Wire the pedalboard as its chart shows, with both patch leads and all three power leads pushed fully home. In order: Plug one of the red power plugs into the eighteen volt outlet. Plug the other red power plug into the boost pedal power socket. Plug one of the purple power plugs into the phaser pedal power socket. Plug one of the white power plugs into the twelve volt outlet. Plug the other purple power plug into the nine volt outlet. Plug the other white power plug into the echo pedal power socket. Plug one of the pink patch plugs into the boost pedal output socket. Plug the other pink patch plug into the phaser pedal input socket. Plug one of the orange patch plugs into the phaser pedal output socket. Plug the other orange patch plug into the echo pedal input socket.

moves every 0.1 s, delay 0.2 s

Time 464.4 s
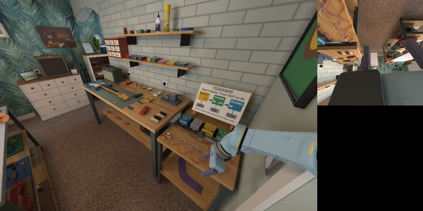C531 R552618323465591523455505411072e558527245

hold
R493503502
R481507505501500499500
R469512507503500498500
R462515508504500497500
R469512507
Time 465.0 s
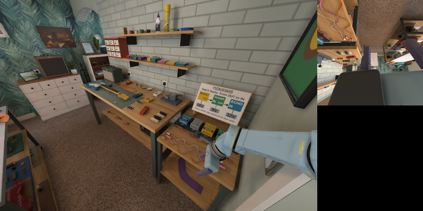C531 R547620325466591524455507411072e557527246

R486505503
hold
hold
hold
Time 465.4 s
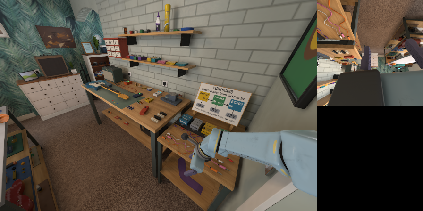C531 R536624327468591526455510411072e555528249

B500503500
B500512500
B501524500
B501536500
B500545500
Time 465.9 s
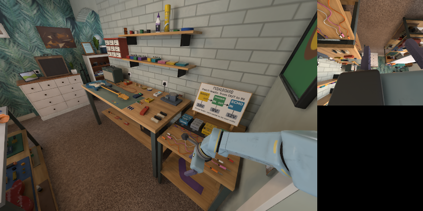C531 R536624327468591526455510411072e554528249

B501553500
B502558500
B501561500
B501561500
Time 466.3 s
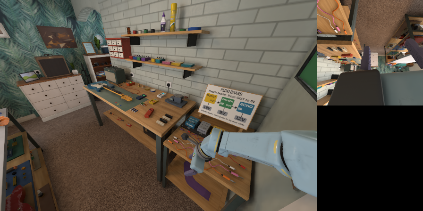C531 R536624327468591526455510411072e555528249

B502559500
B501554500
B500547500
B501538500
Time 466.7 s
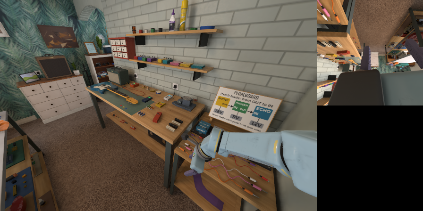C532 R537624327468591526455510411072e555527249

B501528500
B500516500
hold
R502499499
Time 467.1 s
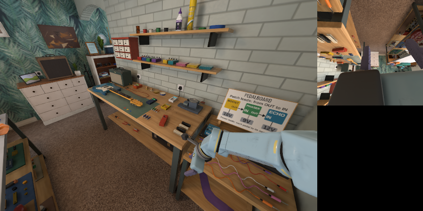C532 R536624327468591526455510411072e555527249

hold
hold
hold
hold
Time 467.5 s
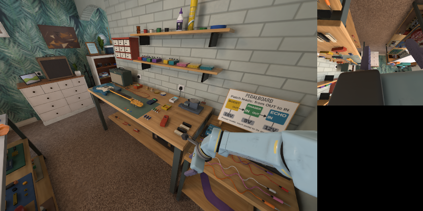C531 R537624327468591526455510411072e555527249

hold
R500503500
R500509500e500509500
R500517500e500518500
R500523500e500522501
R500524500e500521502
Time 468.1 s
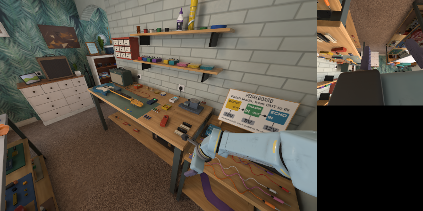C531 R536625327468591526455510411072e555528249

R500523500e500521502
R500520500e500520500
R500520500e500520500
R500519500e500520499
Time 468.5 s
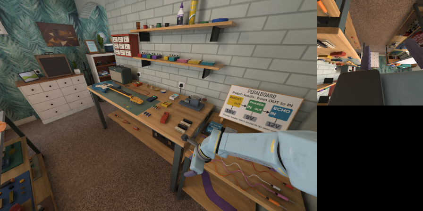C531 R536626327468591526455510411072e555528250

R500517500e500520498
R500512500e500518496
R500505500e500509497
hold
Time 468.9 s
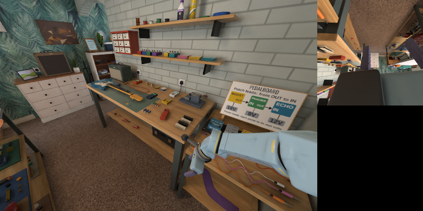C531 R537625327468591526455510411072e555528250

hold
hold
hold
R510499507500503501500
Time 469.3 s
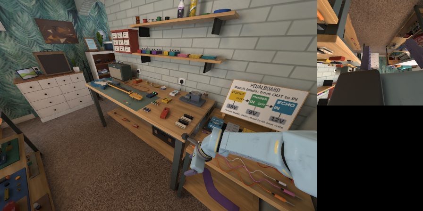C531 R537624327468591526455510411072e555527249

R522497515501506503500
R531497521502509504500
R536498524502510504500
R540500528502511504500
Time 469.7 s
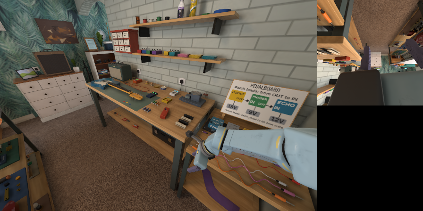C531 R543623331467590529450510414072e556528250

R543500530502512505460
R544500531503513505460
R544500531503513504460
R545498531503513504460
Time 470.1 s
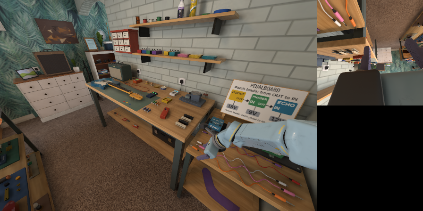C531 R561623344467587537435508424069e562531258

R545497531503512505467
R544498530504512505500
R544500530504513504500
R544503529504514504500
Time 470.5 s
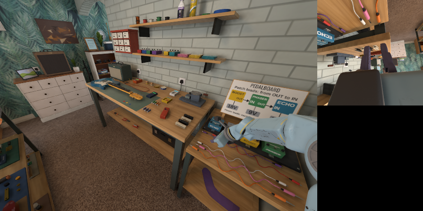C531 R580622357469583547421505439018e570536267

R544509528503514504500
R542516526503514503500
R540522525502514503500
R534525521502513502500
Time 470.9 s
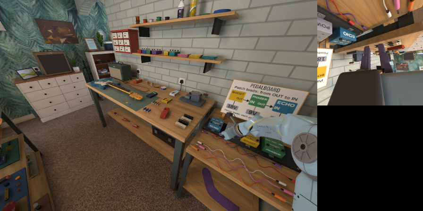C531 R600625370475578557410503457018e579543277

R528525518501511501500
R522520514500508500500
R516516511500506500500
R508509506
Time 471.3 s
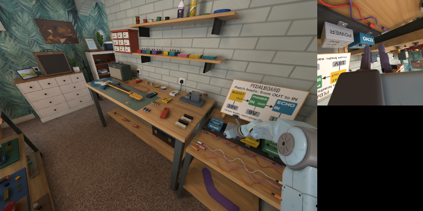C531 R614635379483577562404500474018e586553286

hold
hold
hold
R500509503
R501518507
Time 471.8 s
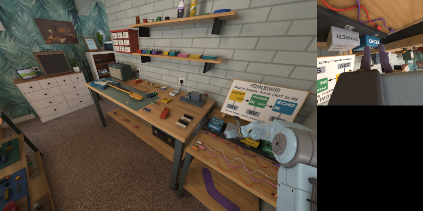C531 R617638381486577562403500477018e588558289

R501524507
R500525504
R501523503
R501520503
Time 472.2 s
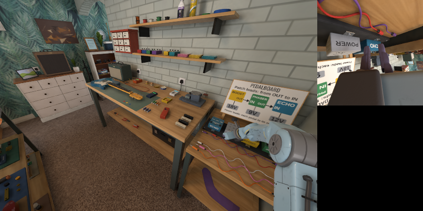C531 R618645383486577562403500477018e590562292

R500518504
R498518506500501500494
R497512504
R496505501
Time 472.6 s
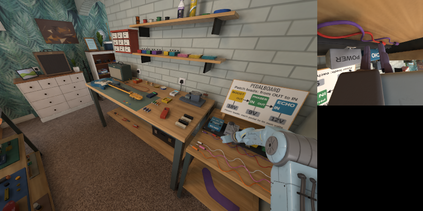C531 R618655385486577562403500477018e593567295

R498501499
hold
hold
R500499500500500500488
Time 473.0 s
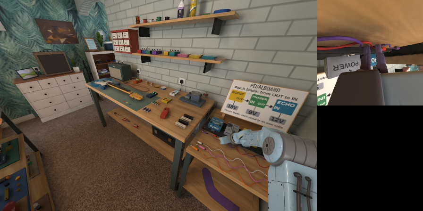C531 R617658386486577562402500478012e593569297

hold
hold
hold
hold
hold
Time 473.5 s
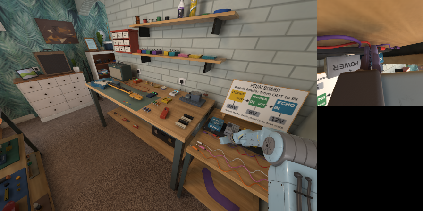C531 R617658386486577562402500478003e593569297

R497496497
R495493494
R494496493
R495503494500500501511
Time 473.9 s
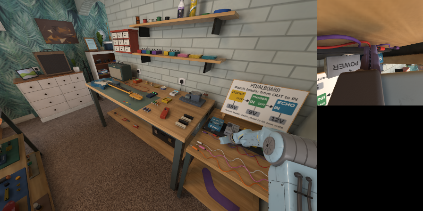C531 R616657385486577562402500478002e593568296

R497503496
hold
hold
hold
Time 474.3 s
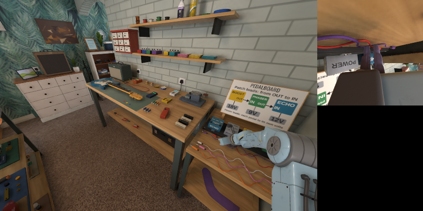C531 R614657383486577563402500478012e593566294

hold
hold
R499492502501495500507
R498485504502490500500
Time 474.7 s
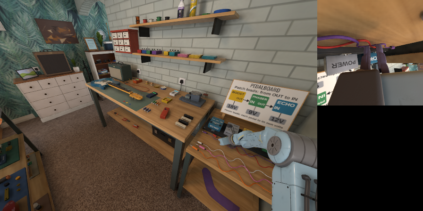C531 R614657383486577563402500478013e593566294

R497484508502487501500
R496489513502487501500
R495496515502488501500
R495501514502490501500
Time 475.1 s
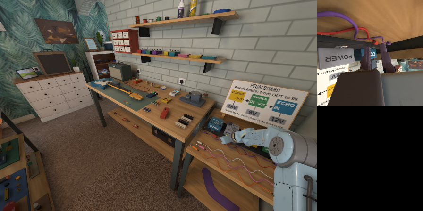C531 R613652385478575562406500466020e594566294

R498502509
R499501503
hold
hold
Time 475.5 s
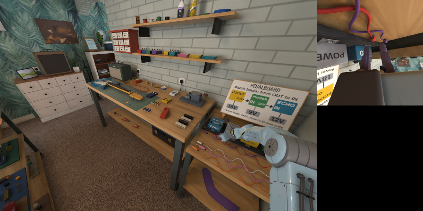C531 R611651390468573560412500453020e596571297

R498506504500493500497
R497512508500488500500
R497517509500492500500
R495514506
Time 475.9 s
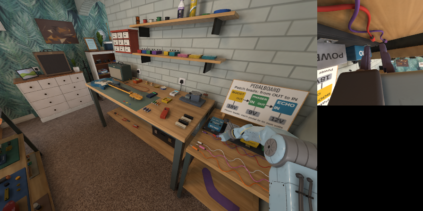C531 R611652391466573559414500450019e597573298

R494509504
R494505503
R495501503
R495501504
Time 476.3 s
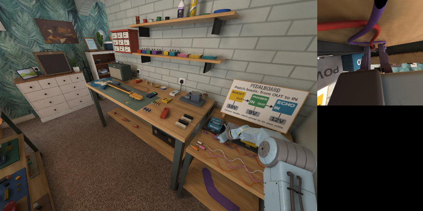C531 R609658394462573556417500444017e598579301

R497501503
hold
hold
R499501501500500500483
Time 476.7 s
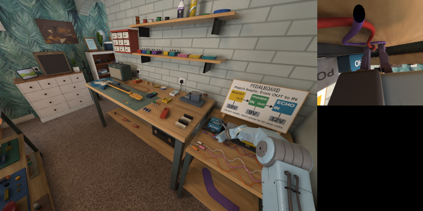C531 R607658395462573557417500444017e597580302

hold
hold
hold
R501501500
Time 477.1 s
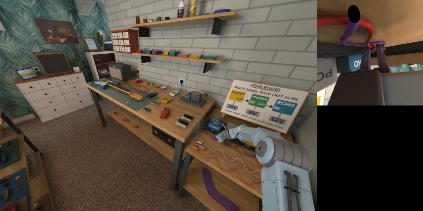C531 R607658395462573556417500444012e597580302

hold
hold
hold
R501492500
R502483500500498498500
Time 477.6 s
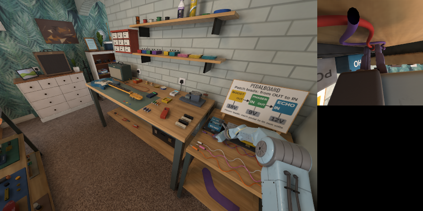C531 R607658395461573556417500444011e597580302

R502478500500494493500
R502481500499491488500
R502483500499489486500
R503483500500488486500
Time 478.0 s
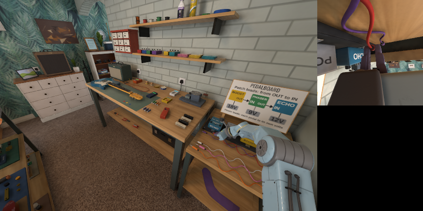C531 R608652395463575555420504440011e595577301

R504484500500488486500
R504484501500488485500
R505485501500489485500
R505485502500489486500
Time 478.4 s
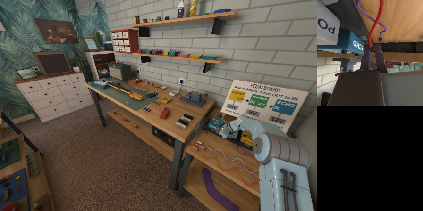C531 R609645395470582549434519427011e591574301

R506485501500488486500
R506485502500488485500
R506485502499489486500
R508485503499489486500
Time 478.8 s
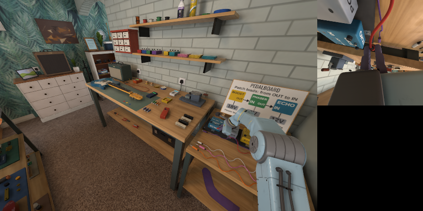C531 R611638396481587545454532417011e587572302

R509485503500488486500
R509486503500488486500
R511487503500489485500
R511488505500489485500
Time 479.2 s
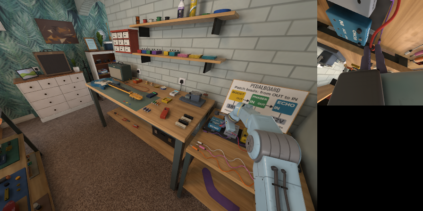C531 R615632397492591542478539411011e584571302

R511489505500489486500
R513490505500488486500
R514490506500488486500
R515492507500489486500
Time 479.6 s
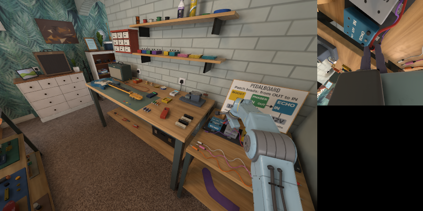C531 R619626398505591541503541409011e583572303

R515494507500489486500
R515494507500488486500
R516495508500488485500
R515498508500489486500
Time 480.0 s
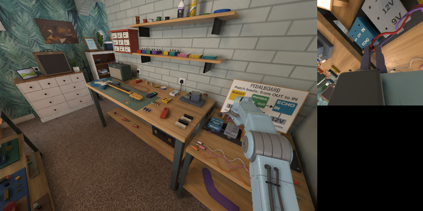C531 R626623401517589543528538412011e584575305

R515499508500489486500
R516499509500488485500
R515501510501488485500
R514503510501489486500
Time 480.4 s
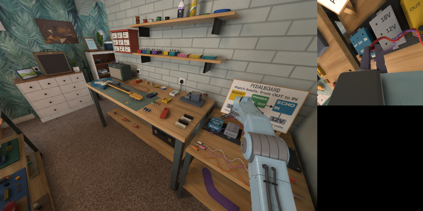C531 R633621405527584547551529419011e585578306

R513504509500489486500
R512508509500488486500
R510511508500488486500
R508513507500489486500
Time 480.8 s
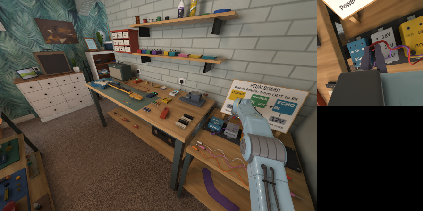C531 R639622409536577553570516430011e587581308

R504517506500492490500
R502519504500496495500
R502513502
R500504500501500499500
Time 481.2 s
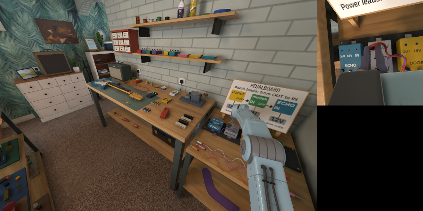C531 R643628412541569559582501442011e588583308

hold
R500500500500500500500
hold
hold
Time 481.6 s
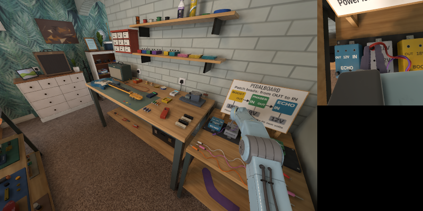C531 R643631413542568561582500443011e587584309

hold
R500509501500500501500
R499517502
R500517502
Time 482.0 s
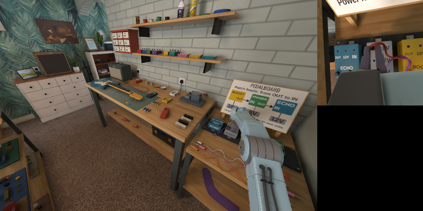C531 R643632413542568560582500443011e588584309

R500511501
R500509500
R500510500
R500512500
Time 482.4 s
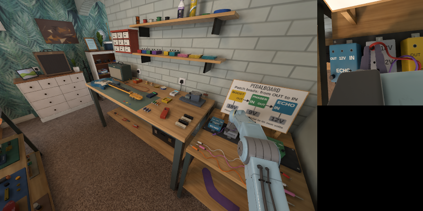C531 R643638413541568560582501443011e588587310

R500515500499500501500
R500514500
R500511500
R500503500
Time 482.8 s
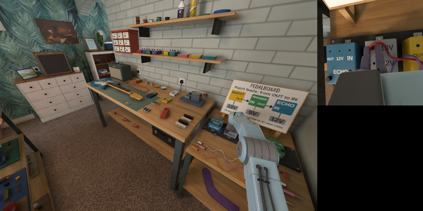C531 R643641413541568561582500443011e588588311

R500499500
hold
R500501500
hold
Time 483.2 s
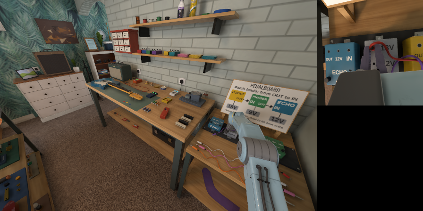C531 R643641413541569560582501443011e588588310

hold
R499501500500500500510
hold
hold
R500499501
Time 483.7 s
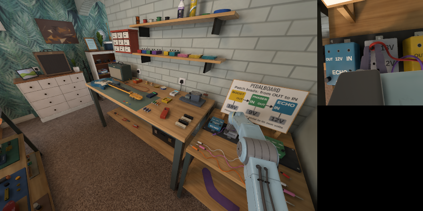C531 R643641413541569560582501443012e588589310

hold
hold
hold
R500500500500500500494
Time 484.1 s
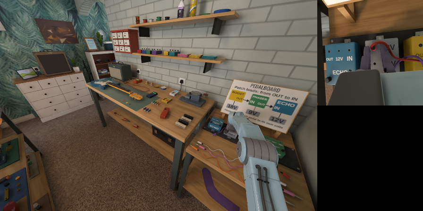C531 R643641414541569560582501443021e588589311

hold
hold
hold
hold
hold
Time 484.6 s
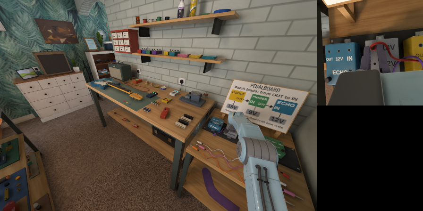C531 R643641414541569560582501443015e588589311

hold
R497493494
R493486488499499500500
R493476483497498500500
R496474481494497500500
R501474478489494500500
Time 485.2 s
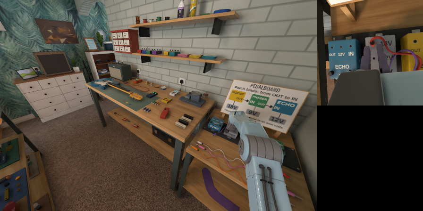C531 R641637410540569560583500444015e587583309

R504478476484492501500
R507484473482491501500
R508488470483491501505
R510491468483491501500
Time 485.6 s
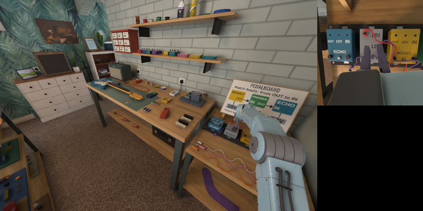C531 R641626400535580550588491453015e588574302

R510493468482490500500
R510496467482490500500
R510497467483491501500
R510499466483491501500
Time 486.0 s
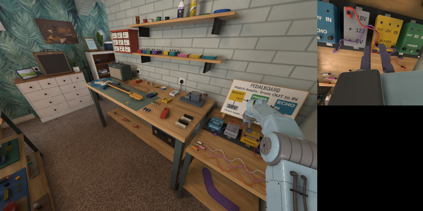C531 R645623386528590532594481470020e593570298

R510501467482491500500
R510502466482491500500
R511504466482491500500
R511505466483491500500
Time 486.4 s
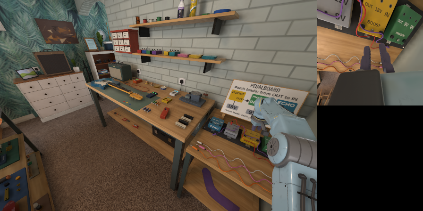C531 R650622371525596512597476489020e595569295

R510507467483490501500
R510508468482491501500
R511510468482491500500
R510513469483491500500
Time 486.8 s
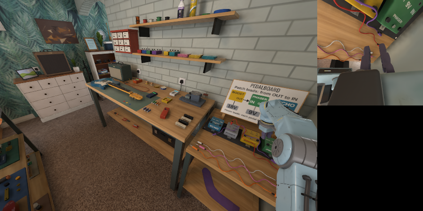C531 R654624357524597490597477510020e597568294

R509514470483491500500
R509517473483491500500
R509519475483491500500
R509522476483491500500
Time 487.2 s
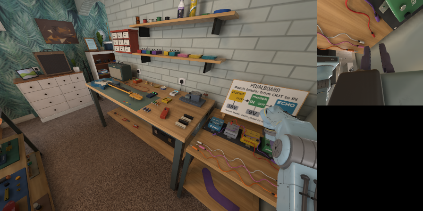C531 R659630343527591469594482529020e598569294

R507524478483490500500
R507525480483490500500
R506525482484492500500
R506525486489494500500
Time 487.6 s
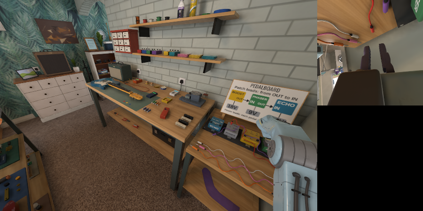C531 R662640333533581451589492546020e598572296

R504522490494497500500
R502513494497499500500
hold
hold
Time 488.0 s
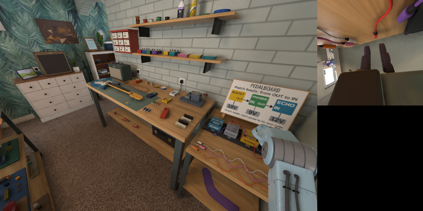C531 R664650327536573442585500553020e598578300

hold
R505502496500498500500
R510505492500496500500
R511509491500496500500
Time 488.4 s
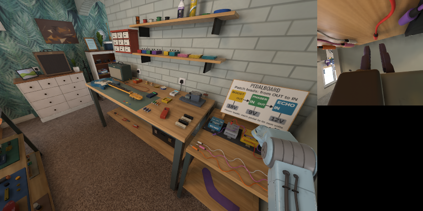C531 R665651327537573442584500554020e599578300

R508512493500496500500
R506514494
R505514495
R503510498
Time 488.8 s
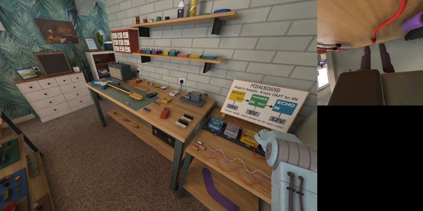C531 R669655323540573444581500558020e601578298

R502504501
R502501501
hold
R501501500501500500480
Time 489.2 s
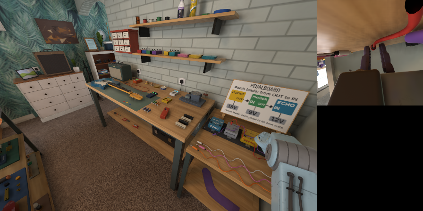C531 R670658322540573444581500558020e602580299

hold
hold
hold
hold
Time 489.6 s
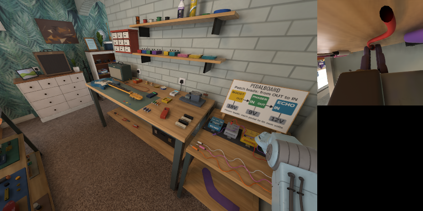C531 R670658322540573445581500558011e602580299

hold
hold
hold
R500492501
R500483502501501500500
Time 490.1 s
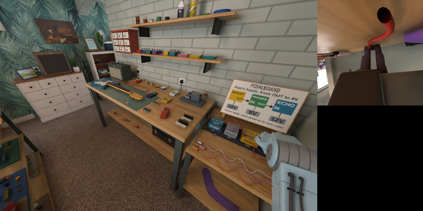C531 R670658322540573445581500558011e602580299

R499475504506504499500
R499474506511507499500
R498475508514509499500
R498477510515510499500
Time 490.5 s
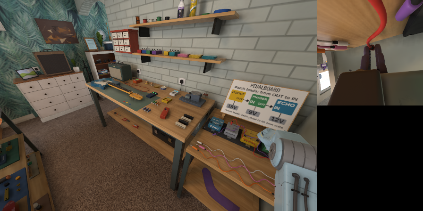C531 R670651324538576448583495555011e602576297

R498478513515510499500
R498479514516510499500
R497480516516511499500
R497481518516510499500
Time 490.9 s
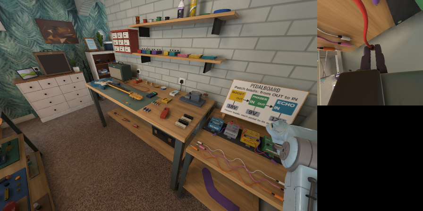C531 R669640329533586461590483539011e602569292

R497483521516510499500
R498484522516510499500
R497487523515510499500
R497488524515510499500
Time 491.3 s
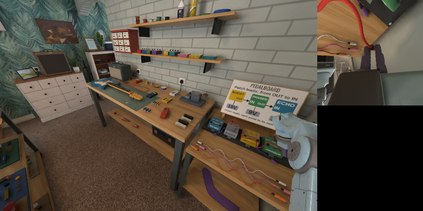C531 R668632337530593478595474519011e602565288

R497489526516510499500
R497490527516510498500
R497492526515510498500
R497493527516510499500
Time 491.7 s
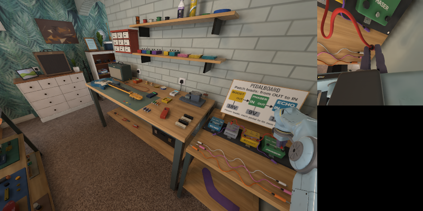C531 R667627348529596496596471497011e602564287

R498495527516510499500
R498495528516510499500
R498496528516510499500
R498497528516510498500
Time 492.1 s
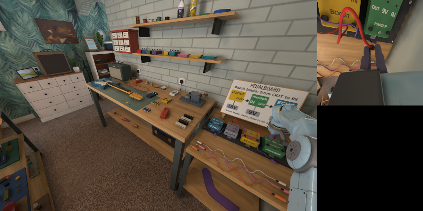C531 R666624360532594513593472475011e601565288

R499497527515510498500
R499497528516510499500
R500499528516510499500
R501501527516510498500
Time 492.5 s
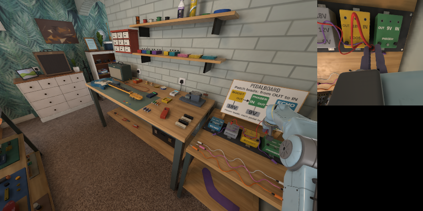C531 R665622373537588530587479455011e599566291

R502503527515510498500
R504505526515510499500
R506511523516510499500
R506516519515509498500
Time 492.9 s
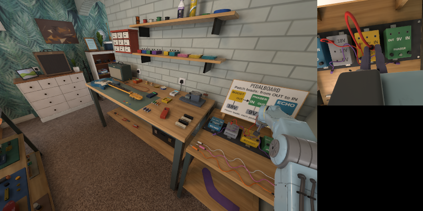C531 R666623385545579543578490438011e598570295

R505520512510506499500
R503521506504503499500
R501513502501501499500
hold
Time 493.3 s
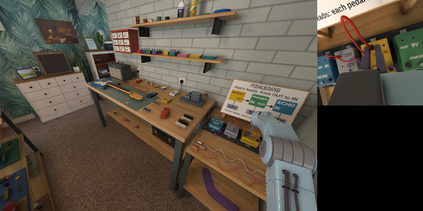C531 R668631392551570551570501429011e596576300

hold
hold
R502508500501500500500
R503516500502500500500
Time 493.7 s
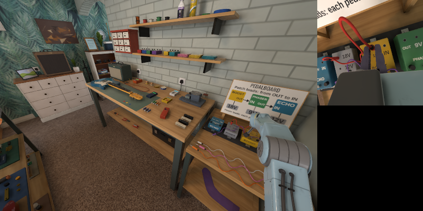C531 R668633392552569551570500428011e596578301

R502516501
R500509500
R500508500
R500510500
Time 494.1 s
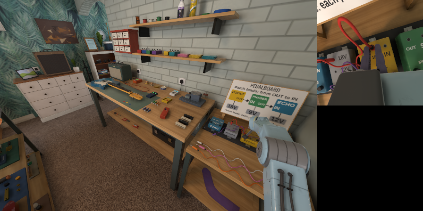C531 R669638392552568552570502428011e597580302

R500512500
R500515500
R500514500
R500511500
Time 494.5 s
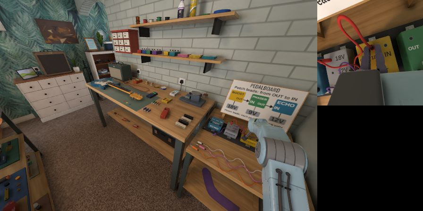C531 R669641392552567553570502428011e597581303

R500503500
R500499500
hold
R500500500
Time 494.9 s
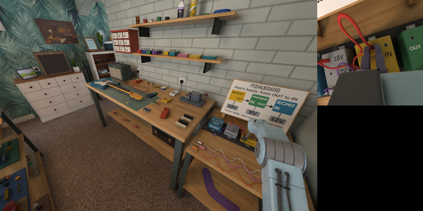C531 R669642392552568552570502428011e597581303

R500501500
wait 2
R499501500500500500510
R499500501500500500504
hold
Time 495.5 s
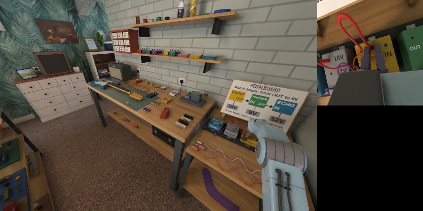C531 R669642392552568552570502428011e597581303

hold
hold
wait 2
R495494496
R491487491
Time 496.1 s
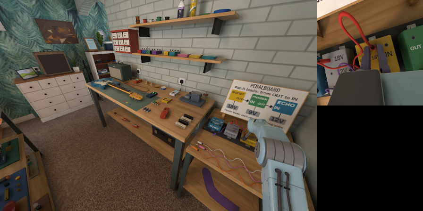C531 R669642392552568552570502428015e597581303

R489480488497497500500
R492478488493495500500
R495479489490492499500
R497481491487490498500
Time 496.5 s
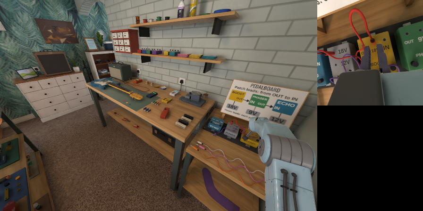C531 R665635389550570551572499430015e594575300

R499484490485489499500
R499485488485489499500
R500487485485489499500
R499490484485488499500
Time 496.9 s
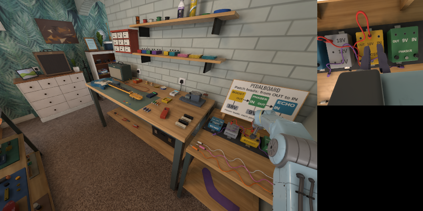C531 R664627384544578544581485444015e596570295

R501492482485489498500
R500494480485489498500
R500497480486489499500
R501499479486489499500
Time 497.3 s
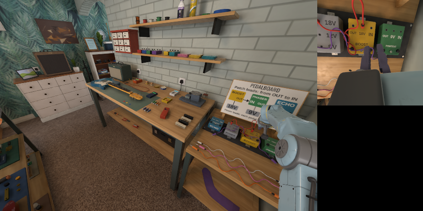C531 R663623377540586533589472464015e598568293

R501502479485489499500
R500504480485488498500
R501507480485488498500
R501509481485489499500
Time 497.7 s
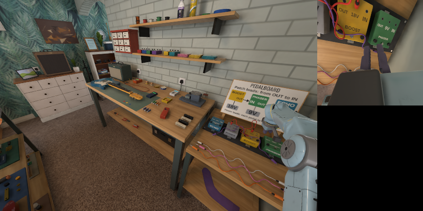C531 R664623367537591520593465487015e599566290

R501512482485489499500
R501513484485489498500
R501514485486489498500
R501515487486489499500
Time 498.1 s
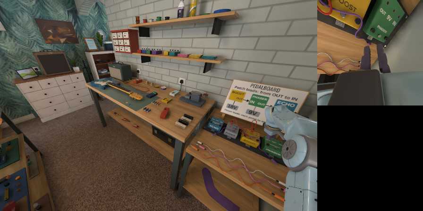C531 R664627359537593506592463512015e600565290

R501516488485489499500
R501517489485489498500
R502518490485489498500
R502517491485489498500
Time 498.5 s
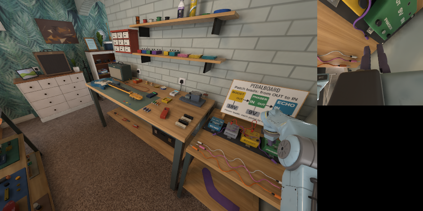C531 R665634353539592492587466536015e599567292

R501518493486489499500
R501519493486489499500
R502520493489491499500
R501520494492494499500
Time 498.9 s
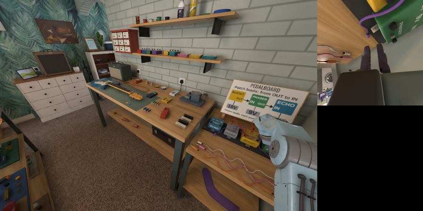C531 R665642349544588479578474557015e599572295

R501512497
hold
hold
R503506497500498500500
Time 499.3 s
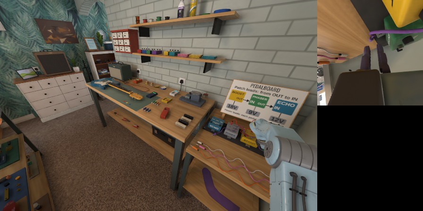C531 R666648347546585474573479565015e599575298

R506513494500497500500
R506515494500498500500
R504513497
R502509499
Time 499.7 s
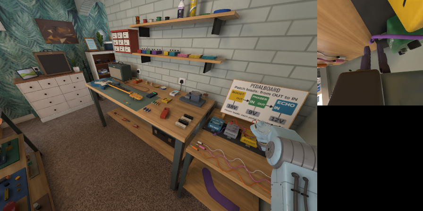C531 R667652346547585476572479567015e599575298

R501504500
hold
hold
R501500500500500500485
hold
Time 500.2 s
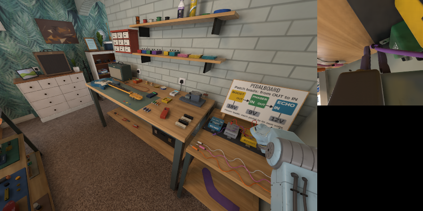C531 R668655345547585476571479567015e601577298

hold
hold
hold
hold
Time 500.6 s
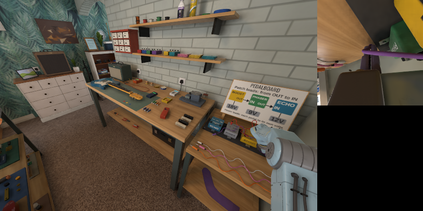C531 R668655345547585476571479567002e601577298

hold
hold
R492496495496503502500
R484492490492506504500
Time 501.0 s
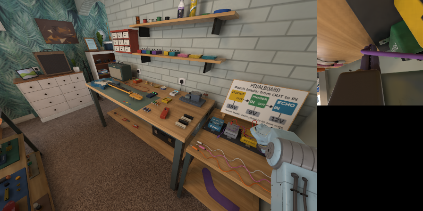C531 R668655345547585476571479567002e601577298

R479495487490507504500
R478502486489507505500
R482508489490507504500
R487510492492506503514
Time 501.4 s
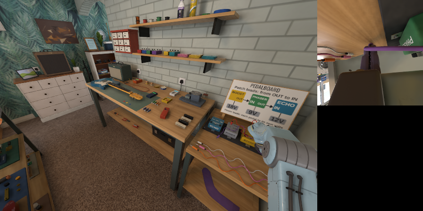C531 R661653341540583462577491563002e598577299

R492508495496503502500
R497502498499501501500
hold
R500500500
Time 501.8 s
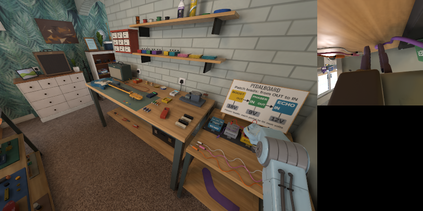C531 R656657338534581452582499558020e597580302

hold
hold
hold
hold
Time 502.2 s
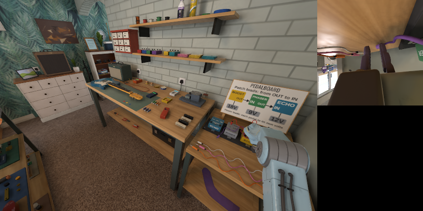C531 R656656338534581452582500557020e597580302

R501491500
R501483500500501500500
R500480501503504500500
R500484502507507500500
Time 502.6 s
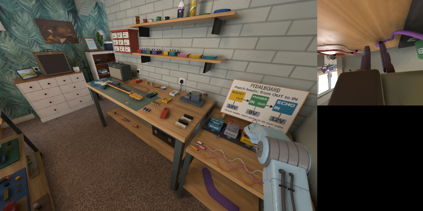C531 R657654338534581452582500557020e596579302

R500490501510511499500
R500495501511513499511
R499498502512514499500
R499497501512515499500
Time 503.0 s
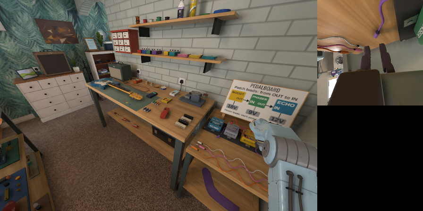C531 R657648338529586457589493546020e597575299

R500496501512515498500e506490488
R500497502512514498500
R500497502512514498500
R500497502511514498500
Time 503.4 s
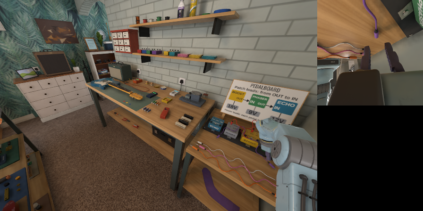C531 R656646339522592468596484523031e599571295

R500497501511515498500
R500496501511515498500
R500496502511515498500
R501496502510515497500
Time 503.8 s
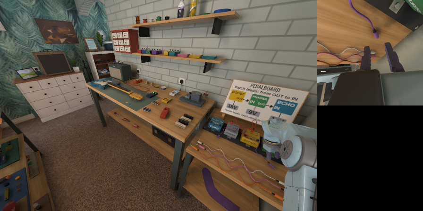C531 R656645340520596479598479498031e600567291

R501496502510515497500
R501496502510515497500
R501496501509516497500
R501496502509516497500
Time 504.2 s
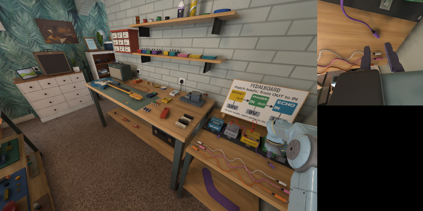C531 R657643341520597490593478472031e599562288

R501496502509515496500
R501495501509516496500
R501496501508516497500
R502496501508516496500
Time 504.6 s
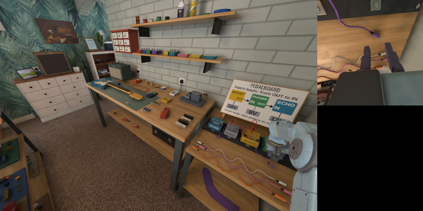C531 R657641341524597498582479447031e597559286

R502496501507516496500
R502495501507517496500
R503496501507517496500
R502496502506517496500
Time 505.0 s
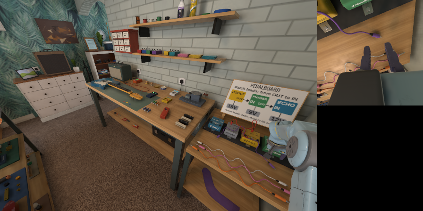C531 R658639342530596502565482426031e593557286

R503496502506517496500
R503497501506517496500
R503498501505517497500
R504499502504517497500
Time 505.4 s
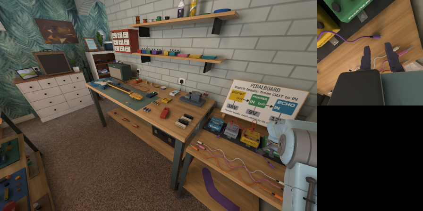C531 R659638342536593503541487410031e589557288

R504501501504517496500
R503502500504517496500
R503503500503518496500
R503504500503518497500
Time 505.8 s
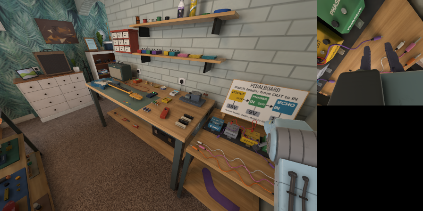C531 R661638343541591499516492402031e585559292

R502504500503518497500
R502504499503518497500
R501504500502518497500
R501503499501518497500
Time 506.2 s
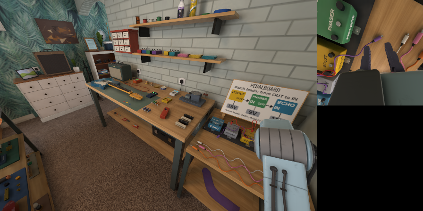C531 R662639343544589491487496401031e582563297

R501504499501518497500
R501504499501519498500
R501504499500518498500
R500505499500518498500
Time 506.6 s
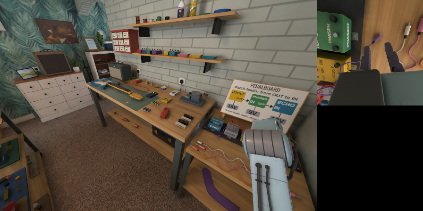C531 R663641342544588480460499408031e580569303

R500505498500519499500
R501505498499518499500
R501508499499515499500
R500510499499512499500
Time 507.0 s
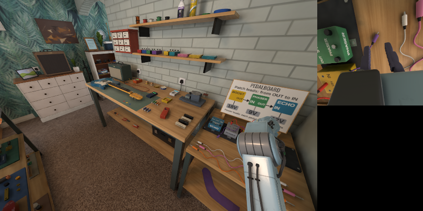C531 R663643341538587468436500424031e582577307

R501507499500507500500
hold
R500500499500500500500
hold
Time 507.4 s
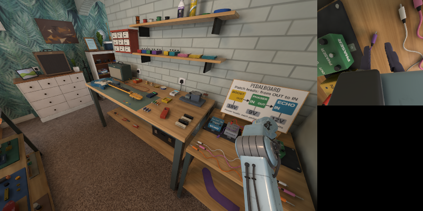C531 R663646341534586462425500434031e585584310

R501501500500500500496
R505507497500503500500
R508514494501505501500
R508518495502506501500
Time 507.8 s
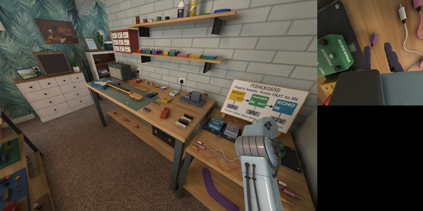C531 R663646341534586461425500434027e585584310

R505518496502506501500
R503519497
R503516497
R502510498
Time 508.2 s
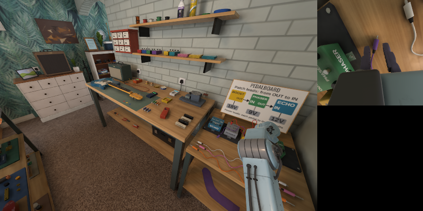C531 R666654339529587460419500441027e589589310

R500505499500500500493
R498501498
R496500497
hold
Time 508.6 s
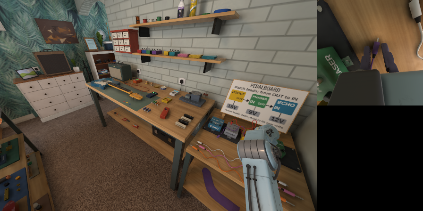C531 R667658338529587460419500441021e590591311

hold
hold
R499499500500500500480
hold
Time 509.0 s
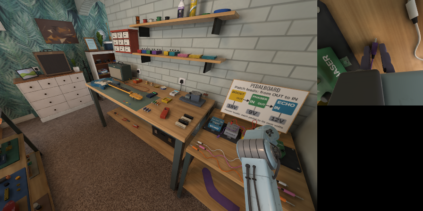C531 R666658337529587460419500441020e589590311

R500500500
hold
hold
hold
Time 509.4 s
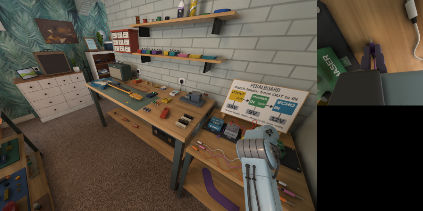C531 R666658337529587460419500441010e588589311

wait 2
R500491500500501500500
R500482501502502500500
R500478502507504501500
R501479502512507501500
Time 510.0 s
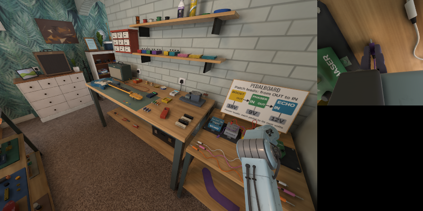C531 R665657337529587460419500442010e588589310

R502479503515509501500
R502480504516510501500
R502481505516510501500
R503481505516510501500
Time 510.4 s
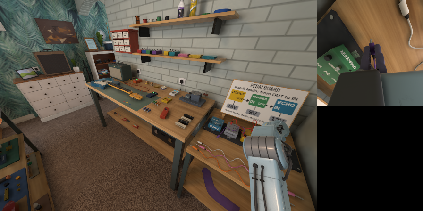C531 R666647338525593472413508451010e589581306

R504481506516509501500
R505481506516509501500
R505481507516509501500
R507481508516510501500
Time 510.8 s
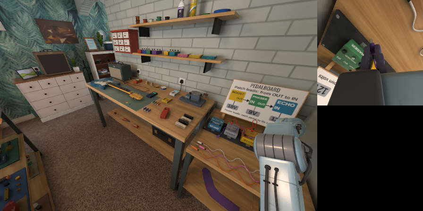C531 R667639341520598492407517468010e591572300

R509483509516510501500
R509484511516509501500
R511485511516509501500
R513486513516509501500
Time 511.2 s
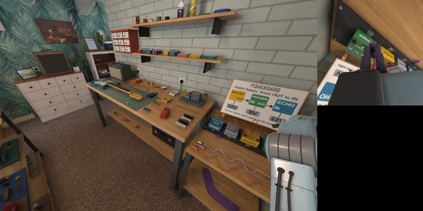C531 R670631345519597513403521487010e593566295

R514489513516509501500
R514491514516509501500
R515493515516510501500
R516496516516510501500
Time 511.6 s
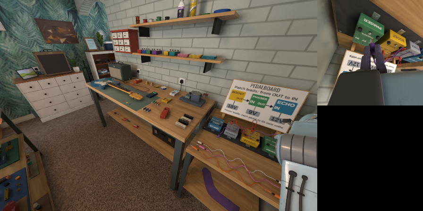C531 R676625350521592533402520506010e596565292

R516498516516509500500
R516501515516509500500
R515504515516509501500
R514507514516510501500
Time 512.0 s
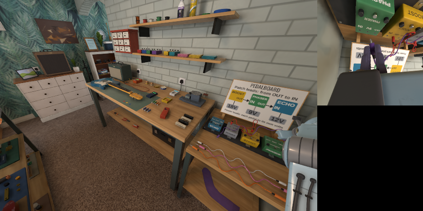C531 R683622357526582550404515525010e600566290

R511511513516510500500
R509515511516509500500
R507520507511506500500
R504521503506503500500e507508501
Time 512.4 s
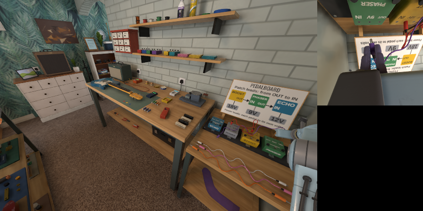C531 R689625363534569564409505542010e604568289

R501514502e503506502
Re501501501
R500500499
hold
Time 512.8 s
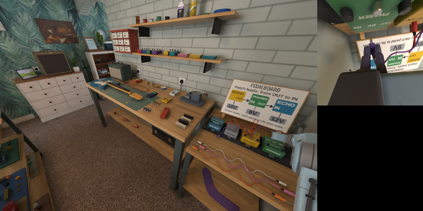C531 R691632365538561569412500548010e607571289

hold
hold
R506510513504500499500
R512518523507500499500
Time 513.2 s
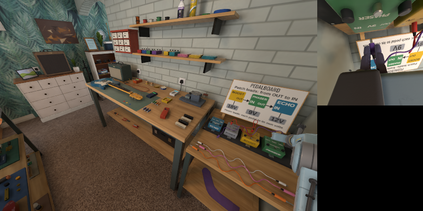C531 R691633365538562569412500547010e607571289

R510519517505500499500
R502510506
R500508501
R500511501
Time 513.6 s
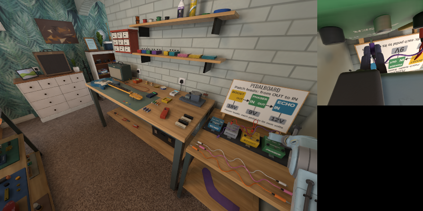C531 R694639371538557573412498548010e612579291

R500512500
R500515500
R500514500
hold
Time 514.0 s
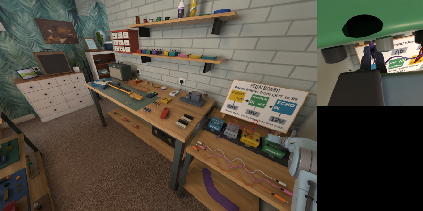C531 R694641372539555574412498547010e614580291

R500504500
R500500500
hold
R500501500
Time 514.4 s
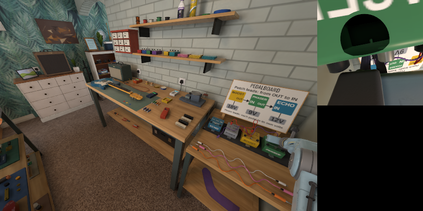C531 R694642372539555574412498548010e614580291

hold
hold
R501501500500500500510
R501500499500500500504
hold
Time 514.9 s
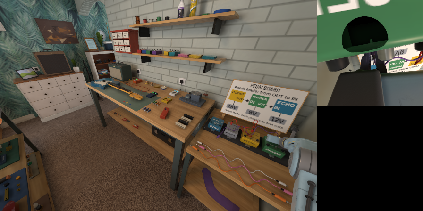C531 R694642371539556573412498547010e613580291

hold
R501500500
hold
R500500500
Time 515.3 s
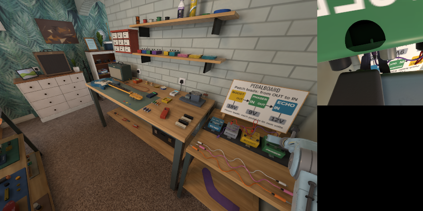C531 R694642371539556573412498547014e614580291

hold
R499499499
R496495493
R493489487
R492483485498497498500
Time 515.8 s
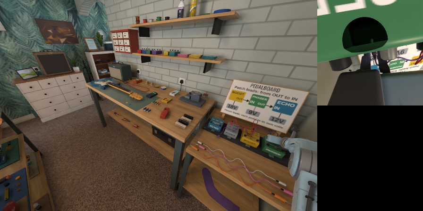C531 R694642371538556573412498547014e614580290

R491482486495493495500
R493485490493489492500
R495489494492487491500
R496491495492486491500
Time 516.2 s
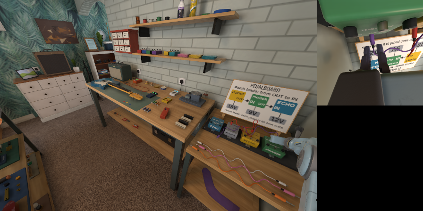C531 R691636365537557573410503543014e611571286

R495491496492486491500
R495493496492486490500
R493493496492485490500
R493493494492485491500
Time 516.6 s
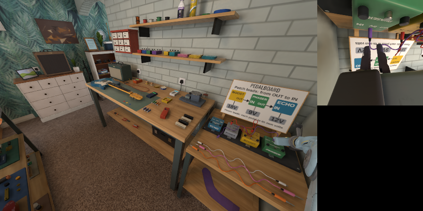C531 R689631363530561573405521522014e610568284

R493494494492485492500
R493495494492485492500
R493495493492485491500
R493496493492485491500
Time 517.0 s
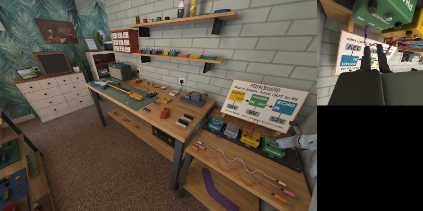C531 R685628360522566572407536496014e610566282

R492496493493485492506
R492497493493485492500
R492498493492485492500
R492498493492484492500
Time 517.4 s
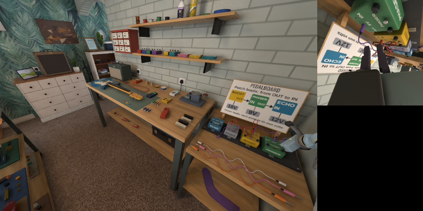C531 R682626357515571568416546471015e609564280

R492497492493484492500
R492498492493484493500
R491499492493484493500
R492500492493484493500
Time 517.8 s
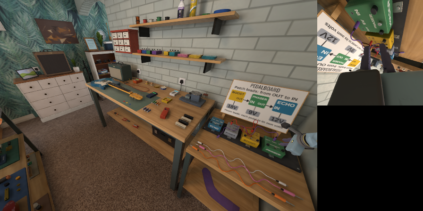C531 R679625354509577563433551447020e609562279

R492499492492484493500
R492499492492484493500
R491499492493483493500
R492500492493483494500
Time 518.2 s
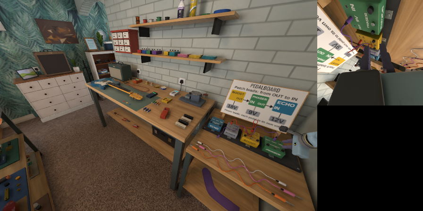C531 R675625350503583556454550427020e608560278

R492501492493484494500
R492501491493484494500
R491500491493483494500
R492501492492483495500
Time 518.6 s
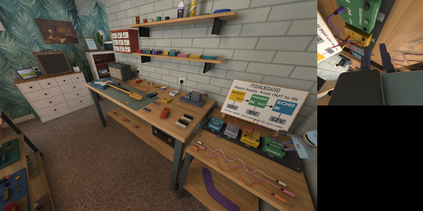C531 R671625347499588547480545413020e608559277

R492501492492484495500
R492501492493483495500
R492501491493483495500
R493502491492484495500
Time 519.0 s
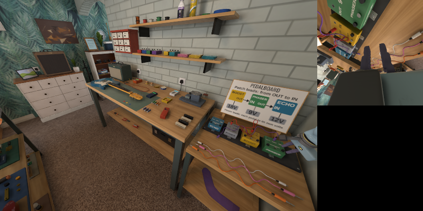C531 R668625343496593536507536407020e606558277

R492503491492483495500
R493503492493483496500
R493503491492483496500
R493503492492483496500
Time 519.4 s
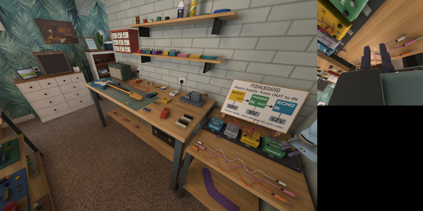C531 R664626339496597524534524409020e605557277

R493503492492483496500
R494504491492483496500
R493504492492483497500
R493504492492483497500
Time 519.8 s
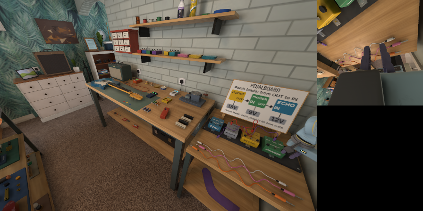C531 R661627335497599511558511419020e603556277

R494505492492484497500
R495505492492484497500
R495505492492483497500
R494505492492483497500
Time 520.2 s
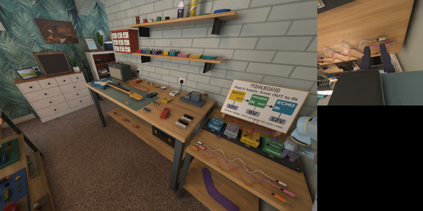C531 R658629331501600499577499436020e601555278

R495506493491483498500
R495506493491483498500
R495506493491483498500
R495506493491483498500
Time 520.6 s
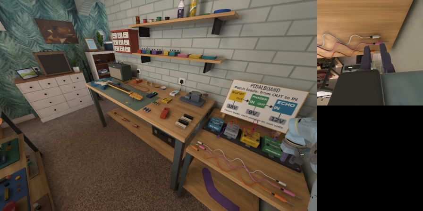C531 R656631328506599487591489459020e598554279

R496507494491483498500
R496507494491484498500
R497506494491484498500
R497507494491484498500
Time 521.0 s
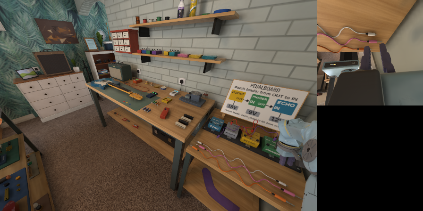C531 R654634325514596477598482487020e596554281

R497507495490483499500
R498507495490483499500
R498508495490484499500
R497508495490484499500
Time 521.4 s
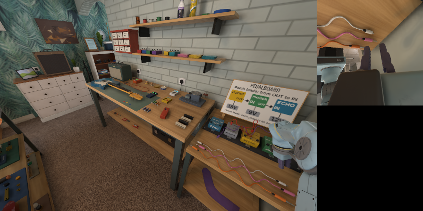C531 R653637322524592468597480514020e593554283

R498508496490484499500
R498508496490484499500
R498508496490484499500
R499508496490484499500
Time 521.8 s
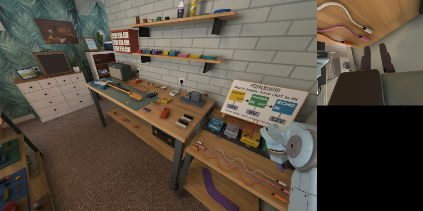C531 R652641320534586462590483541020e590555285

R499508497489484499500
R499509497489484499500
R499510497490485499500
R498513496492487500500
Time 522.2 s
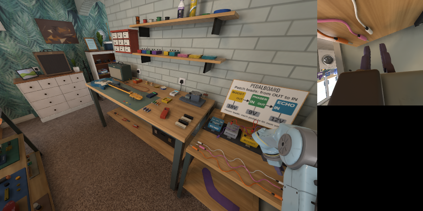C531 R651645319545579459576491564020e588556288

R497516496493491500500
R498512497496495500500
hold
hold
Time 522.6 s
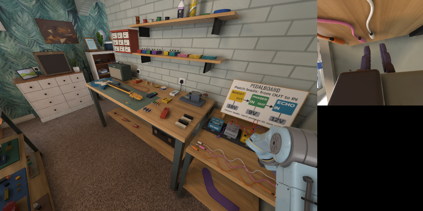C531 R650650317553574458562500578020e586558291

hold
R508506494
R514512488
R513516489
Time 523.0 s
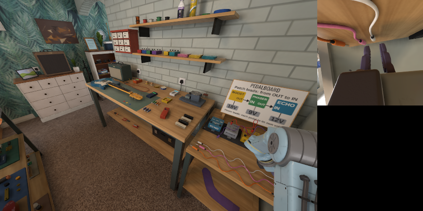C531 R650651317554573458561500579020e586558291

R508514494
R505510498
R502505501500499499500
R500501502
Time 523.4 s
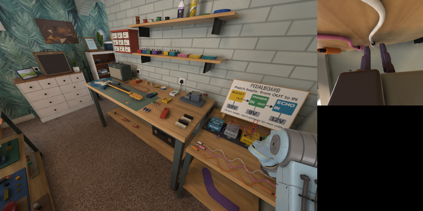C531 R655657312553573458561500579020e590561292

hold
hold
R500500501500500500480
hold
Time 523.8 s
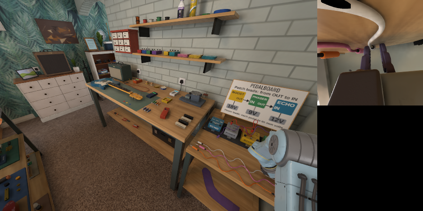C531 R656658313554573458561500579020e590562292

hold
hold
hold
hold
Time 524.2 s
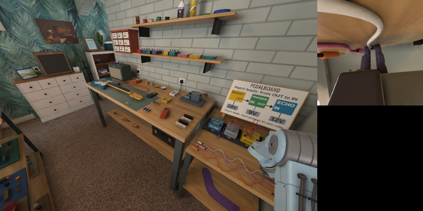C531 R656658313555573458561500579011e590562293

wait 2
R500492500
R499482502501501501500
R498474506506504501500
R497472509510507501500
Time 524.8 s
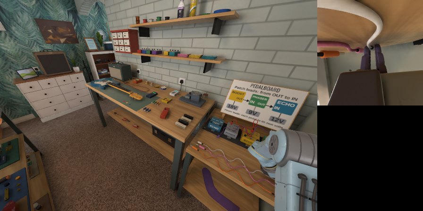C531 R655657313554573458561500579010e590561292

R496472513512509501500
R495474516514511502500
R494477519515511502500
R494478521515511502500
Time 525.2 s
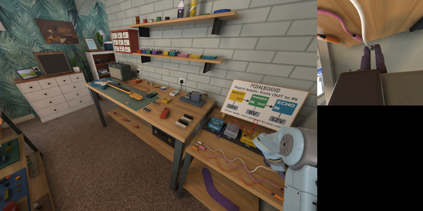C531 R654645317550579463568491573010e588554286

R493480524515511502500
R493482526515511502500
R492485527515511502500
R492487528515511502500
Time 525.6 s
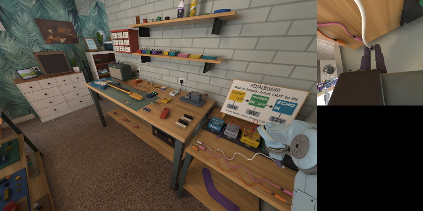C531 R651635326542587475580478556010e588551282

R492488530516511501500
R492490531515511501500
R492491531515510502500
R492492530515510502500
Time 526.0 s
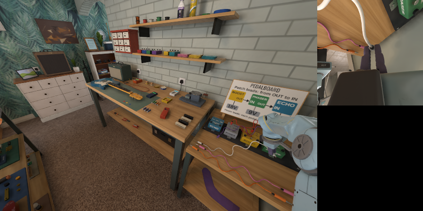C531 R648629339536592489588470536010e588551281

R492492531515511502500
R491494532515511502500
R492495532516511501500
R492495532516511501500
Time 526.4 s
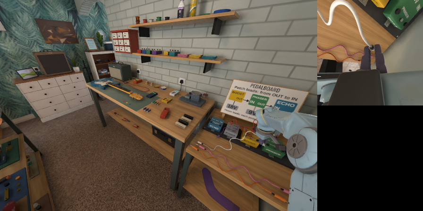C531 R644625353533594504593467513010e588552284

R492496533515511502500
R493496532515510502500
R493497532515510502500
R493498532515511501500
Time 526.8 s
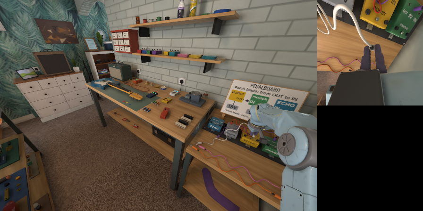C531 R641623367533592520594469489010e587555287

R494498533515511501500
R493498533516511502500
R495499531516511502500
R496501532515510501500
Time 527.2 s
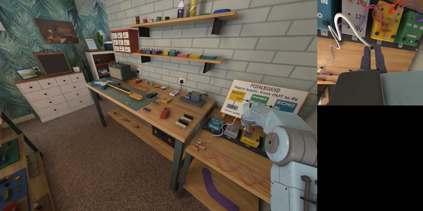C531 R638622381535587535591476467010e584559292

R497502532515510501500
R498505532515511501500
R501511529515511502500
R503517525513509501500
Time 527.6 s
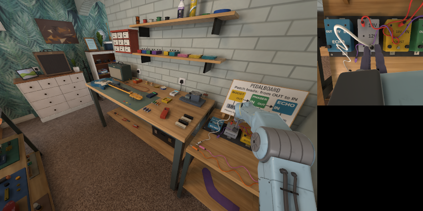C531 R636623395540578548585488449010e581565299

R504520516508505500500
R502521507504502500500
R502513502
hold
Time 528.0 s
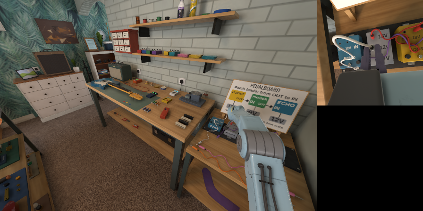C531 R637629406546570555577500437010e579574306

hold
R500500499
hold
hold
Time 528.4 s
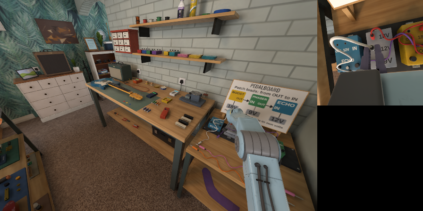C531 R637633407546569556577501436010e579576307

R500508499499500499500
R500515498498500498500
R500515498
R500510499
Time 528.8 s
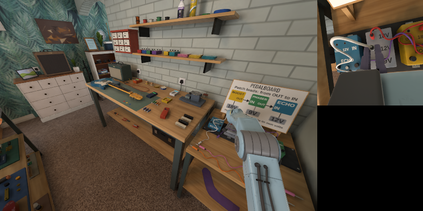C531 R637634406546569556577500436010e579576307

R500510500
R499511500
R500512500
R500515500
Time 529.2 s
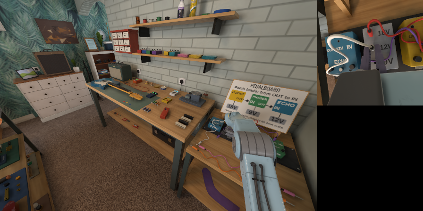C531 R637639406547569555577499436010e578578309

R500514500
R500510500
R500503500
R500499500
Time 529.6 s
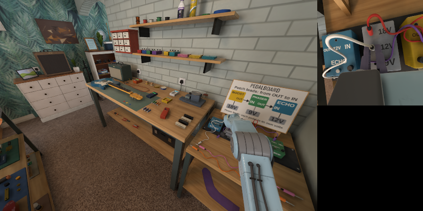C531 R637642406548568556577498436011e577579310

hold
R500500499
hold
hold
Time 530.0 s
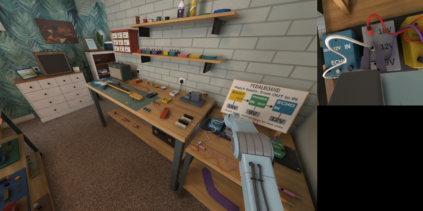C531 R637642406547569555577499436011e578579309

R500501500500500500510
R499501501500500500504
hold
hold
hold
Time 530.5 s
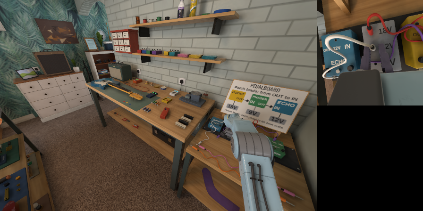C531 R637642406547569555577499436015e578579309

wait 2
R496493495
R492486490
R489478489498501503500
R490476490496501508505
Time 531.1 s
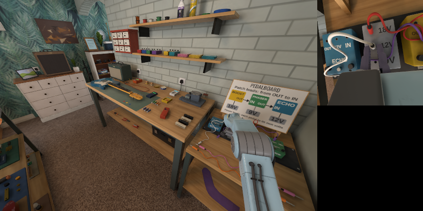C531 R635640405547569555577499436015e577578309

R491473492494501512500
R490473493493502516500
R485477493492502517500
R480483490492502517500
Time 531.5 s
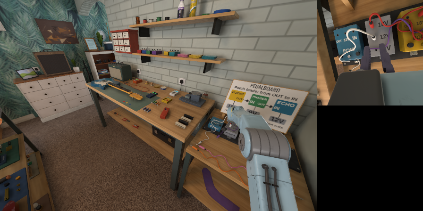C531 R631629401538578550576505435020e578570304

R476497490492502518500
R476511490492502518500
R480522492492502517500
R484527494492502518500
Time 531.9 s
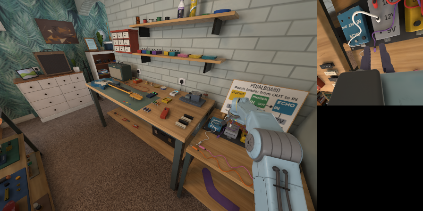C531 R622624397517590539571516431020e582569301

R489531495492502518500
R490531496492501517500
R491531497492501518500
R493530498492502517500
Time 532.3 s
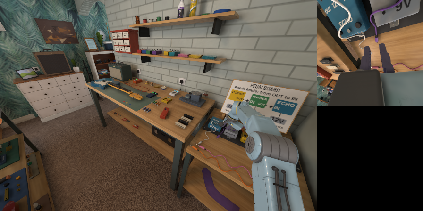C531 R615636394494596528563525426020e587575304

R495528498494502513500
R495524499497501508500
R497514499
R499505500499500501500
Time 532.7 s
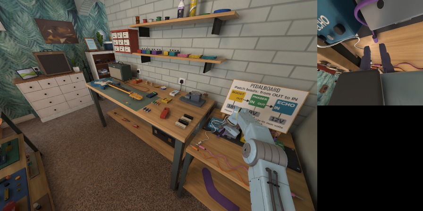C531 R612648393474595518555531422020e593590309

hold
hold
R499505500500500501500
R498511501
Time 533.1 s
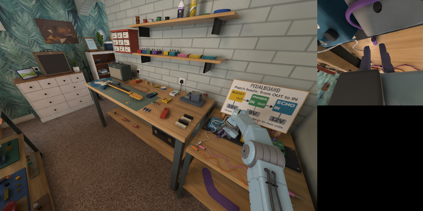C531 R612651393472594517554531422020e594593309

R497514502499500501500
R496511502500500501497
R499508501500500500500
R501504498
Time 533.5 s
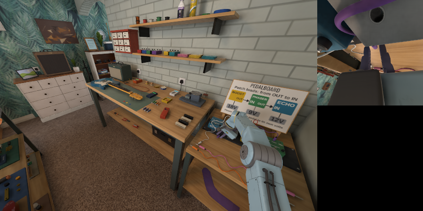C531 R611655393470594517554531422019e594596310

hold
hold
R500501500
R500501500500500500483
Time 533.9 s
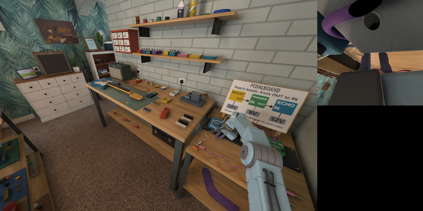C531 R611657393470594517554531422017e595596310

hold
hold
hold
hold
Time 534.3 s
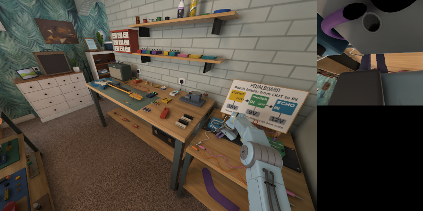C531 R611657393470594517554531422011e595596310

hold
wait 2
R500490500500500499500
R501481500501500497500
R502475500503501491500
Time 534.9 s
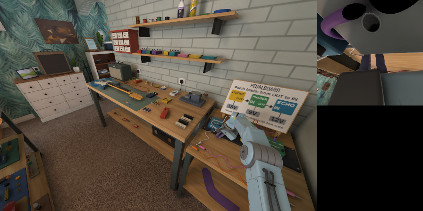C531 R611657393470594517554531422011e595596310

R504474501505503486500
R504472501506504483500
R506473501506504482500
R506473501506504481500
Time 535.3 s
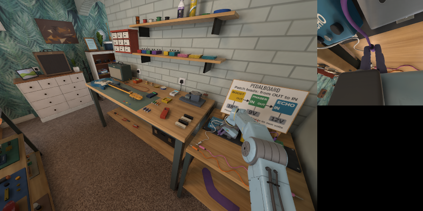C531 R612647393482596521556528422011e590585308

R507473500506504481500
R508473500506504482500
R509473500506504482500
R512474500505504481500
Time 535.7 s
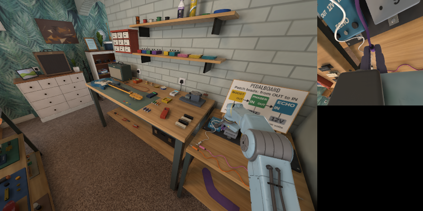C531 R615636394511595530558519421011e580571304

R515477500505504481500
R520487504506504482500
R523499508506504482500
R520510510506504482500
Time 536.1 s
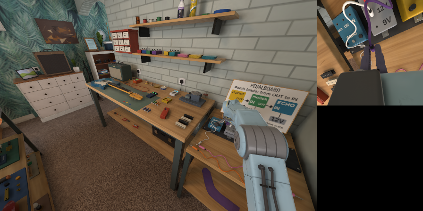C531 R620624394538585537557510418011e569564301

R514516510506504482500
R508521508504503487500
R504522505502501493500
R502514501501500497500
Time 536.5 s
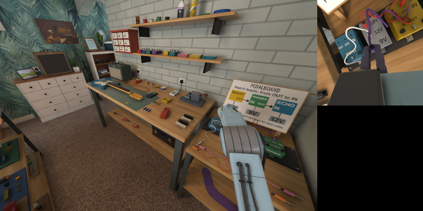C531 R629627397561568541554502416011e561570307

hold
hold
R501500500
R501501500501501499500
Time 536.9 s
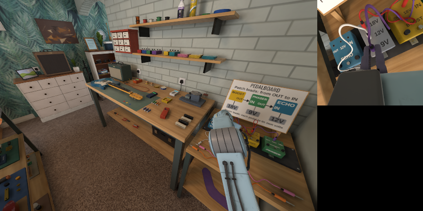C531 R630633398566563542553501415011e557575310

R504509501503501496500
R507516502505500494500
R505515502503500495500
R501510500501500498500
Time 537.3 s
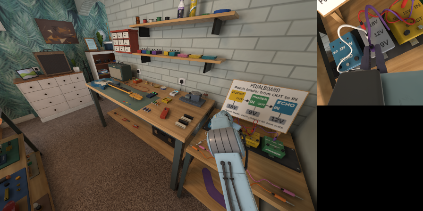C531 R631635399568560542552501415011e555577312

R499509500
R500510500
R500512500
R500515500
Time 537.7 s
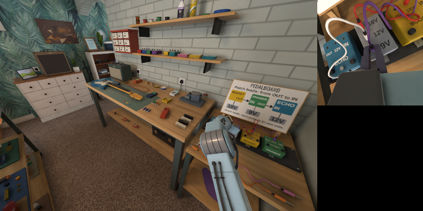C531 R632640399570556544553501415011e552582314

R500514500
R500508500
R500504500
R500499500
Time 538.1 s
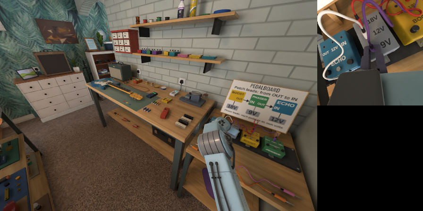C531 R632642399571555545553501415011e551584315

hold
R500501500
hold
hold
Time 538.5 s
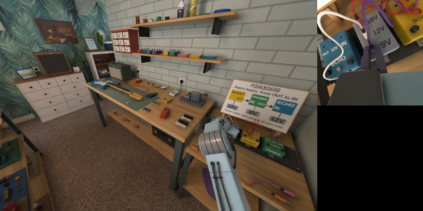C531 R632642399570556544553501415011e552583315

R500501501500500500510
R499501501500500500504
hold
R500499500
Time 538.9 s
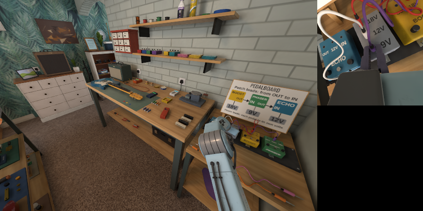C531 R632642399570556544553501415017e552584315

hold
R500500501
hold
hold
R494495496
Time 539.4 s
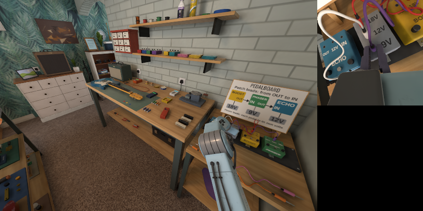C531 R631642399570556544553501415015e552584315

R488489492500500501500
R484481490499500503500
R484478491497501507500
R485478493494502511500
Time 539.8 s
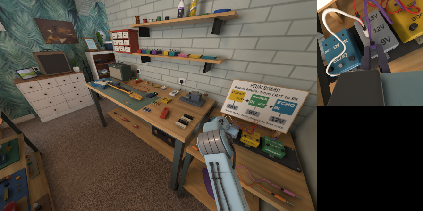C531 R629640398570556544553502415015e549581313

R486480494492502515509
R483483495492502517500
R479484494492502517500
R476489494492502517500
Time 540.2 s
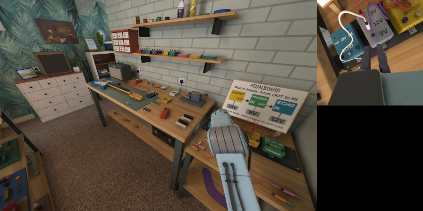C531 R622631394561570538550503414016e555569307

R475493493492503517500
R474497493492503517500
R473499493492502517500
R473502493492502517500
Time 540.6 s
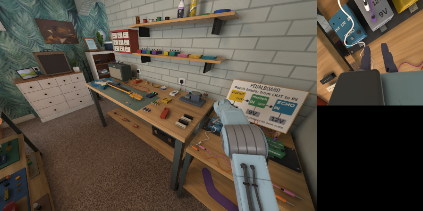C531 R612625392542587527546505411024e561565303

R473505493492502517500
R473509493492502517500
R473511493492503518500
R475514493492503518500
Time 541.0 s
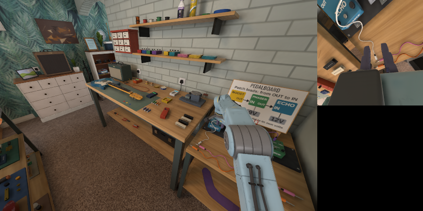C531 R600625388520597515542506409024e564566304

R477517494492502517500
R479518494492502517500
R480520494492502517500
R482521495492502517500
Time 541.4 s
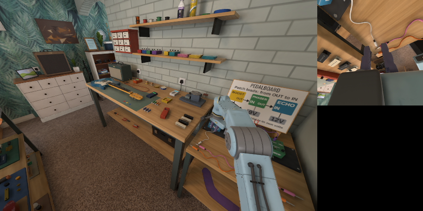C531 R589631385494600503537505407024e568570306

R484523496492502517500
R487523496492503517500
R488523496492502516500
R490523497494501512500
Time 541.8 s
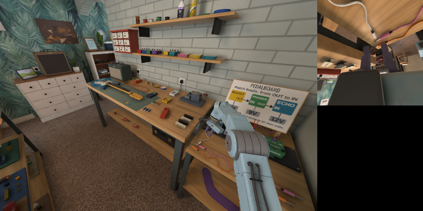C531 R580640383469595492533502406024e573578310

R492521498497501508500
R495512499
hold
hold
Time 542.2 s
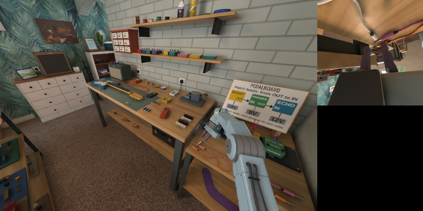C531 R576649382452586485530500405024e578587313

hold
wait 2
R494508498
R488515496500499500500
R488517497
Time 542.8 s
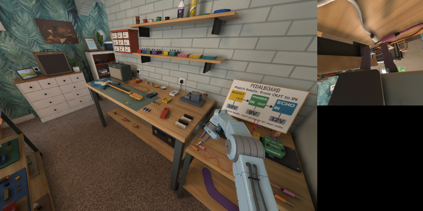C531 R576650382451586485530500405024e578588313

R493516498
R497511499
R499504499500500500496
R501501498
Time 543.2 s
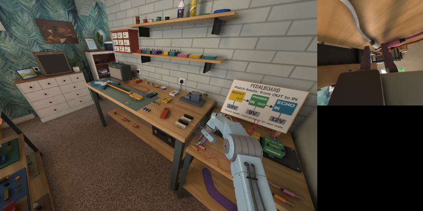C531 R571657380451586484531500405024e576587314

R501501497
R501501498
hold
hold
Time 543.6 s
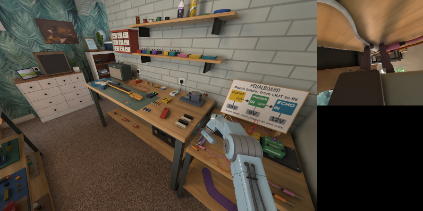C531 R571658380451586484531500405019e576587313

R500501499500500500481
hold
hold
hold
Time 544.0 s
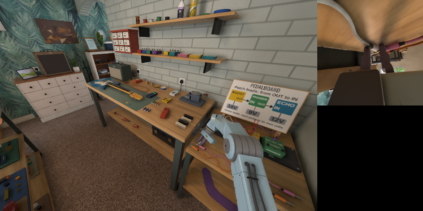C531 R571658379451586484531500405019e576586313

hold
hold
hold
hold
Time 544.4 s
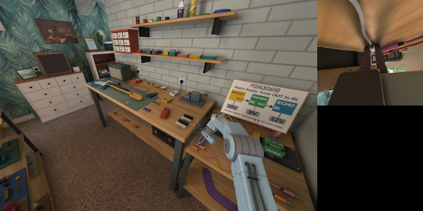C531 R571658379451586484531500405011e576586313

R500492501
R501482502501499499500
R504474503503498495500
R506471505506497491500
R510471508509495487500
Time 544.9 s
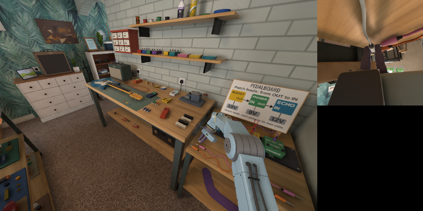C531 R572653380453587485532501405011e576585313

R513471510510495486500
R514473512509495486500
R517474514509495485500
R519477517510494485500
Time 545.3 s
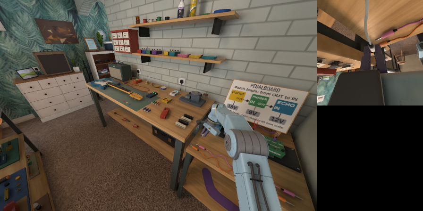C531 R577641383471595494539506408011e571576309

R521480519510494486500
R523483520510495485500
R524486521510495485500
R524487523511494485500
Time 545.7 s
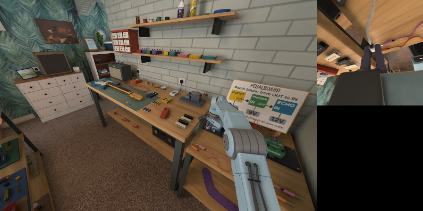C531 R585631391492599507549510413011e569574308

R525490523510494486500
R525492523510495486500
R526494524510495485500
R526495524510495485500
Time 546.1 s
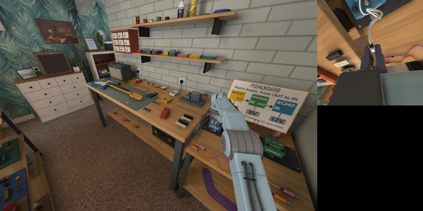C531 R596626401513597522558511419011e569577310

R525496524510495486500
R526497525511494486500
R526499525511494485500
R525502524510495485500
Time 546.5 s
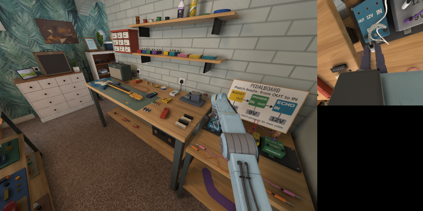C531 R608623411531587538567509426011e570583313

R524505524510495486500
R522512522510495486500
R518517519509495487500
R510522513506497492500
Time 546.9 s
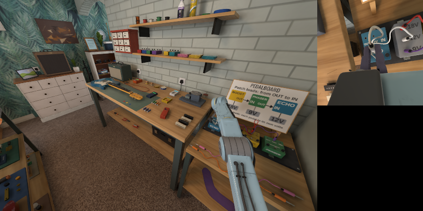C531 R619625422545572553574504433011e573591316

R506522506503499497500
R502514502501499499500
hold
hold
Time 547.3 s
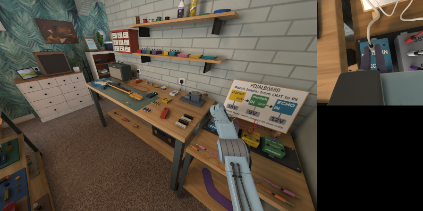C531 R623633426549563560577501436011e573597318

hold
R502505502504500497500
R504509505507500494500
R504510507508501493500
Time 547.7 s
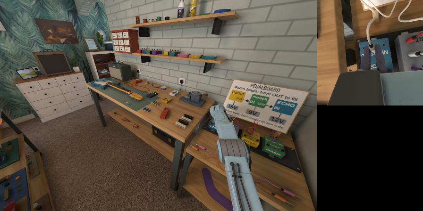C531 R623634427550562561577501436011e573597318

R504510506508501493500
R502509503505500496500
R501508501
R501509500
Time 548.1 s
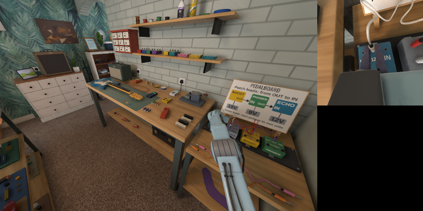C531 R625639429556549567577500436011e569599319

R500511500
R499513500500500500500
R499516500
R499514501
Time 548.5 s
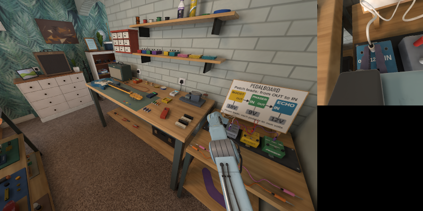C531 R625641429556548567577501436011e567601320

hold
R499504500
R500500500
hold
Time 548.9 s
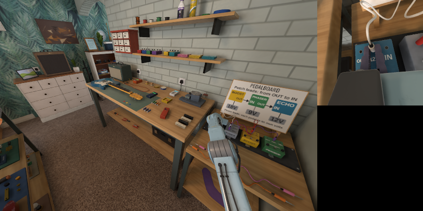C531 R625643429556547568577500436011e567602321

R499501500
hold
hold
R499501500500500500510
hold
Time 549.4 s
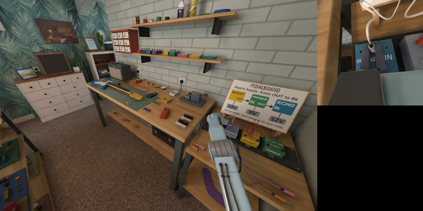C531 R625643429556548567577501436011e567602320

R500500501
R500499501
hold
hold
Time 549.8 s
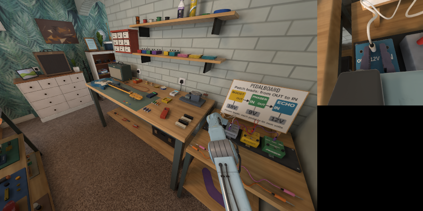C531 R625643429556548567577501436021e567602320

hold
R500500500500500500494
hold
hold
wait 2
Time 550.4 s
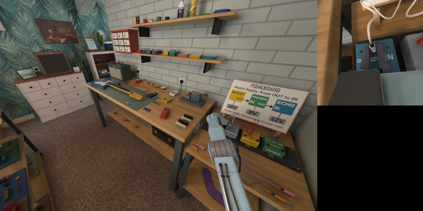C531 R625643429556548567577501436015e567602320

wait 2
R495495494
R490490488
R487482484500501503500
R489480483499504507500
R490479483499506511500
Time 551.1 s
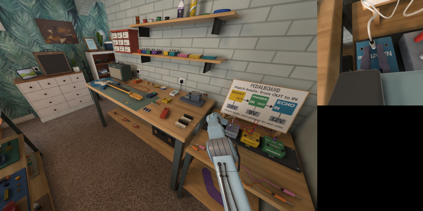C531 R622641427556548568577501436015e563597319

R490483486498508515500
R492487486498509516500
R491488484498509516500
R490490482498509516500
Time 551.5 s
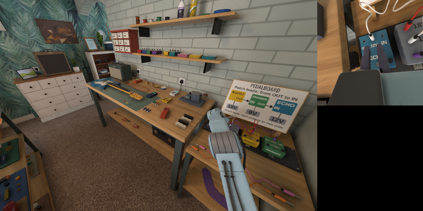C531 R618632420553558562570511430015e561584314

R490493481499509517507
R489495481499509517500
R488496480498509517500
R488497480498509516500
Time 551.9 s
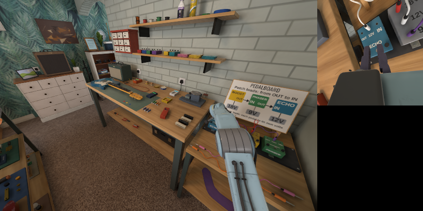C531 R613628412545571554555526421017e563574310

R488498480498509516500
R488499479498509516500
R488500480499509516500
R487500480499509516500
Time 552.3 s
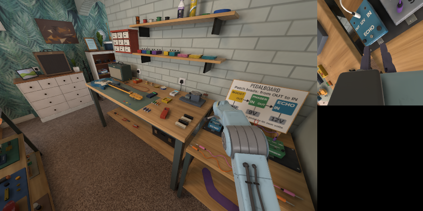C531 R608626403533582547536535413022e564567304

R487501480498509516500
R487502480498508516500
R487503481499508517500
R488504480499509517500
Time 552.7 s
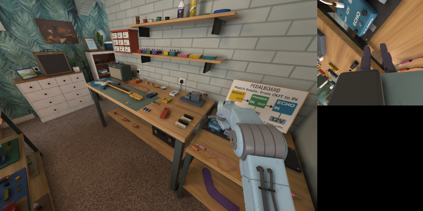C531 R602626394518589541514539409022e565560299

R487505480498509516500
R487507482498509516500
R487508482499509516500
R488509482499509516500
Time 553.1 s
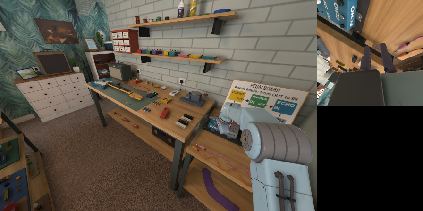C531 R596628385501592538491538408022e569554293

R487509483499508516500
R488512484498508517500
R489512484498508517500
R489514485499509516500
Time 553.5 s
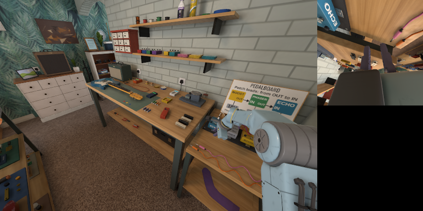C531 R590632378483591538470532410022e572551289

R489515487499509516500
R490516488498509517500
R491517489498509516500
R491518490499508516500
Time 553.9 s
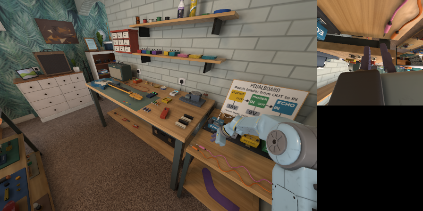C531 R585638371466585540451520415022e578550286

R492519492499508516500
R494521493499506512500
R494521493500504507500
R496513496
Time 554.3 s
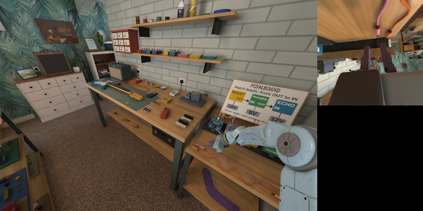C531 R581645367452576543437504422022e586553286

hold
hold
hold
hold
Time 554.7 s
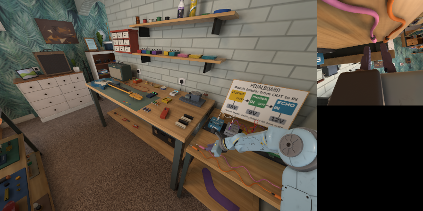C531 R580651365449573545434500425022e589556287

hold
R494506506500499500500
R488511511
R488515510
R493514506
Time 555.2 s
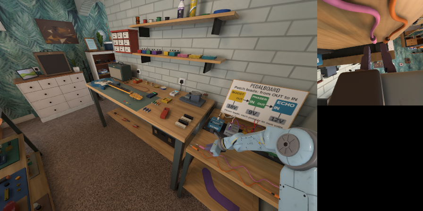C531 R578653367448573544435500424022e589557288

R496510502
R497505499
hold
hold
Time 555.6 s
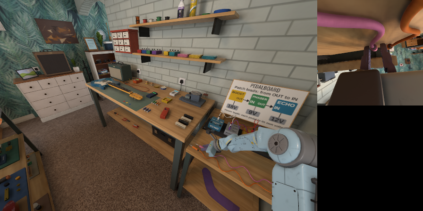C531 R575658369448573545435500424021e589560292

R500501499500500500479
hold
hold
hold
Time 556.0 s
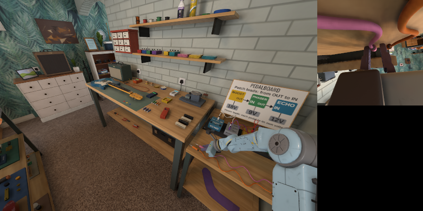C531 R574658369448573545435500424020e589560292

hold
hold
hold
hold
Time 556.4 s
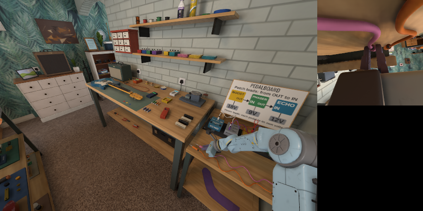C531 R575658368448573545435500424012e589560292

R501492501
R502482501500499499500
R505474501500496495500
R509472502500493490500
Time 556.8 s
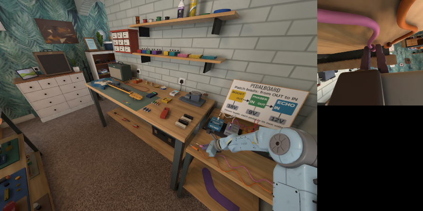C531 R575655369449573545435500424011e588560291

R511472502501491487500
R514473503501490486500
R517474504501490485500
R519476505501490485500
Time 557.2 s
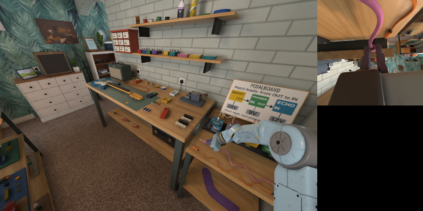C531 R579643369456580540445511417012e582553288

R521477505502489485500
R523480505501489485500
R525483506501490485500
R526484507501490485500
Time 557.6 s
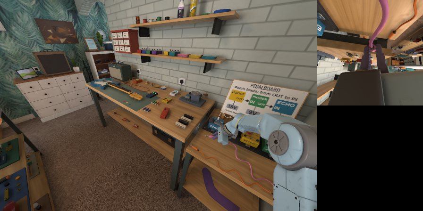C531 R588633371469588535463523410012e578550286

R528485507501489485500
R528488508501489485500
R529490508502490485500
R530490508502490485500
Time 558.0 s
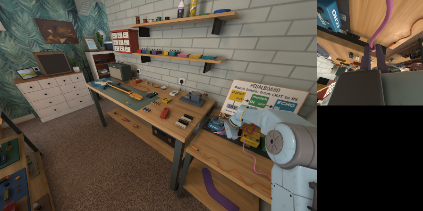C531 R600626374484593533485531406012e577551287

R531491508501490485500
R531493509501490485500
R531493509502489485500
R531494509502489485500
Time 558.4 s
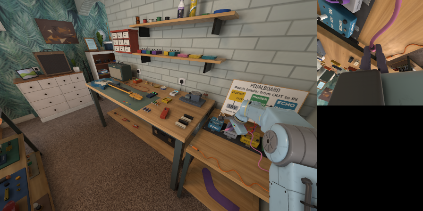C531 R613622378500594533508533406012e579553289

R532496509501490485500
R530496510501490485500
R531496510502489484500
R531497510502489485500
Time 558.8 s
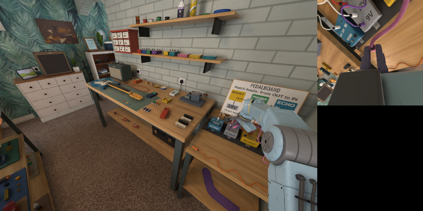C531 R627620382515592537530531410012e582557292

R531497510501490485500
R530499510501490485500
R530499511502490485500
R531500512502489485500
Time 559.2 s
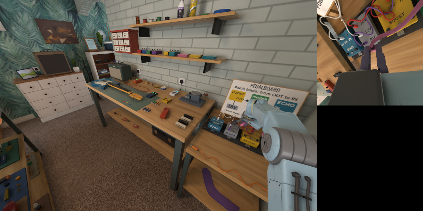C531 R641619387529586542551523417012e586562294

R530503513501489485500
R528506513502490485500
R525511513502490486500
R521516513502491487500
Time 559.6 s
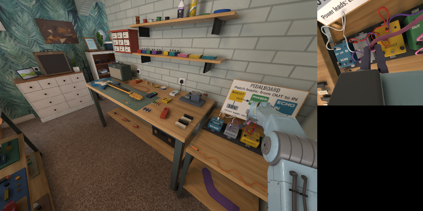C531 R654619392540577550568511428012e592568297

R514521509501494492500
R506521505501497496500
R501513502
hold
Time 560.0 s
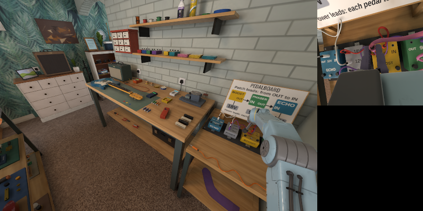C531 R662627397545569556577501436012e597576299

hold
hold
R501496499500500498500
R503493498500500497500
R506496497500500498500
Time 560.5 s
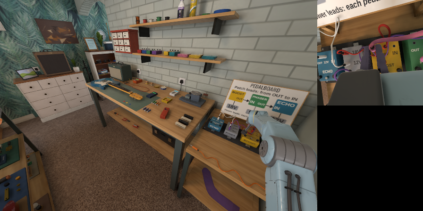C531 R662629397546569557577501436012e597577300

R508503496
R505510497
R500512499
R491509504
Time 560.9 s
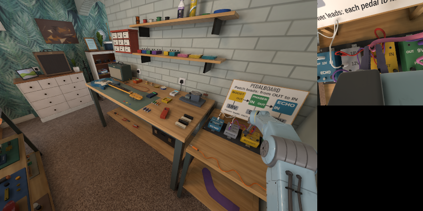C531 R664628396548567557577499436012e597576299

R482503509
R474500515
R472500518
R482500512
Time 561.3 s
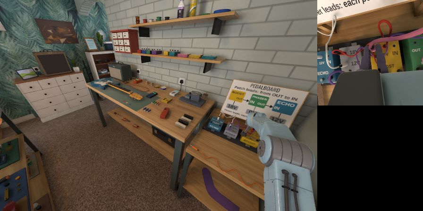C531 R661632397548567557577499436012e595577301

R498499502
R519495489
R531492483
R524494487500500500500
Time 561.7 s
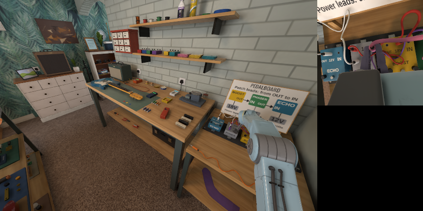C531 R654631402548567557577499436012e590578304

R508498495
hold
R500499500
hold
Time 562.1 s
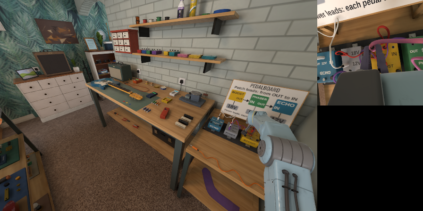C531 R663629397548567557577499436012e596577301

R500503500
R500507501499500499500
R499509501
R499507501
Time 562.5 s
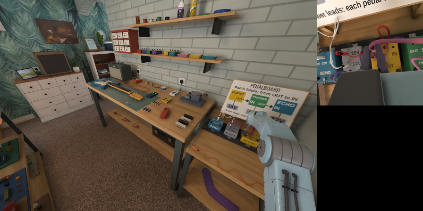C531 R663630397548567557577499436012e596577301

R500506500
R500507500
R499506500
R499503499
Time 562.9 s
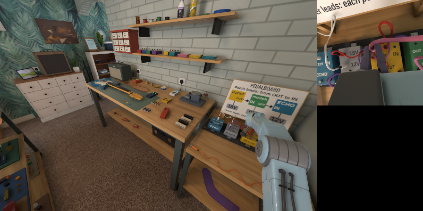C531 R663633397549567556577497436012e595578302

hold
hold
R499505499
R499509500
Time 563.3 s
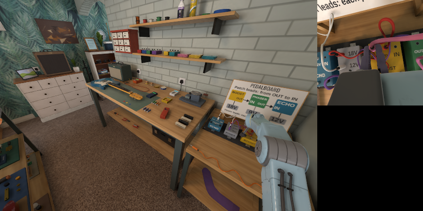C531 R663634397549567556577497436012e595579302

R499512500
R499512500
R499508500
hold
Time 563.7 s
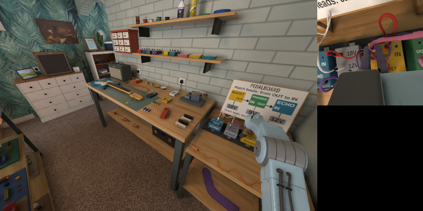C531 R663637397549567556577497436012e595580303

hold
R499510500
R499512500
R499512500
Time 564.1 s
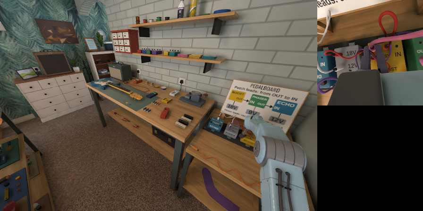C531 R663637398549566557577497436012e595580303

hold
hold
hold
R499511500
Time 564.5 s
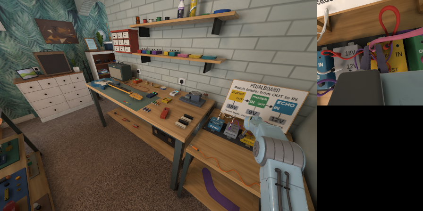C531 R663638398549566557577497436012e595580303

R499515500
R499515500
R499510500
R499505500
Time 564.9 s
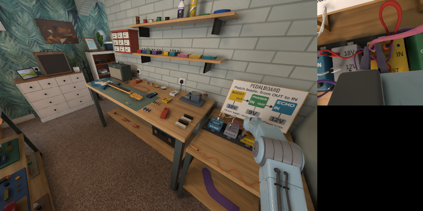C531 R663640398550566557577497436012e595581304

R499500500
hold
R499501500
hold
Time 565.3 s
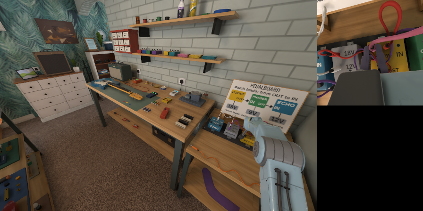C531 R662639397549567556577497436012e595580303

hold
R499501500500500501510
R498501501500500501504
hold
R499500501
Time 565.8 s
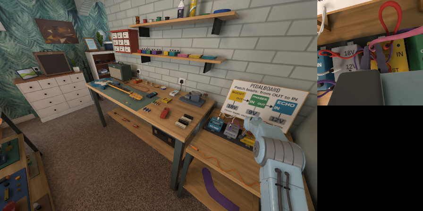C531 R662640397549567556577498436014e595581303

hold
hold
R496494495
R492487490499500500500
R491479486497499500500
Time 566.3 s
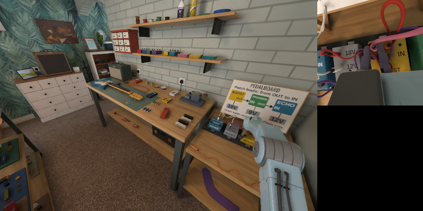C531 R662640398548567556577498436016e595581303

R492476485494497501500
R495476484490495502500
R497479484486493503500
R498483482484492503500
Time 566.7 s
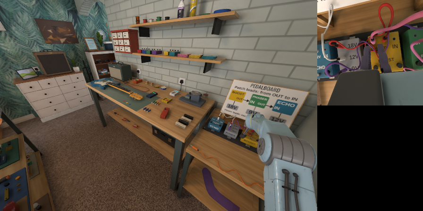C531 R658632392547570554578495438016e593572299

R498485479483491503517
R499488476483491504500
R500493475484492504500
R499495473484492503500
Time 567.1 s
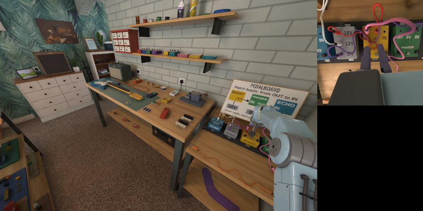C531 R657623384538583542586486450019e596567294

R498497472484492503500
R499499472484492503500
R500501472483492503500
R500502472483492503500
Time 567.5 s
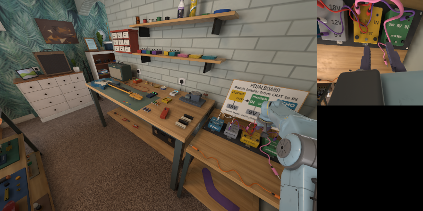C531 R656621372529592525592480466033e598566291

R500505473484492503500
R500508473484492503500
R500509473484492503500
R500511474483492503500
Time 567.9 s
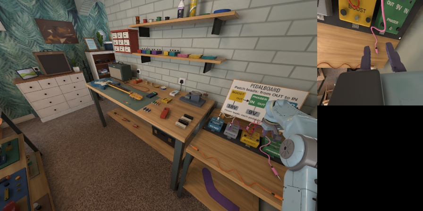C531 R656622360523597505596478483033e599565290

R500513476483492503500
R499516478484492503500
R500518478484492503500
R501519480484492503500
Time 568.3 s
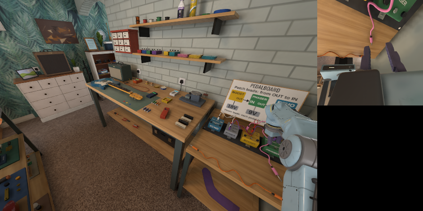C531 R656626349520597483598480500033e599567291

R501520483484492503500
R500520484483491503500
R500521486483491503500
R500522487484492503500
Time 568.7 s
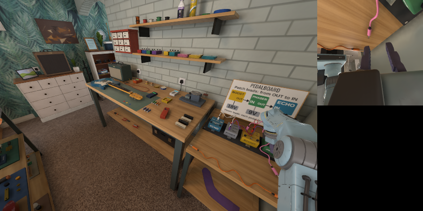C531 R656635340519591463598487517033e600571294

R501523488485493502500
R501523490489494502500
R500521493494497501500
R501512495497499500500
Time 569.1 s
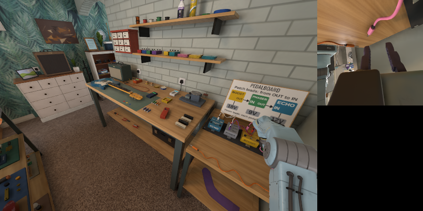C531 R657644334521580444595497531033e599579300

hold
hold
hold
R500508495495499498500
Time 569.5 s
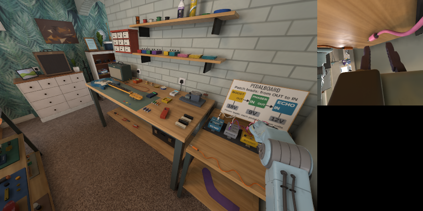C531 R657650332522577440594500534033e600582301

R501515490489498496500
R502518490492499497500
R502515492
R502509495
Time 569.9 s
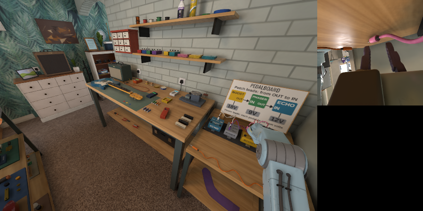C531 R657653329525571434593500536033e599585303

R501505500500500500489
R503502502
R506500502
hold
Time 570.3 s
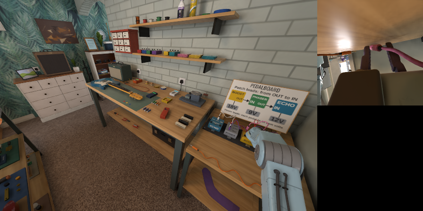C531 R658658327526570433594500535031e600586304

hold
R500500501
R500500501500500500478
R500500500
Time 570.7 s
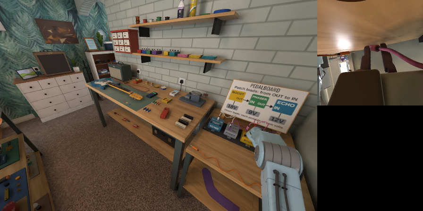C531 R659658328526570433594500535022e600588304

hold
hold
hold
hold
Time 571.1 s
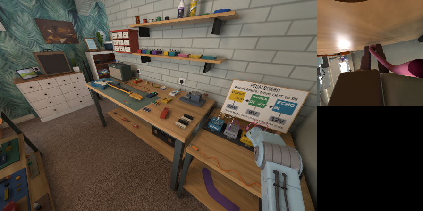C531 R659658328526570433594500535013e600588304

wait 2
R500491500
R501482501501501500500
R502477502506503499500
R502477503511506498500
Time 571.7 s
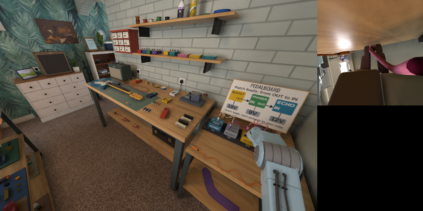C531 R659657328525570433594500535013e600587304

R503476504515508498500
R504477506516508498500
R505478506516508497500
R505478507516508497500
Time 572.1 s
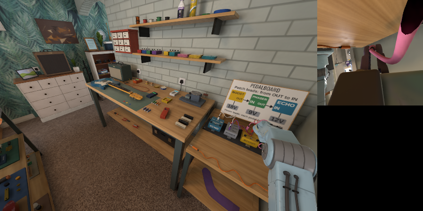C531 R660646330522578442596493527013e601579299

R506479508516508498500
R508479509517508498500
R509480511517508497500
R511480512516508497500
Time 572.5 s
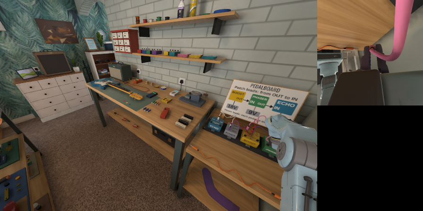C531 R663637333519590460598484512013e602571292

R512482513516508498500
R514484513516508498500
R515485516516508497500
R516487517516508497500
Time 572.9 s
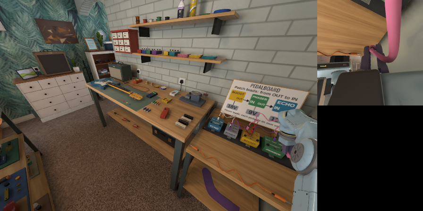C531 R667628338519596481598479495013e605566287

R517490517516508497500
R518491517517508497500
R517493518516508497500
R519494518516509498500
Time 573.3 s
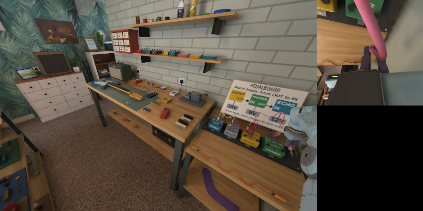C531 R675622345522597502595479477013e608566284

R519496519516508498500
R519497519516508497500
R519498519517508497500
R519501519517508497500
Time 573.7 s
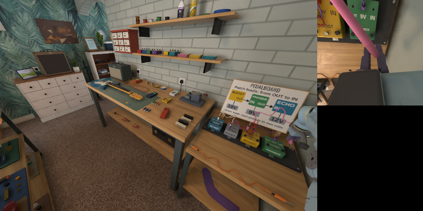C531 R682620353527594522590483461013e612569283

R519503518516508497500
R517506518516508497500
R515512517516508497500
R513517514515508497500
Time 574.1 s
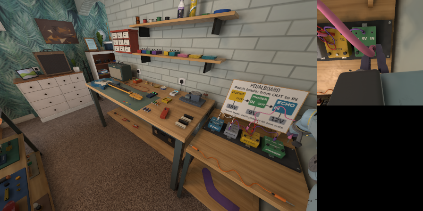C531 R691619362535585540584491446013e616573283

R509521509510505498500
R504521504505502499500
R501514502
hold
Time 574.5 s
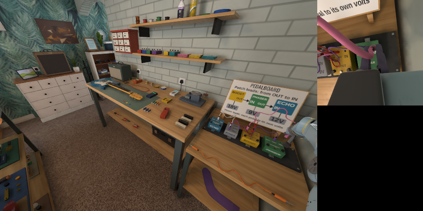C531 R697626368543574552577500437013e619576283

hold
hold
R501504500497500502500
R502507501494500505500
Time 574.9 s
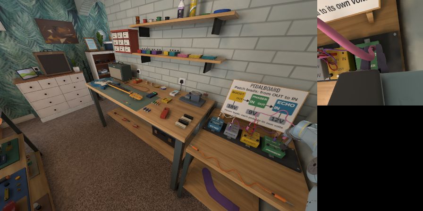C531 R697629368543573553577501436013e619577283

R502508502495500504500
R501506500
R500505499
R500505500
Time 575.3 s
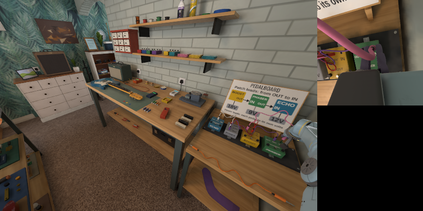C531 R697632368540578549577501436013e620583285

R500503500
R500501500
hold
hold
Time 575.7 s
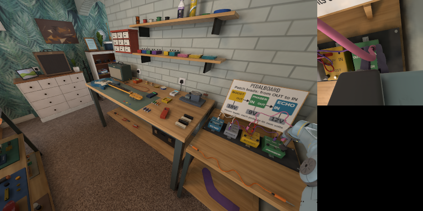C531 R697634368540578549577501436013e621583285

R500505500
R500510500
R500514500
R500517500
R500517500
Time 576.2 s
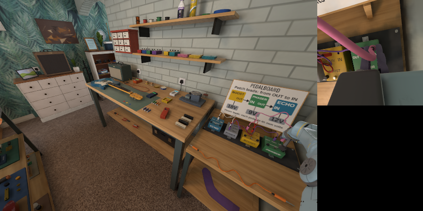C531 R697635368540577549577501436013e621583286

R500520501
R500520501
R500511500
R500504500
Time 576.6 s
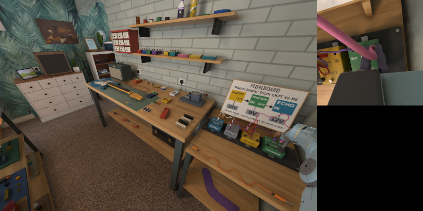C531 R698639369541577549577500436013e621584286

R500499500
hold
R499500500
hold
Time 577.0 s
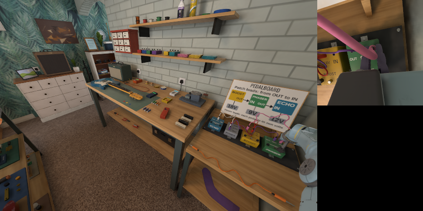C531 R697639368540577549577501436013e621584286

hold
R499500500500500500510
hold
hold
R500500501
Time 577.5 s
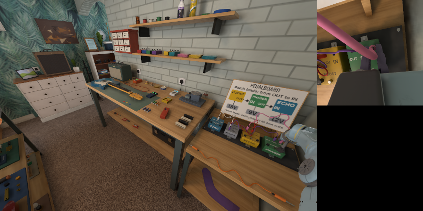C531 R697639369540577549577501436015e621584286

hold
hold
hold
R500500500500500500494
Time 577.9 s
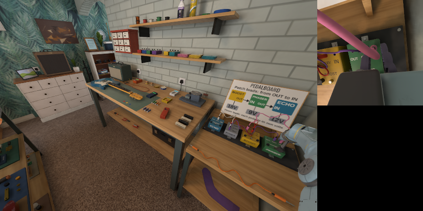C531 R697639369540577549577501436023e621584286

hold
hold
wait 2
R496493495
R493486491
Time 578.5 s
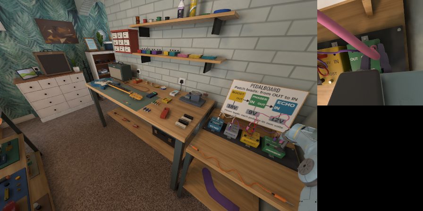C531 R697639369540577549577501436017e621584286

R489477487498498500500
R487475486495496500500
R485474484491493499500
R483477484487491499500
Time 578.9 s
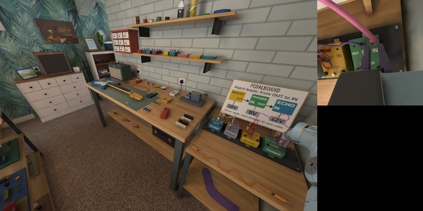C531 R694634365540578549578500437017e618577283

R481483483485489499500
R479487481485489499500
R477490480485489499500
R476492480485489499505
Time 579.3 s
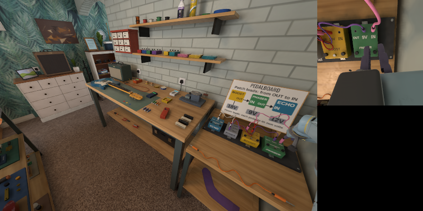C531 R687624358535585540585488449017e613567279

R476494479485489499500
R476496478485488499500
R476498478485488499500
R477498478485489499500
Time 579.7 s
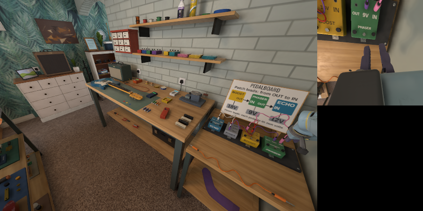C531 R677620349532591526592477468022e607558276

R477499478485489499500
R476501479485489499500
R476502479485489498500
R477503478485489498500
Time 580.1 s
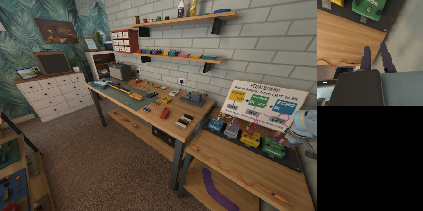C531 R666619339530595510595471490022e599551274

R477505478485489499500
R478506479485489499500
R478508479485489499500
R479509479485489499500
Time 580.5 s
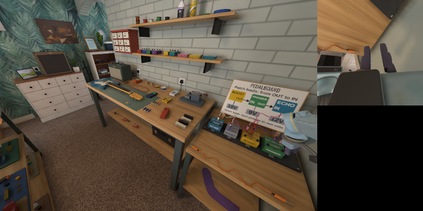C531 R656620329532594494594469514022e592545272

R480512480485489499500
R480514480485489498500
R481516481485489498500
R483517482485489499500
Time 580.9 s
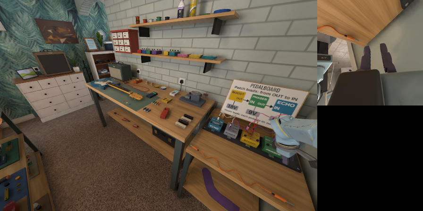C531 R647624320537591479589473537022e585542271

R485519484485489499500
R486521485486489499500
R486523486485489499500e497506511
R488524486485489498500
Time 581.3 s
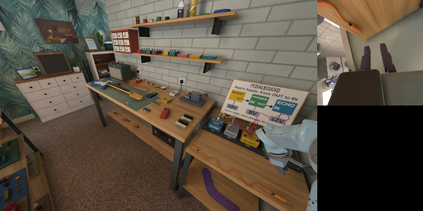C531 R639632312543584466580481556022e581542273

R490526488486489498500
R492527490487490499500
R493526492491493499500
R494522494495497499500
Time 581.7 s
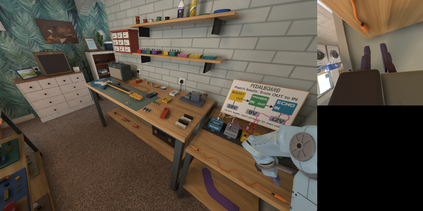C531 R634643306552574457569494572022e579545279

R497512496498499500500
hold
hold
hold
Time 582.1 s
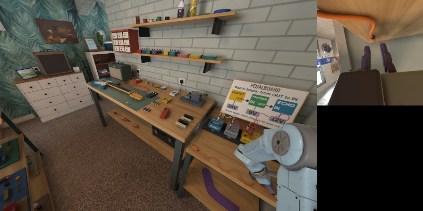C531 R631652303556569454564500577022e579550285

R508505494
R515510487500499500500
R514514488
R507514494
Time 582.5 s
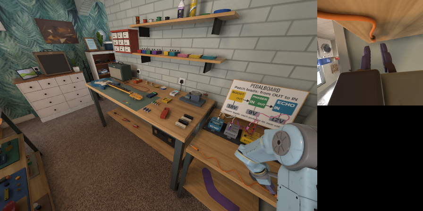C531 R633652302556569454564500577022e580550285

R504510499
R502504500
R501501501
R501501501501500500490
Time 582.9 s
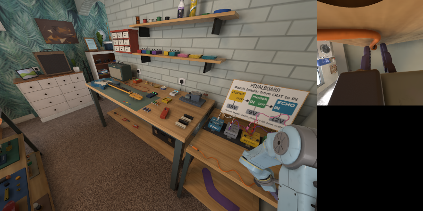C531 R637658298556569454563500578022e583553287

R500501500500500500479
R500501500500500500500
hold
hold
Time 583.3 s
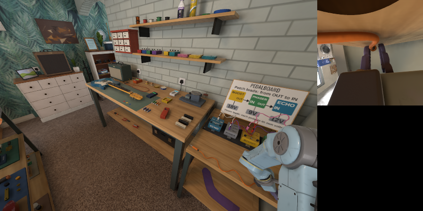C531 R637658299556569454563500578014e583553287

hold
hold
hold
R501492501
R501482502501501500500
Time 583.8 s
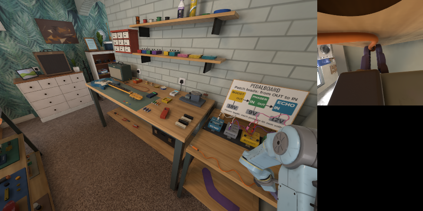C531 R637658299556569454563500578012e583553287

R502474504505504501500
R503471507509507501500
R505471510513509501500
R506472512515510501500
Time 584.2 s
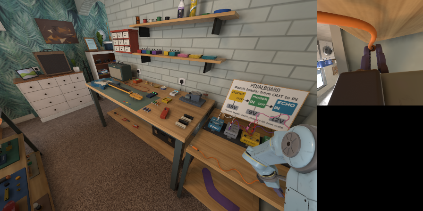C531 R638650300554572456566497575012e582549283

R509474514515511502500
R509476517515511502500
R510477519515510502500
R511479520515510501500
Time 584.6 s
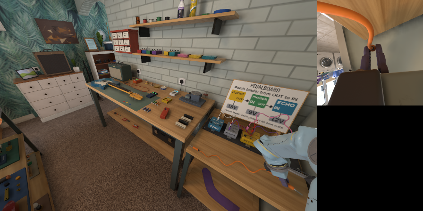C531 R641638306546582465577483561012e583543273

R513481522515511501500
R514483524515511502500
R515486524515511502500
R515487526515511501500
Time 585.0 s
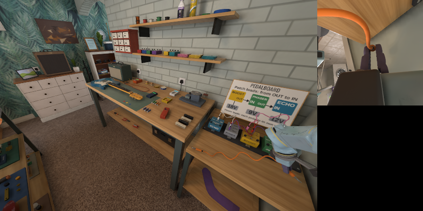C531 R646629315539589478586473542012e585541269

R515489527515510501500
R516490527515510502500
R517491527516511502500
R516493528516511501500
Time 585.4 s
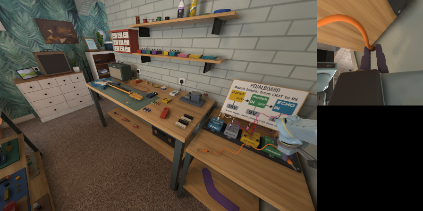C531 R653623327534594492592468521012e590543270

R516494528515511501500
R517494529515510501500
R518495528515510501500
R517496528516511501500
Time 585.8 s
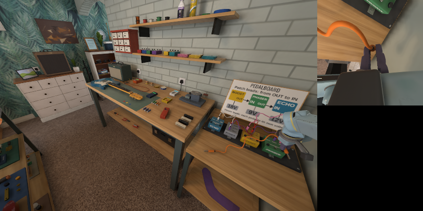C531 R660620340532594509595468497012e595548272

R517497529516511502500
R517498528515510502500
R518499528515511501500
R518499528516511501500
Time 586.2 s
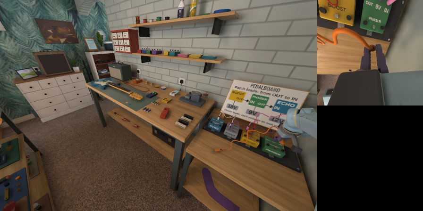C531 R668618352533591525593474475012e601554276

R518499528516510501500
R519500528515511501500
R517503528515511501500
R517506527515510501500
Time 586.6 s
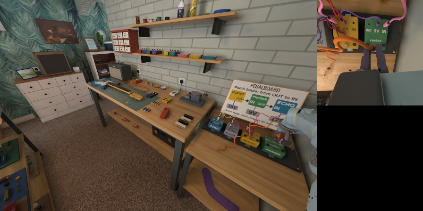C531 R676618365536584540588484455012e606561281

R518511524515510501500
R516517521513509501500
R510521514508506501500
R504521506504502500500
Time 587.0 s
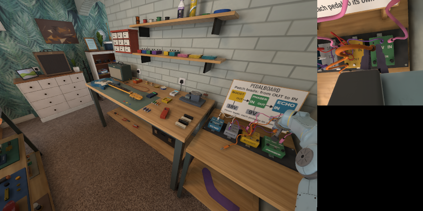C531 R683622376542575551579497439012e610571286

R501513502
R500504500500500500500
R500500500
hold
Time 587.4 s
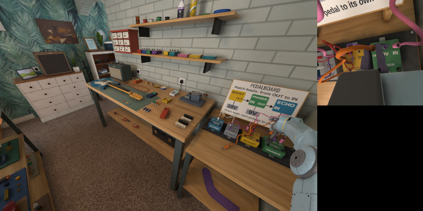C531 R685629379543572554577501436012e612577289

hold
hold
R500504498
R500509498501500499500
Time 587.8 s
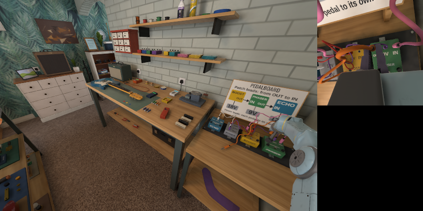C531 R685629379543573553577501436012e613577289

R500508499
R500506500
R500506500
R500506500
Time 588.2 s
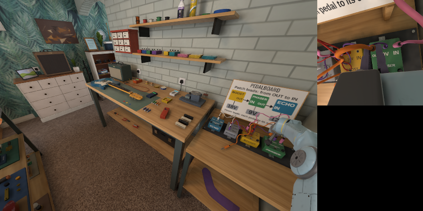C531 R685632378544572554577501436012e613577289

R500504500
hold
hold
hold
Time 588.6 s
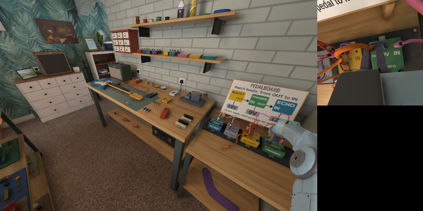C531 R686634378544572554577501436012e613577289

R500504500
R500510500
R499514500
R499517500
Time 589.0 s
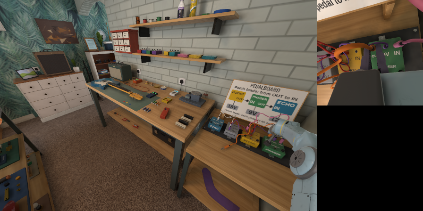C531 R686634378544571554577501436012e613578289

R499517500
R500521500
R500519500
R499510500
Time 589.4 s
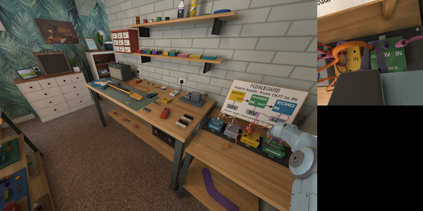C531 R686638378545570555577500436012e613578290

R499504500
R499499500
hold
R499500500
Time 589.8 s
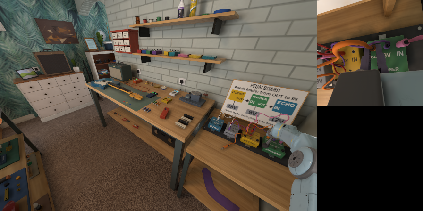C531 R685639378545571554577500436012e613579290

hold
hold
R499500500500500501510
R499500501
R500500501
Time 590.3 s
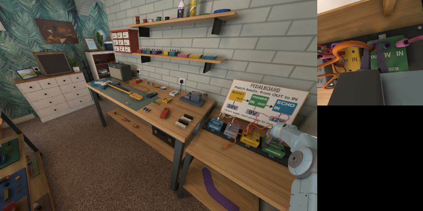C531 R685639378544572554577501436013e613579290

hold
R499500500
hold
hold
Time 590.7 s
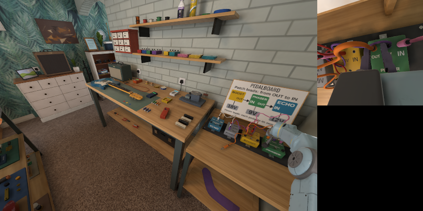C531 R685639379544572554577501436022e614579290

R500500500500500500494
hold
hold
hold
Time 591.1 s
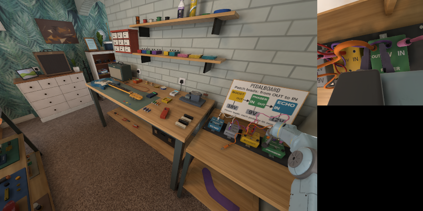C531 R685639379544572554577501436017e613579290

R496493495
R492485491
R488477489499502503500
R486474491497505506500
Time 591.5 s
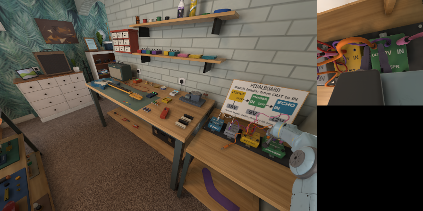C531 R684637377544572554577501436016e613577289

R483473494495507510500
R480476497494509514500
R476482498493510516500
R472486499493510516517
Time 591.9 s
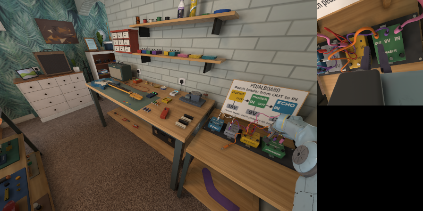C531 R677626374539579547571506430016e607569287

R470490499494510516500
R468494499494510516500
R468497499493510515500
R467501500493510516500
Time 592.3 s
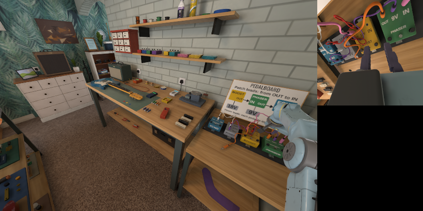C531 R665620373525591534557515419033e603569290

R466504500493510516500
R467507499493510516500
R467509500494510516500
R468513500494510516500
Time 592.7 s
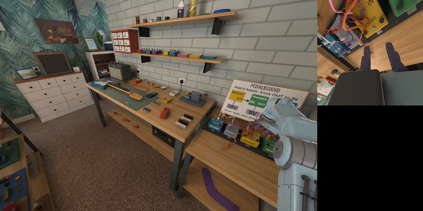C531 R650620373507597522540517410033e600571294

R470516500493510516500
R472520500493510516500
R475522500494509516500
R476523499494509516500
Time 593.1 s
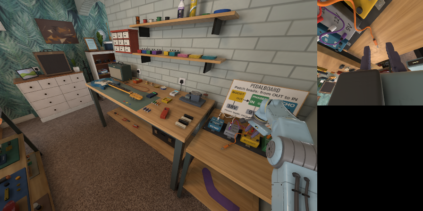C531 R637626372487598513521515403033e599574297

R480525500494510516500
R481526500494510516500
R484527500493510515500
R486527500494509514500
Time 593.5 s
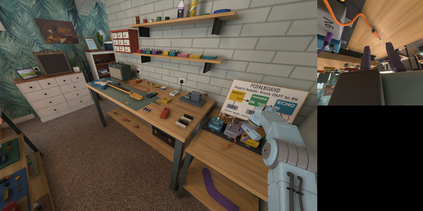C531 R627636372465593508503509400033e601580300

R489526500496507511500
R492523500498504507500
R495514500499501503500
hold
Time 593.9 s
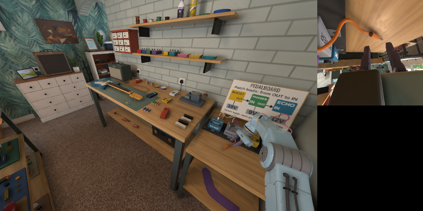C531 R621648372449586506490501401033e604587302

R500500500500500500500
hold
R500500500
hold
R496504502500500503500
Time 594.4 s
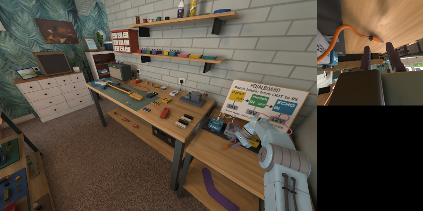C531 R621650372447585506489500401033e604589302

R489512505501501507500
R487517505501501508500
R490516503
R494513501
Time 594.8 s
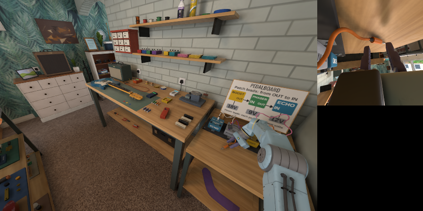C531 R617654374442581507488500401033e605591303

R497507500
R500502498500500500489
R500501494
R499500493
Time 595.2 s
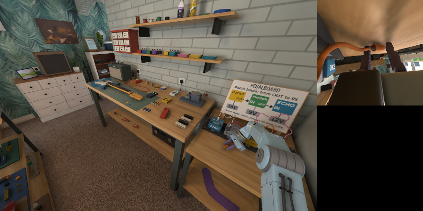C531 R615658374440580507488500401033e605593304

R499500496500500500496
R500500500500500500490
R500500500500500500505
R500500500500500500485
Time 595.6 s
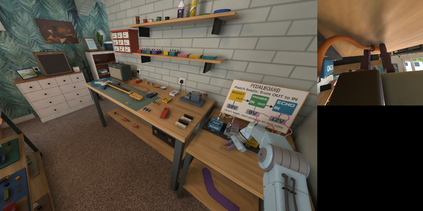C531 R615658372440580507488500401019e605591303

hold
hold
hold
hold
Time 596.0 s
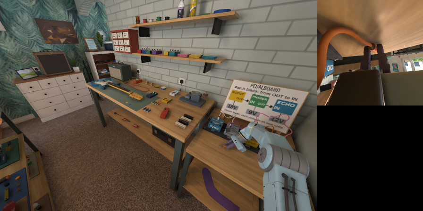C531 R615658372440580507488500401013e605591303

hold
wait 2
R501491501
R501482502501499498500
R501476502503496494500
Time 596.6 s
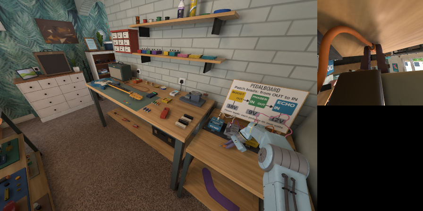C531 R615658372440580507488500401012e605591303

R501475503506493489500
R502475505507491487500
R503477507507491486500
R504478509507491486500
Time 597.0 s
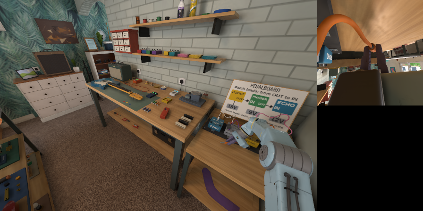C531 R615649373447585508494506400012e602584301

R503478509508491485500
R504479511508491485500
R504479513508491486500
R504480515507491486500
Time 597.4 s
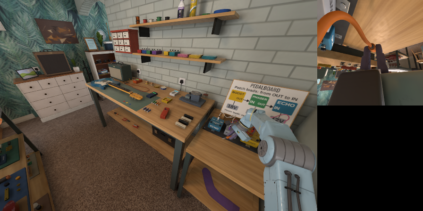C531 R617639377465593512511516402012e596576300

R504481515507491486500
R503482518508491485500
R504484520508491485500
R504487522508491486500
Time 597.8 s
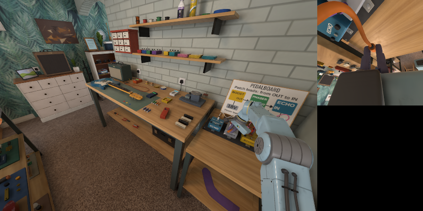C531 R619630383483597519529523407012e591572300

R505488522508491486500
R505489524508491486500
R505491525508491486500
R505494525507491486500
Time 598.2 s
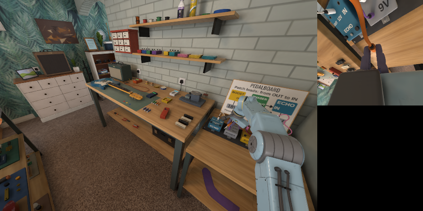C531 R621624392501596530547526415012e586573302

R505494525508491485500
R505496525508491485500
R506496526508491486500
R506498526508491486500
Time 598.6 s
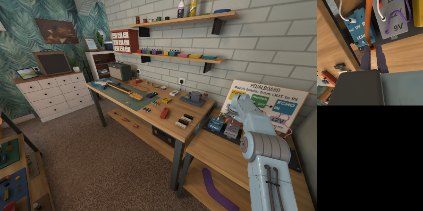C531 R623621403516590541564522426012e584577306

R507500525508491486500
R507502524508490485500
R509506524508490485500
R509511521508491486500
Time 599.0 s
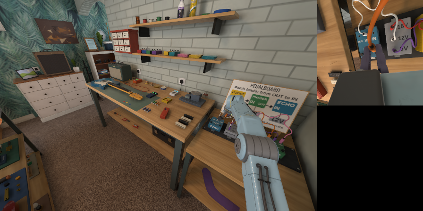C531 R626620414528579555577515438012e583583310

R508515517508492487500
R506519511505494491500
R504521505502497496500
R502515501
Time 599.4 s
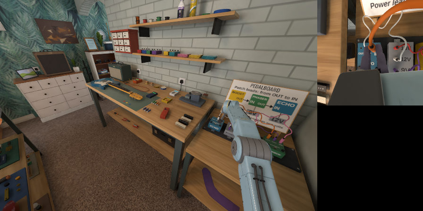C531 R629624423535565567587504451012e584589312

hold
hold
hold
R500502499502500499500
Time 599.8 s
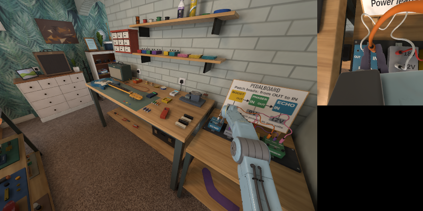C531 R630630425535562570589501454012e584591313

R501504498504500498500
R500506498
R500507499
R500506500
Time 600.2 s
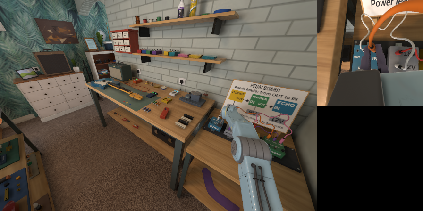C531 R630631424536560571589501454012e583588312

R500506500
R500506500
R500506500
R499504500
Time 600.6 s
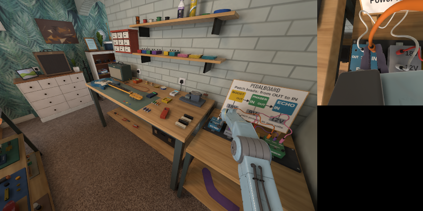C531 R630634424537559572589501454012e583589312

R499502500
hold
hold
R500505500
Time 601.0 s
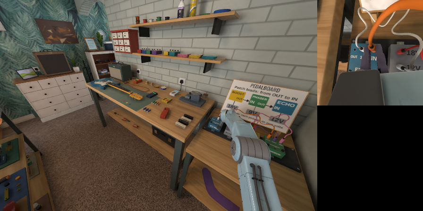C531 R630635424537559572589501454012e583589312

R500510500
R500514500
R499518501
R499518500
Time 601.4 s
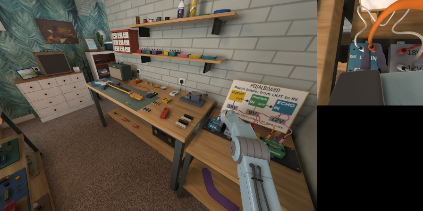C531 R630637424537559572589501454012e583589313

R499521500
R500518500
R500510500
R500505500
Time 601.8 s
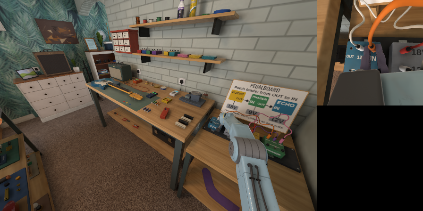C531 R630641424537558573589501454012e583591314

R500500500
hold
R499501500
hold
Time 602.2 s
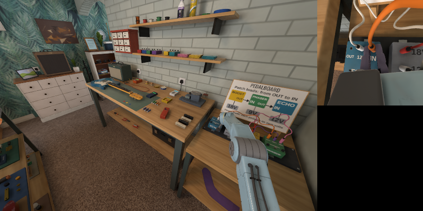C531 R630641424537559572589501454012e583591313

hold
R499501500500500500510
hold
R500500501500500501503
R500499501
hold
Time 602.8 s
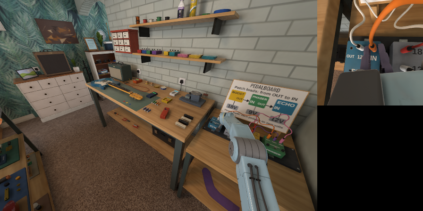C531 R630641424537559572589501454022e583591313

hold
hold
hold
R497495493
R494488487
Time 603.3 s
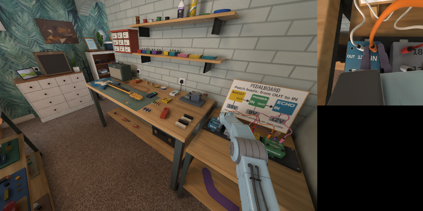C531 R630641424536560572589502454017e583591313

R492477483499500500500
R492471481497499501533
R492464477496498502500
R492461473494498502500
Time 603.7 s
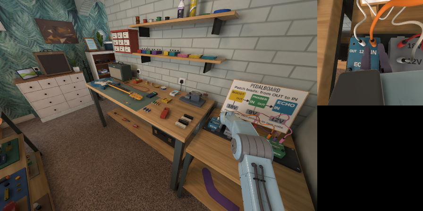C531 R627636419536560571589501454017e580582310

R489464466492497503500
R486470460491496503500
R486475455492497503500
R486481455493497503500
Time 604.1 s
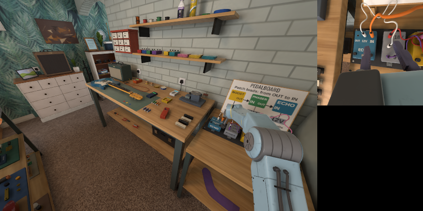C531 R623620407532567567590501457050e580564299

R487487459493498503500
R490491466495498502500
R493495481497499501500
hold
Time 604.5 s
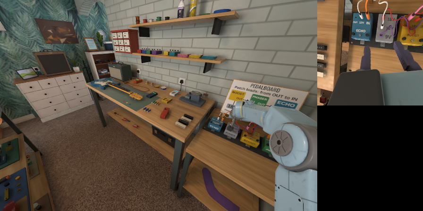C531 R617610388526575561592500460050e577548284

hold
hold
hold
hold
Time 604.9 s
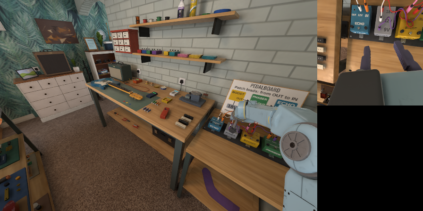C531 R615609383525576559592500461050e577545280

R501500500
hold
hold
hold
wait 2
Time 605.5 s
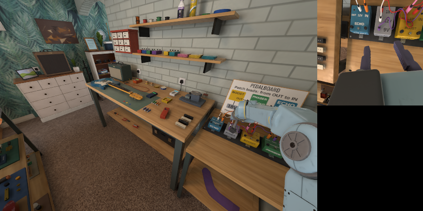C531 R616609383525576559592500461050e577545280

hold
hold
hold
hold
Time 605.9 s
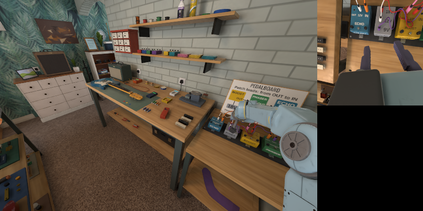C531 R616609383525576559592500461050e577545280

hold
hold
hold
hold
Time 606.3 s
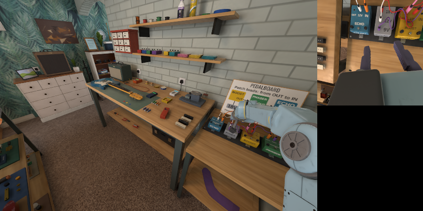C531 R616609383525576559592500461050e577545280

done
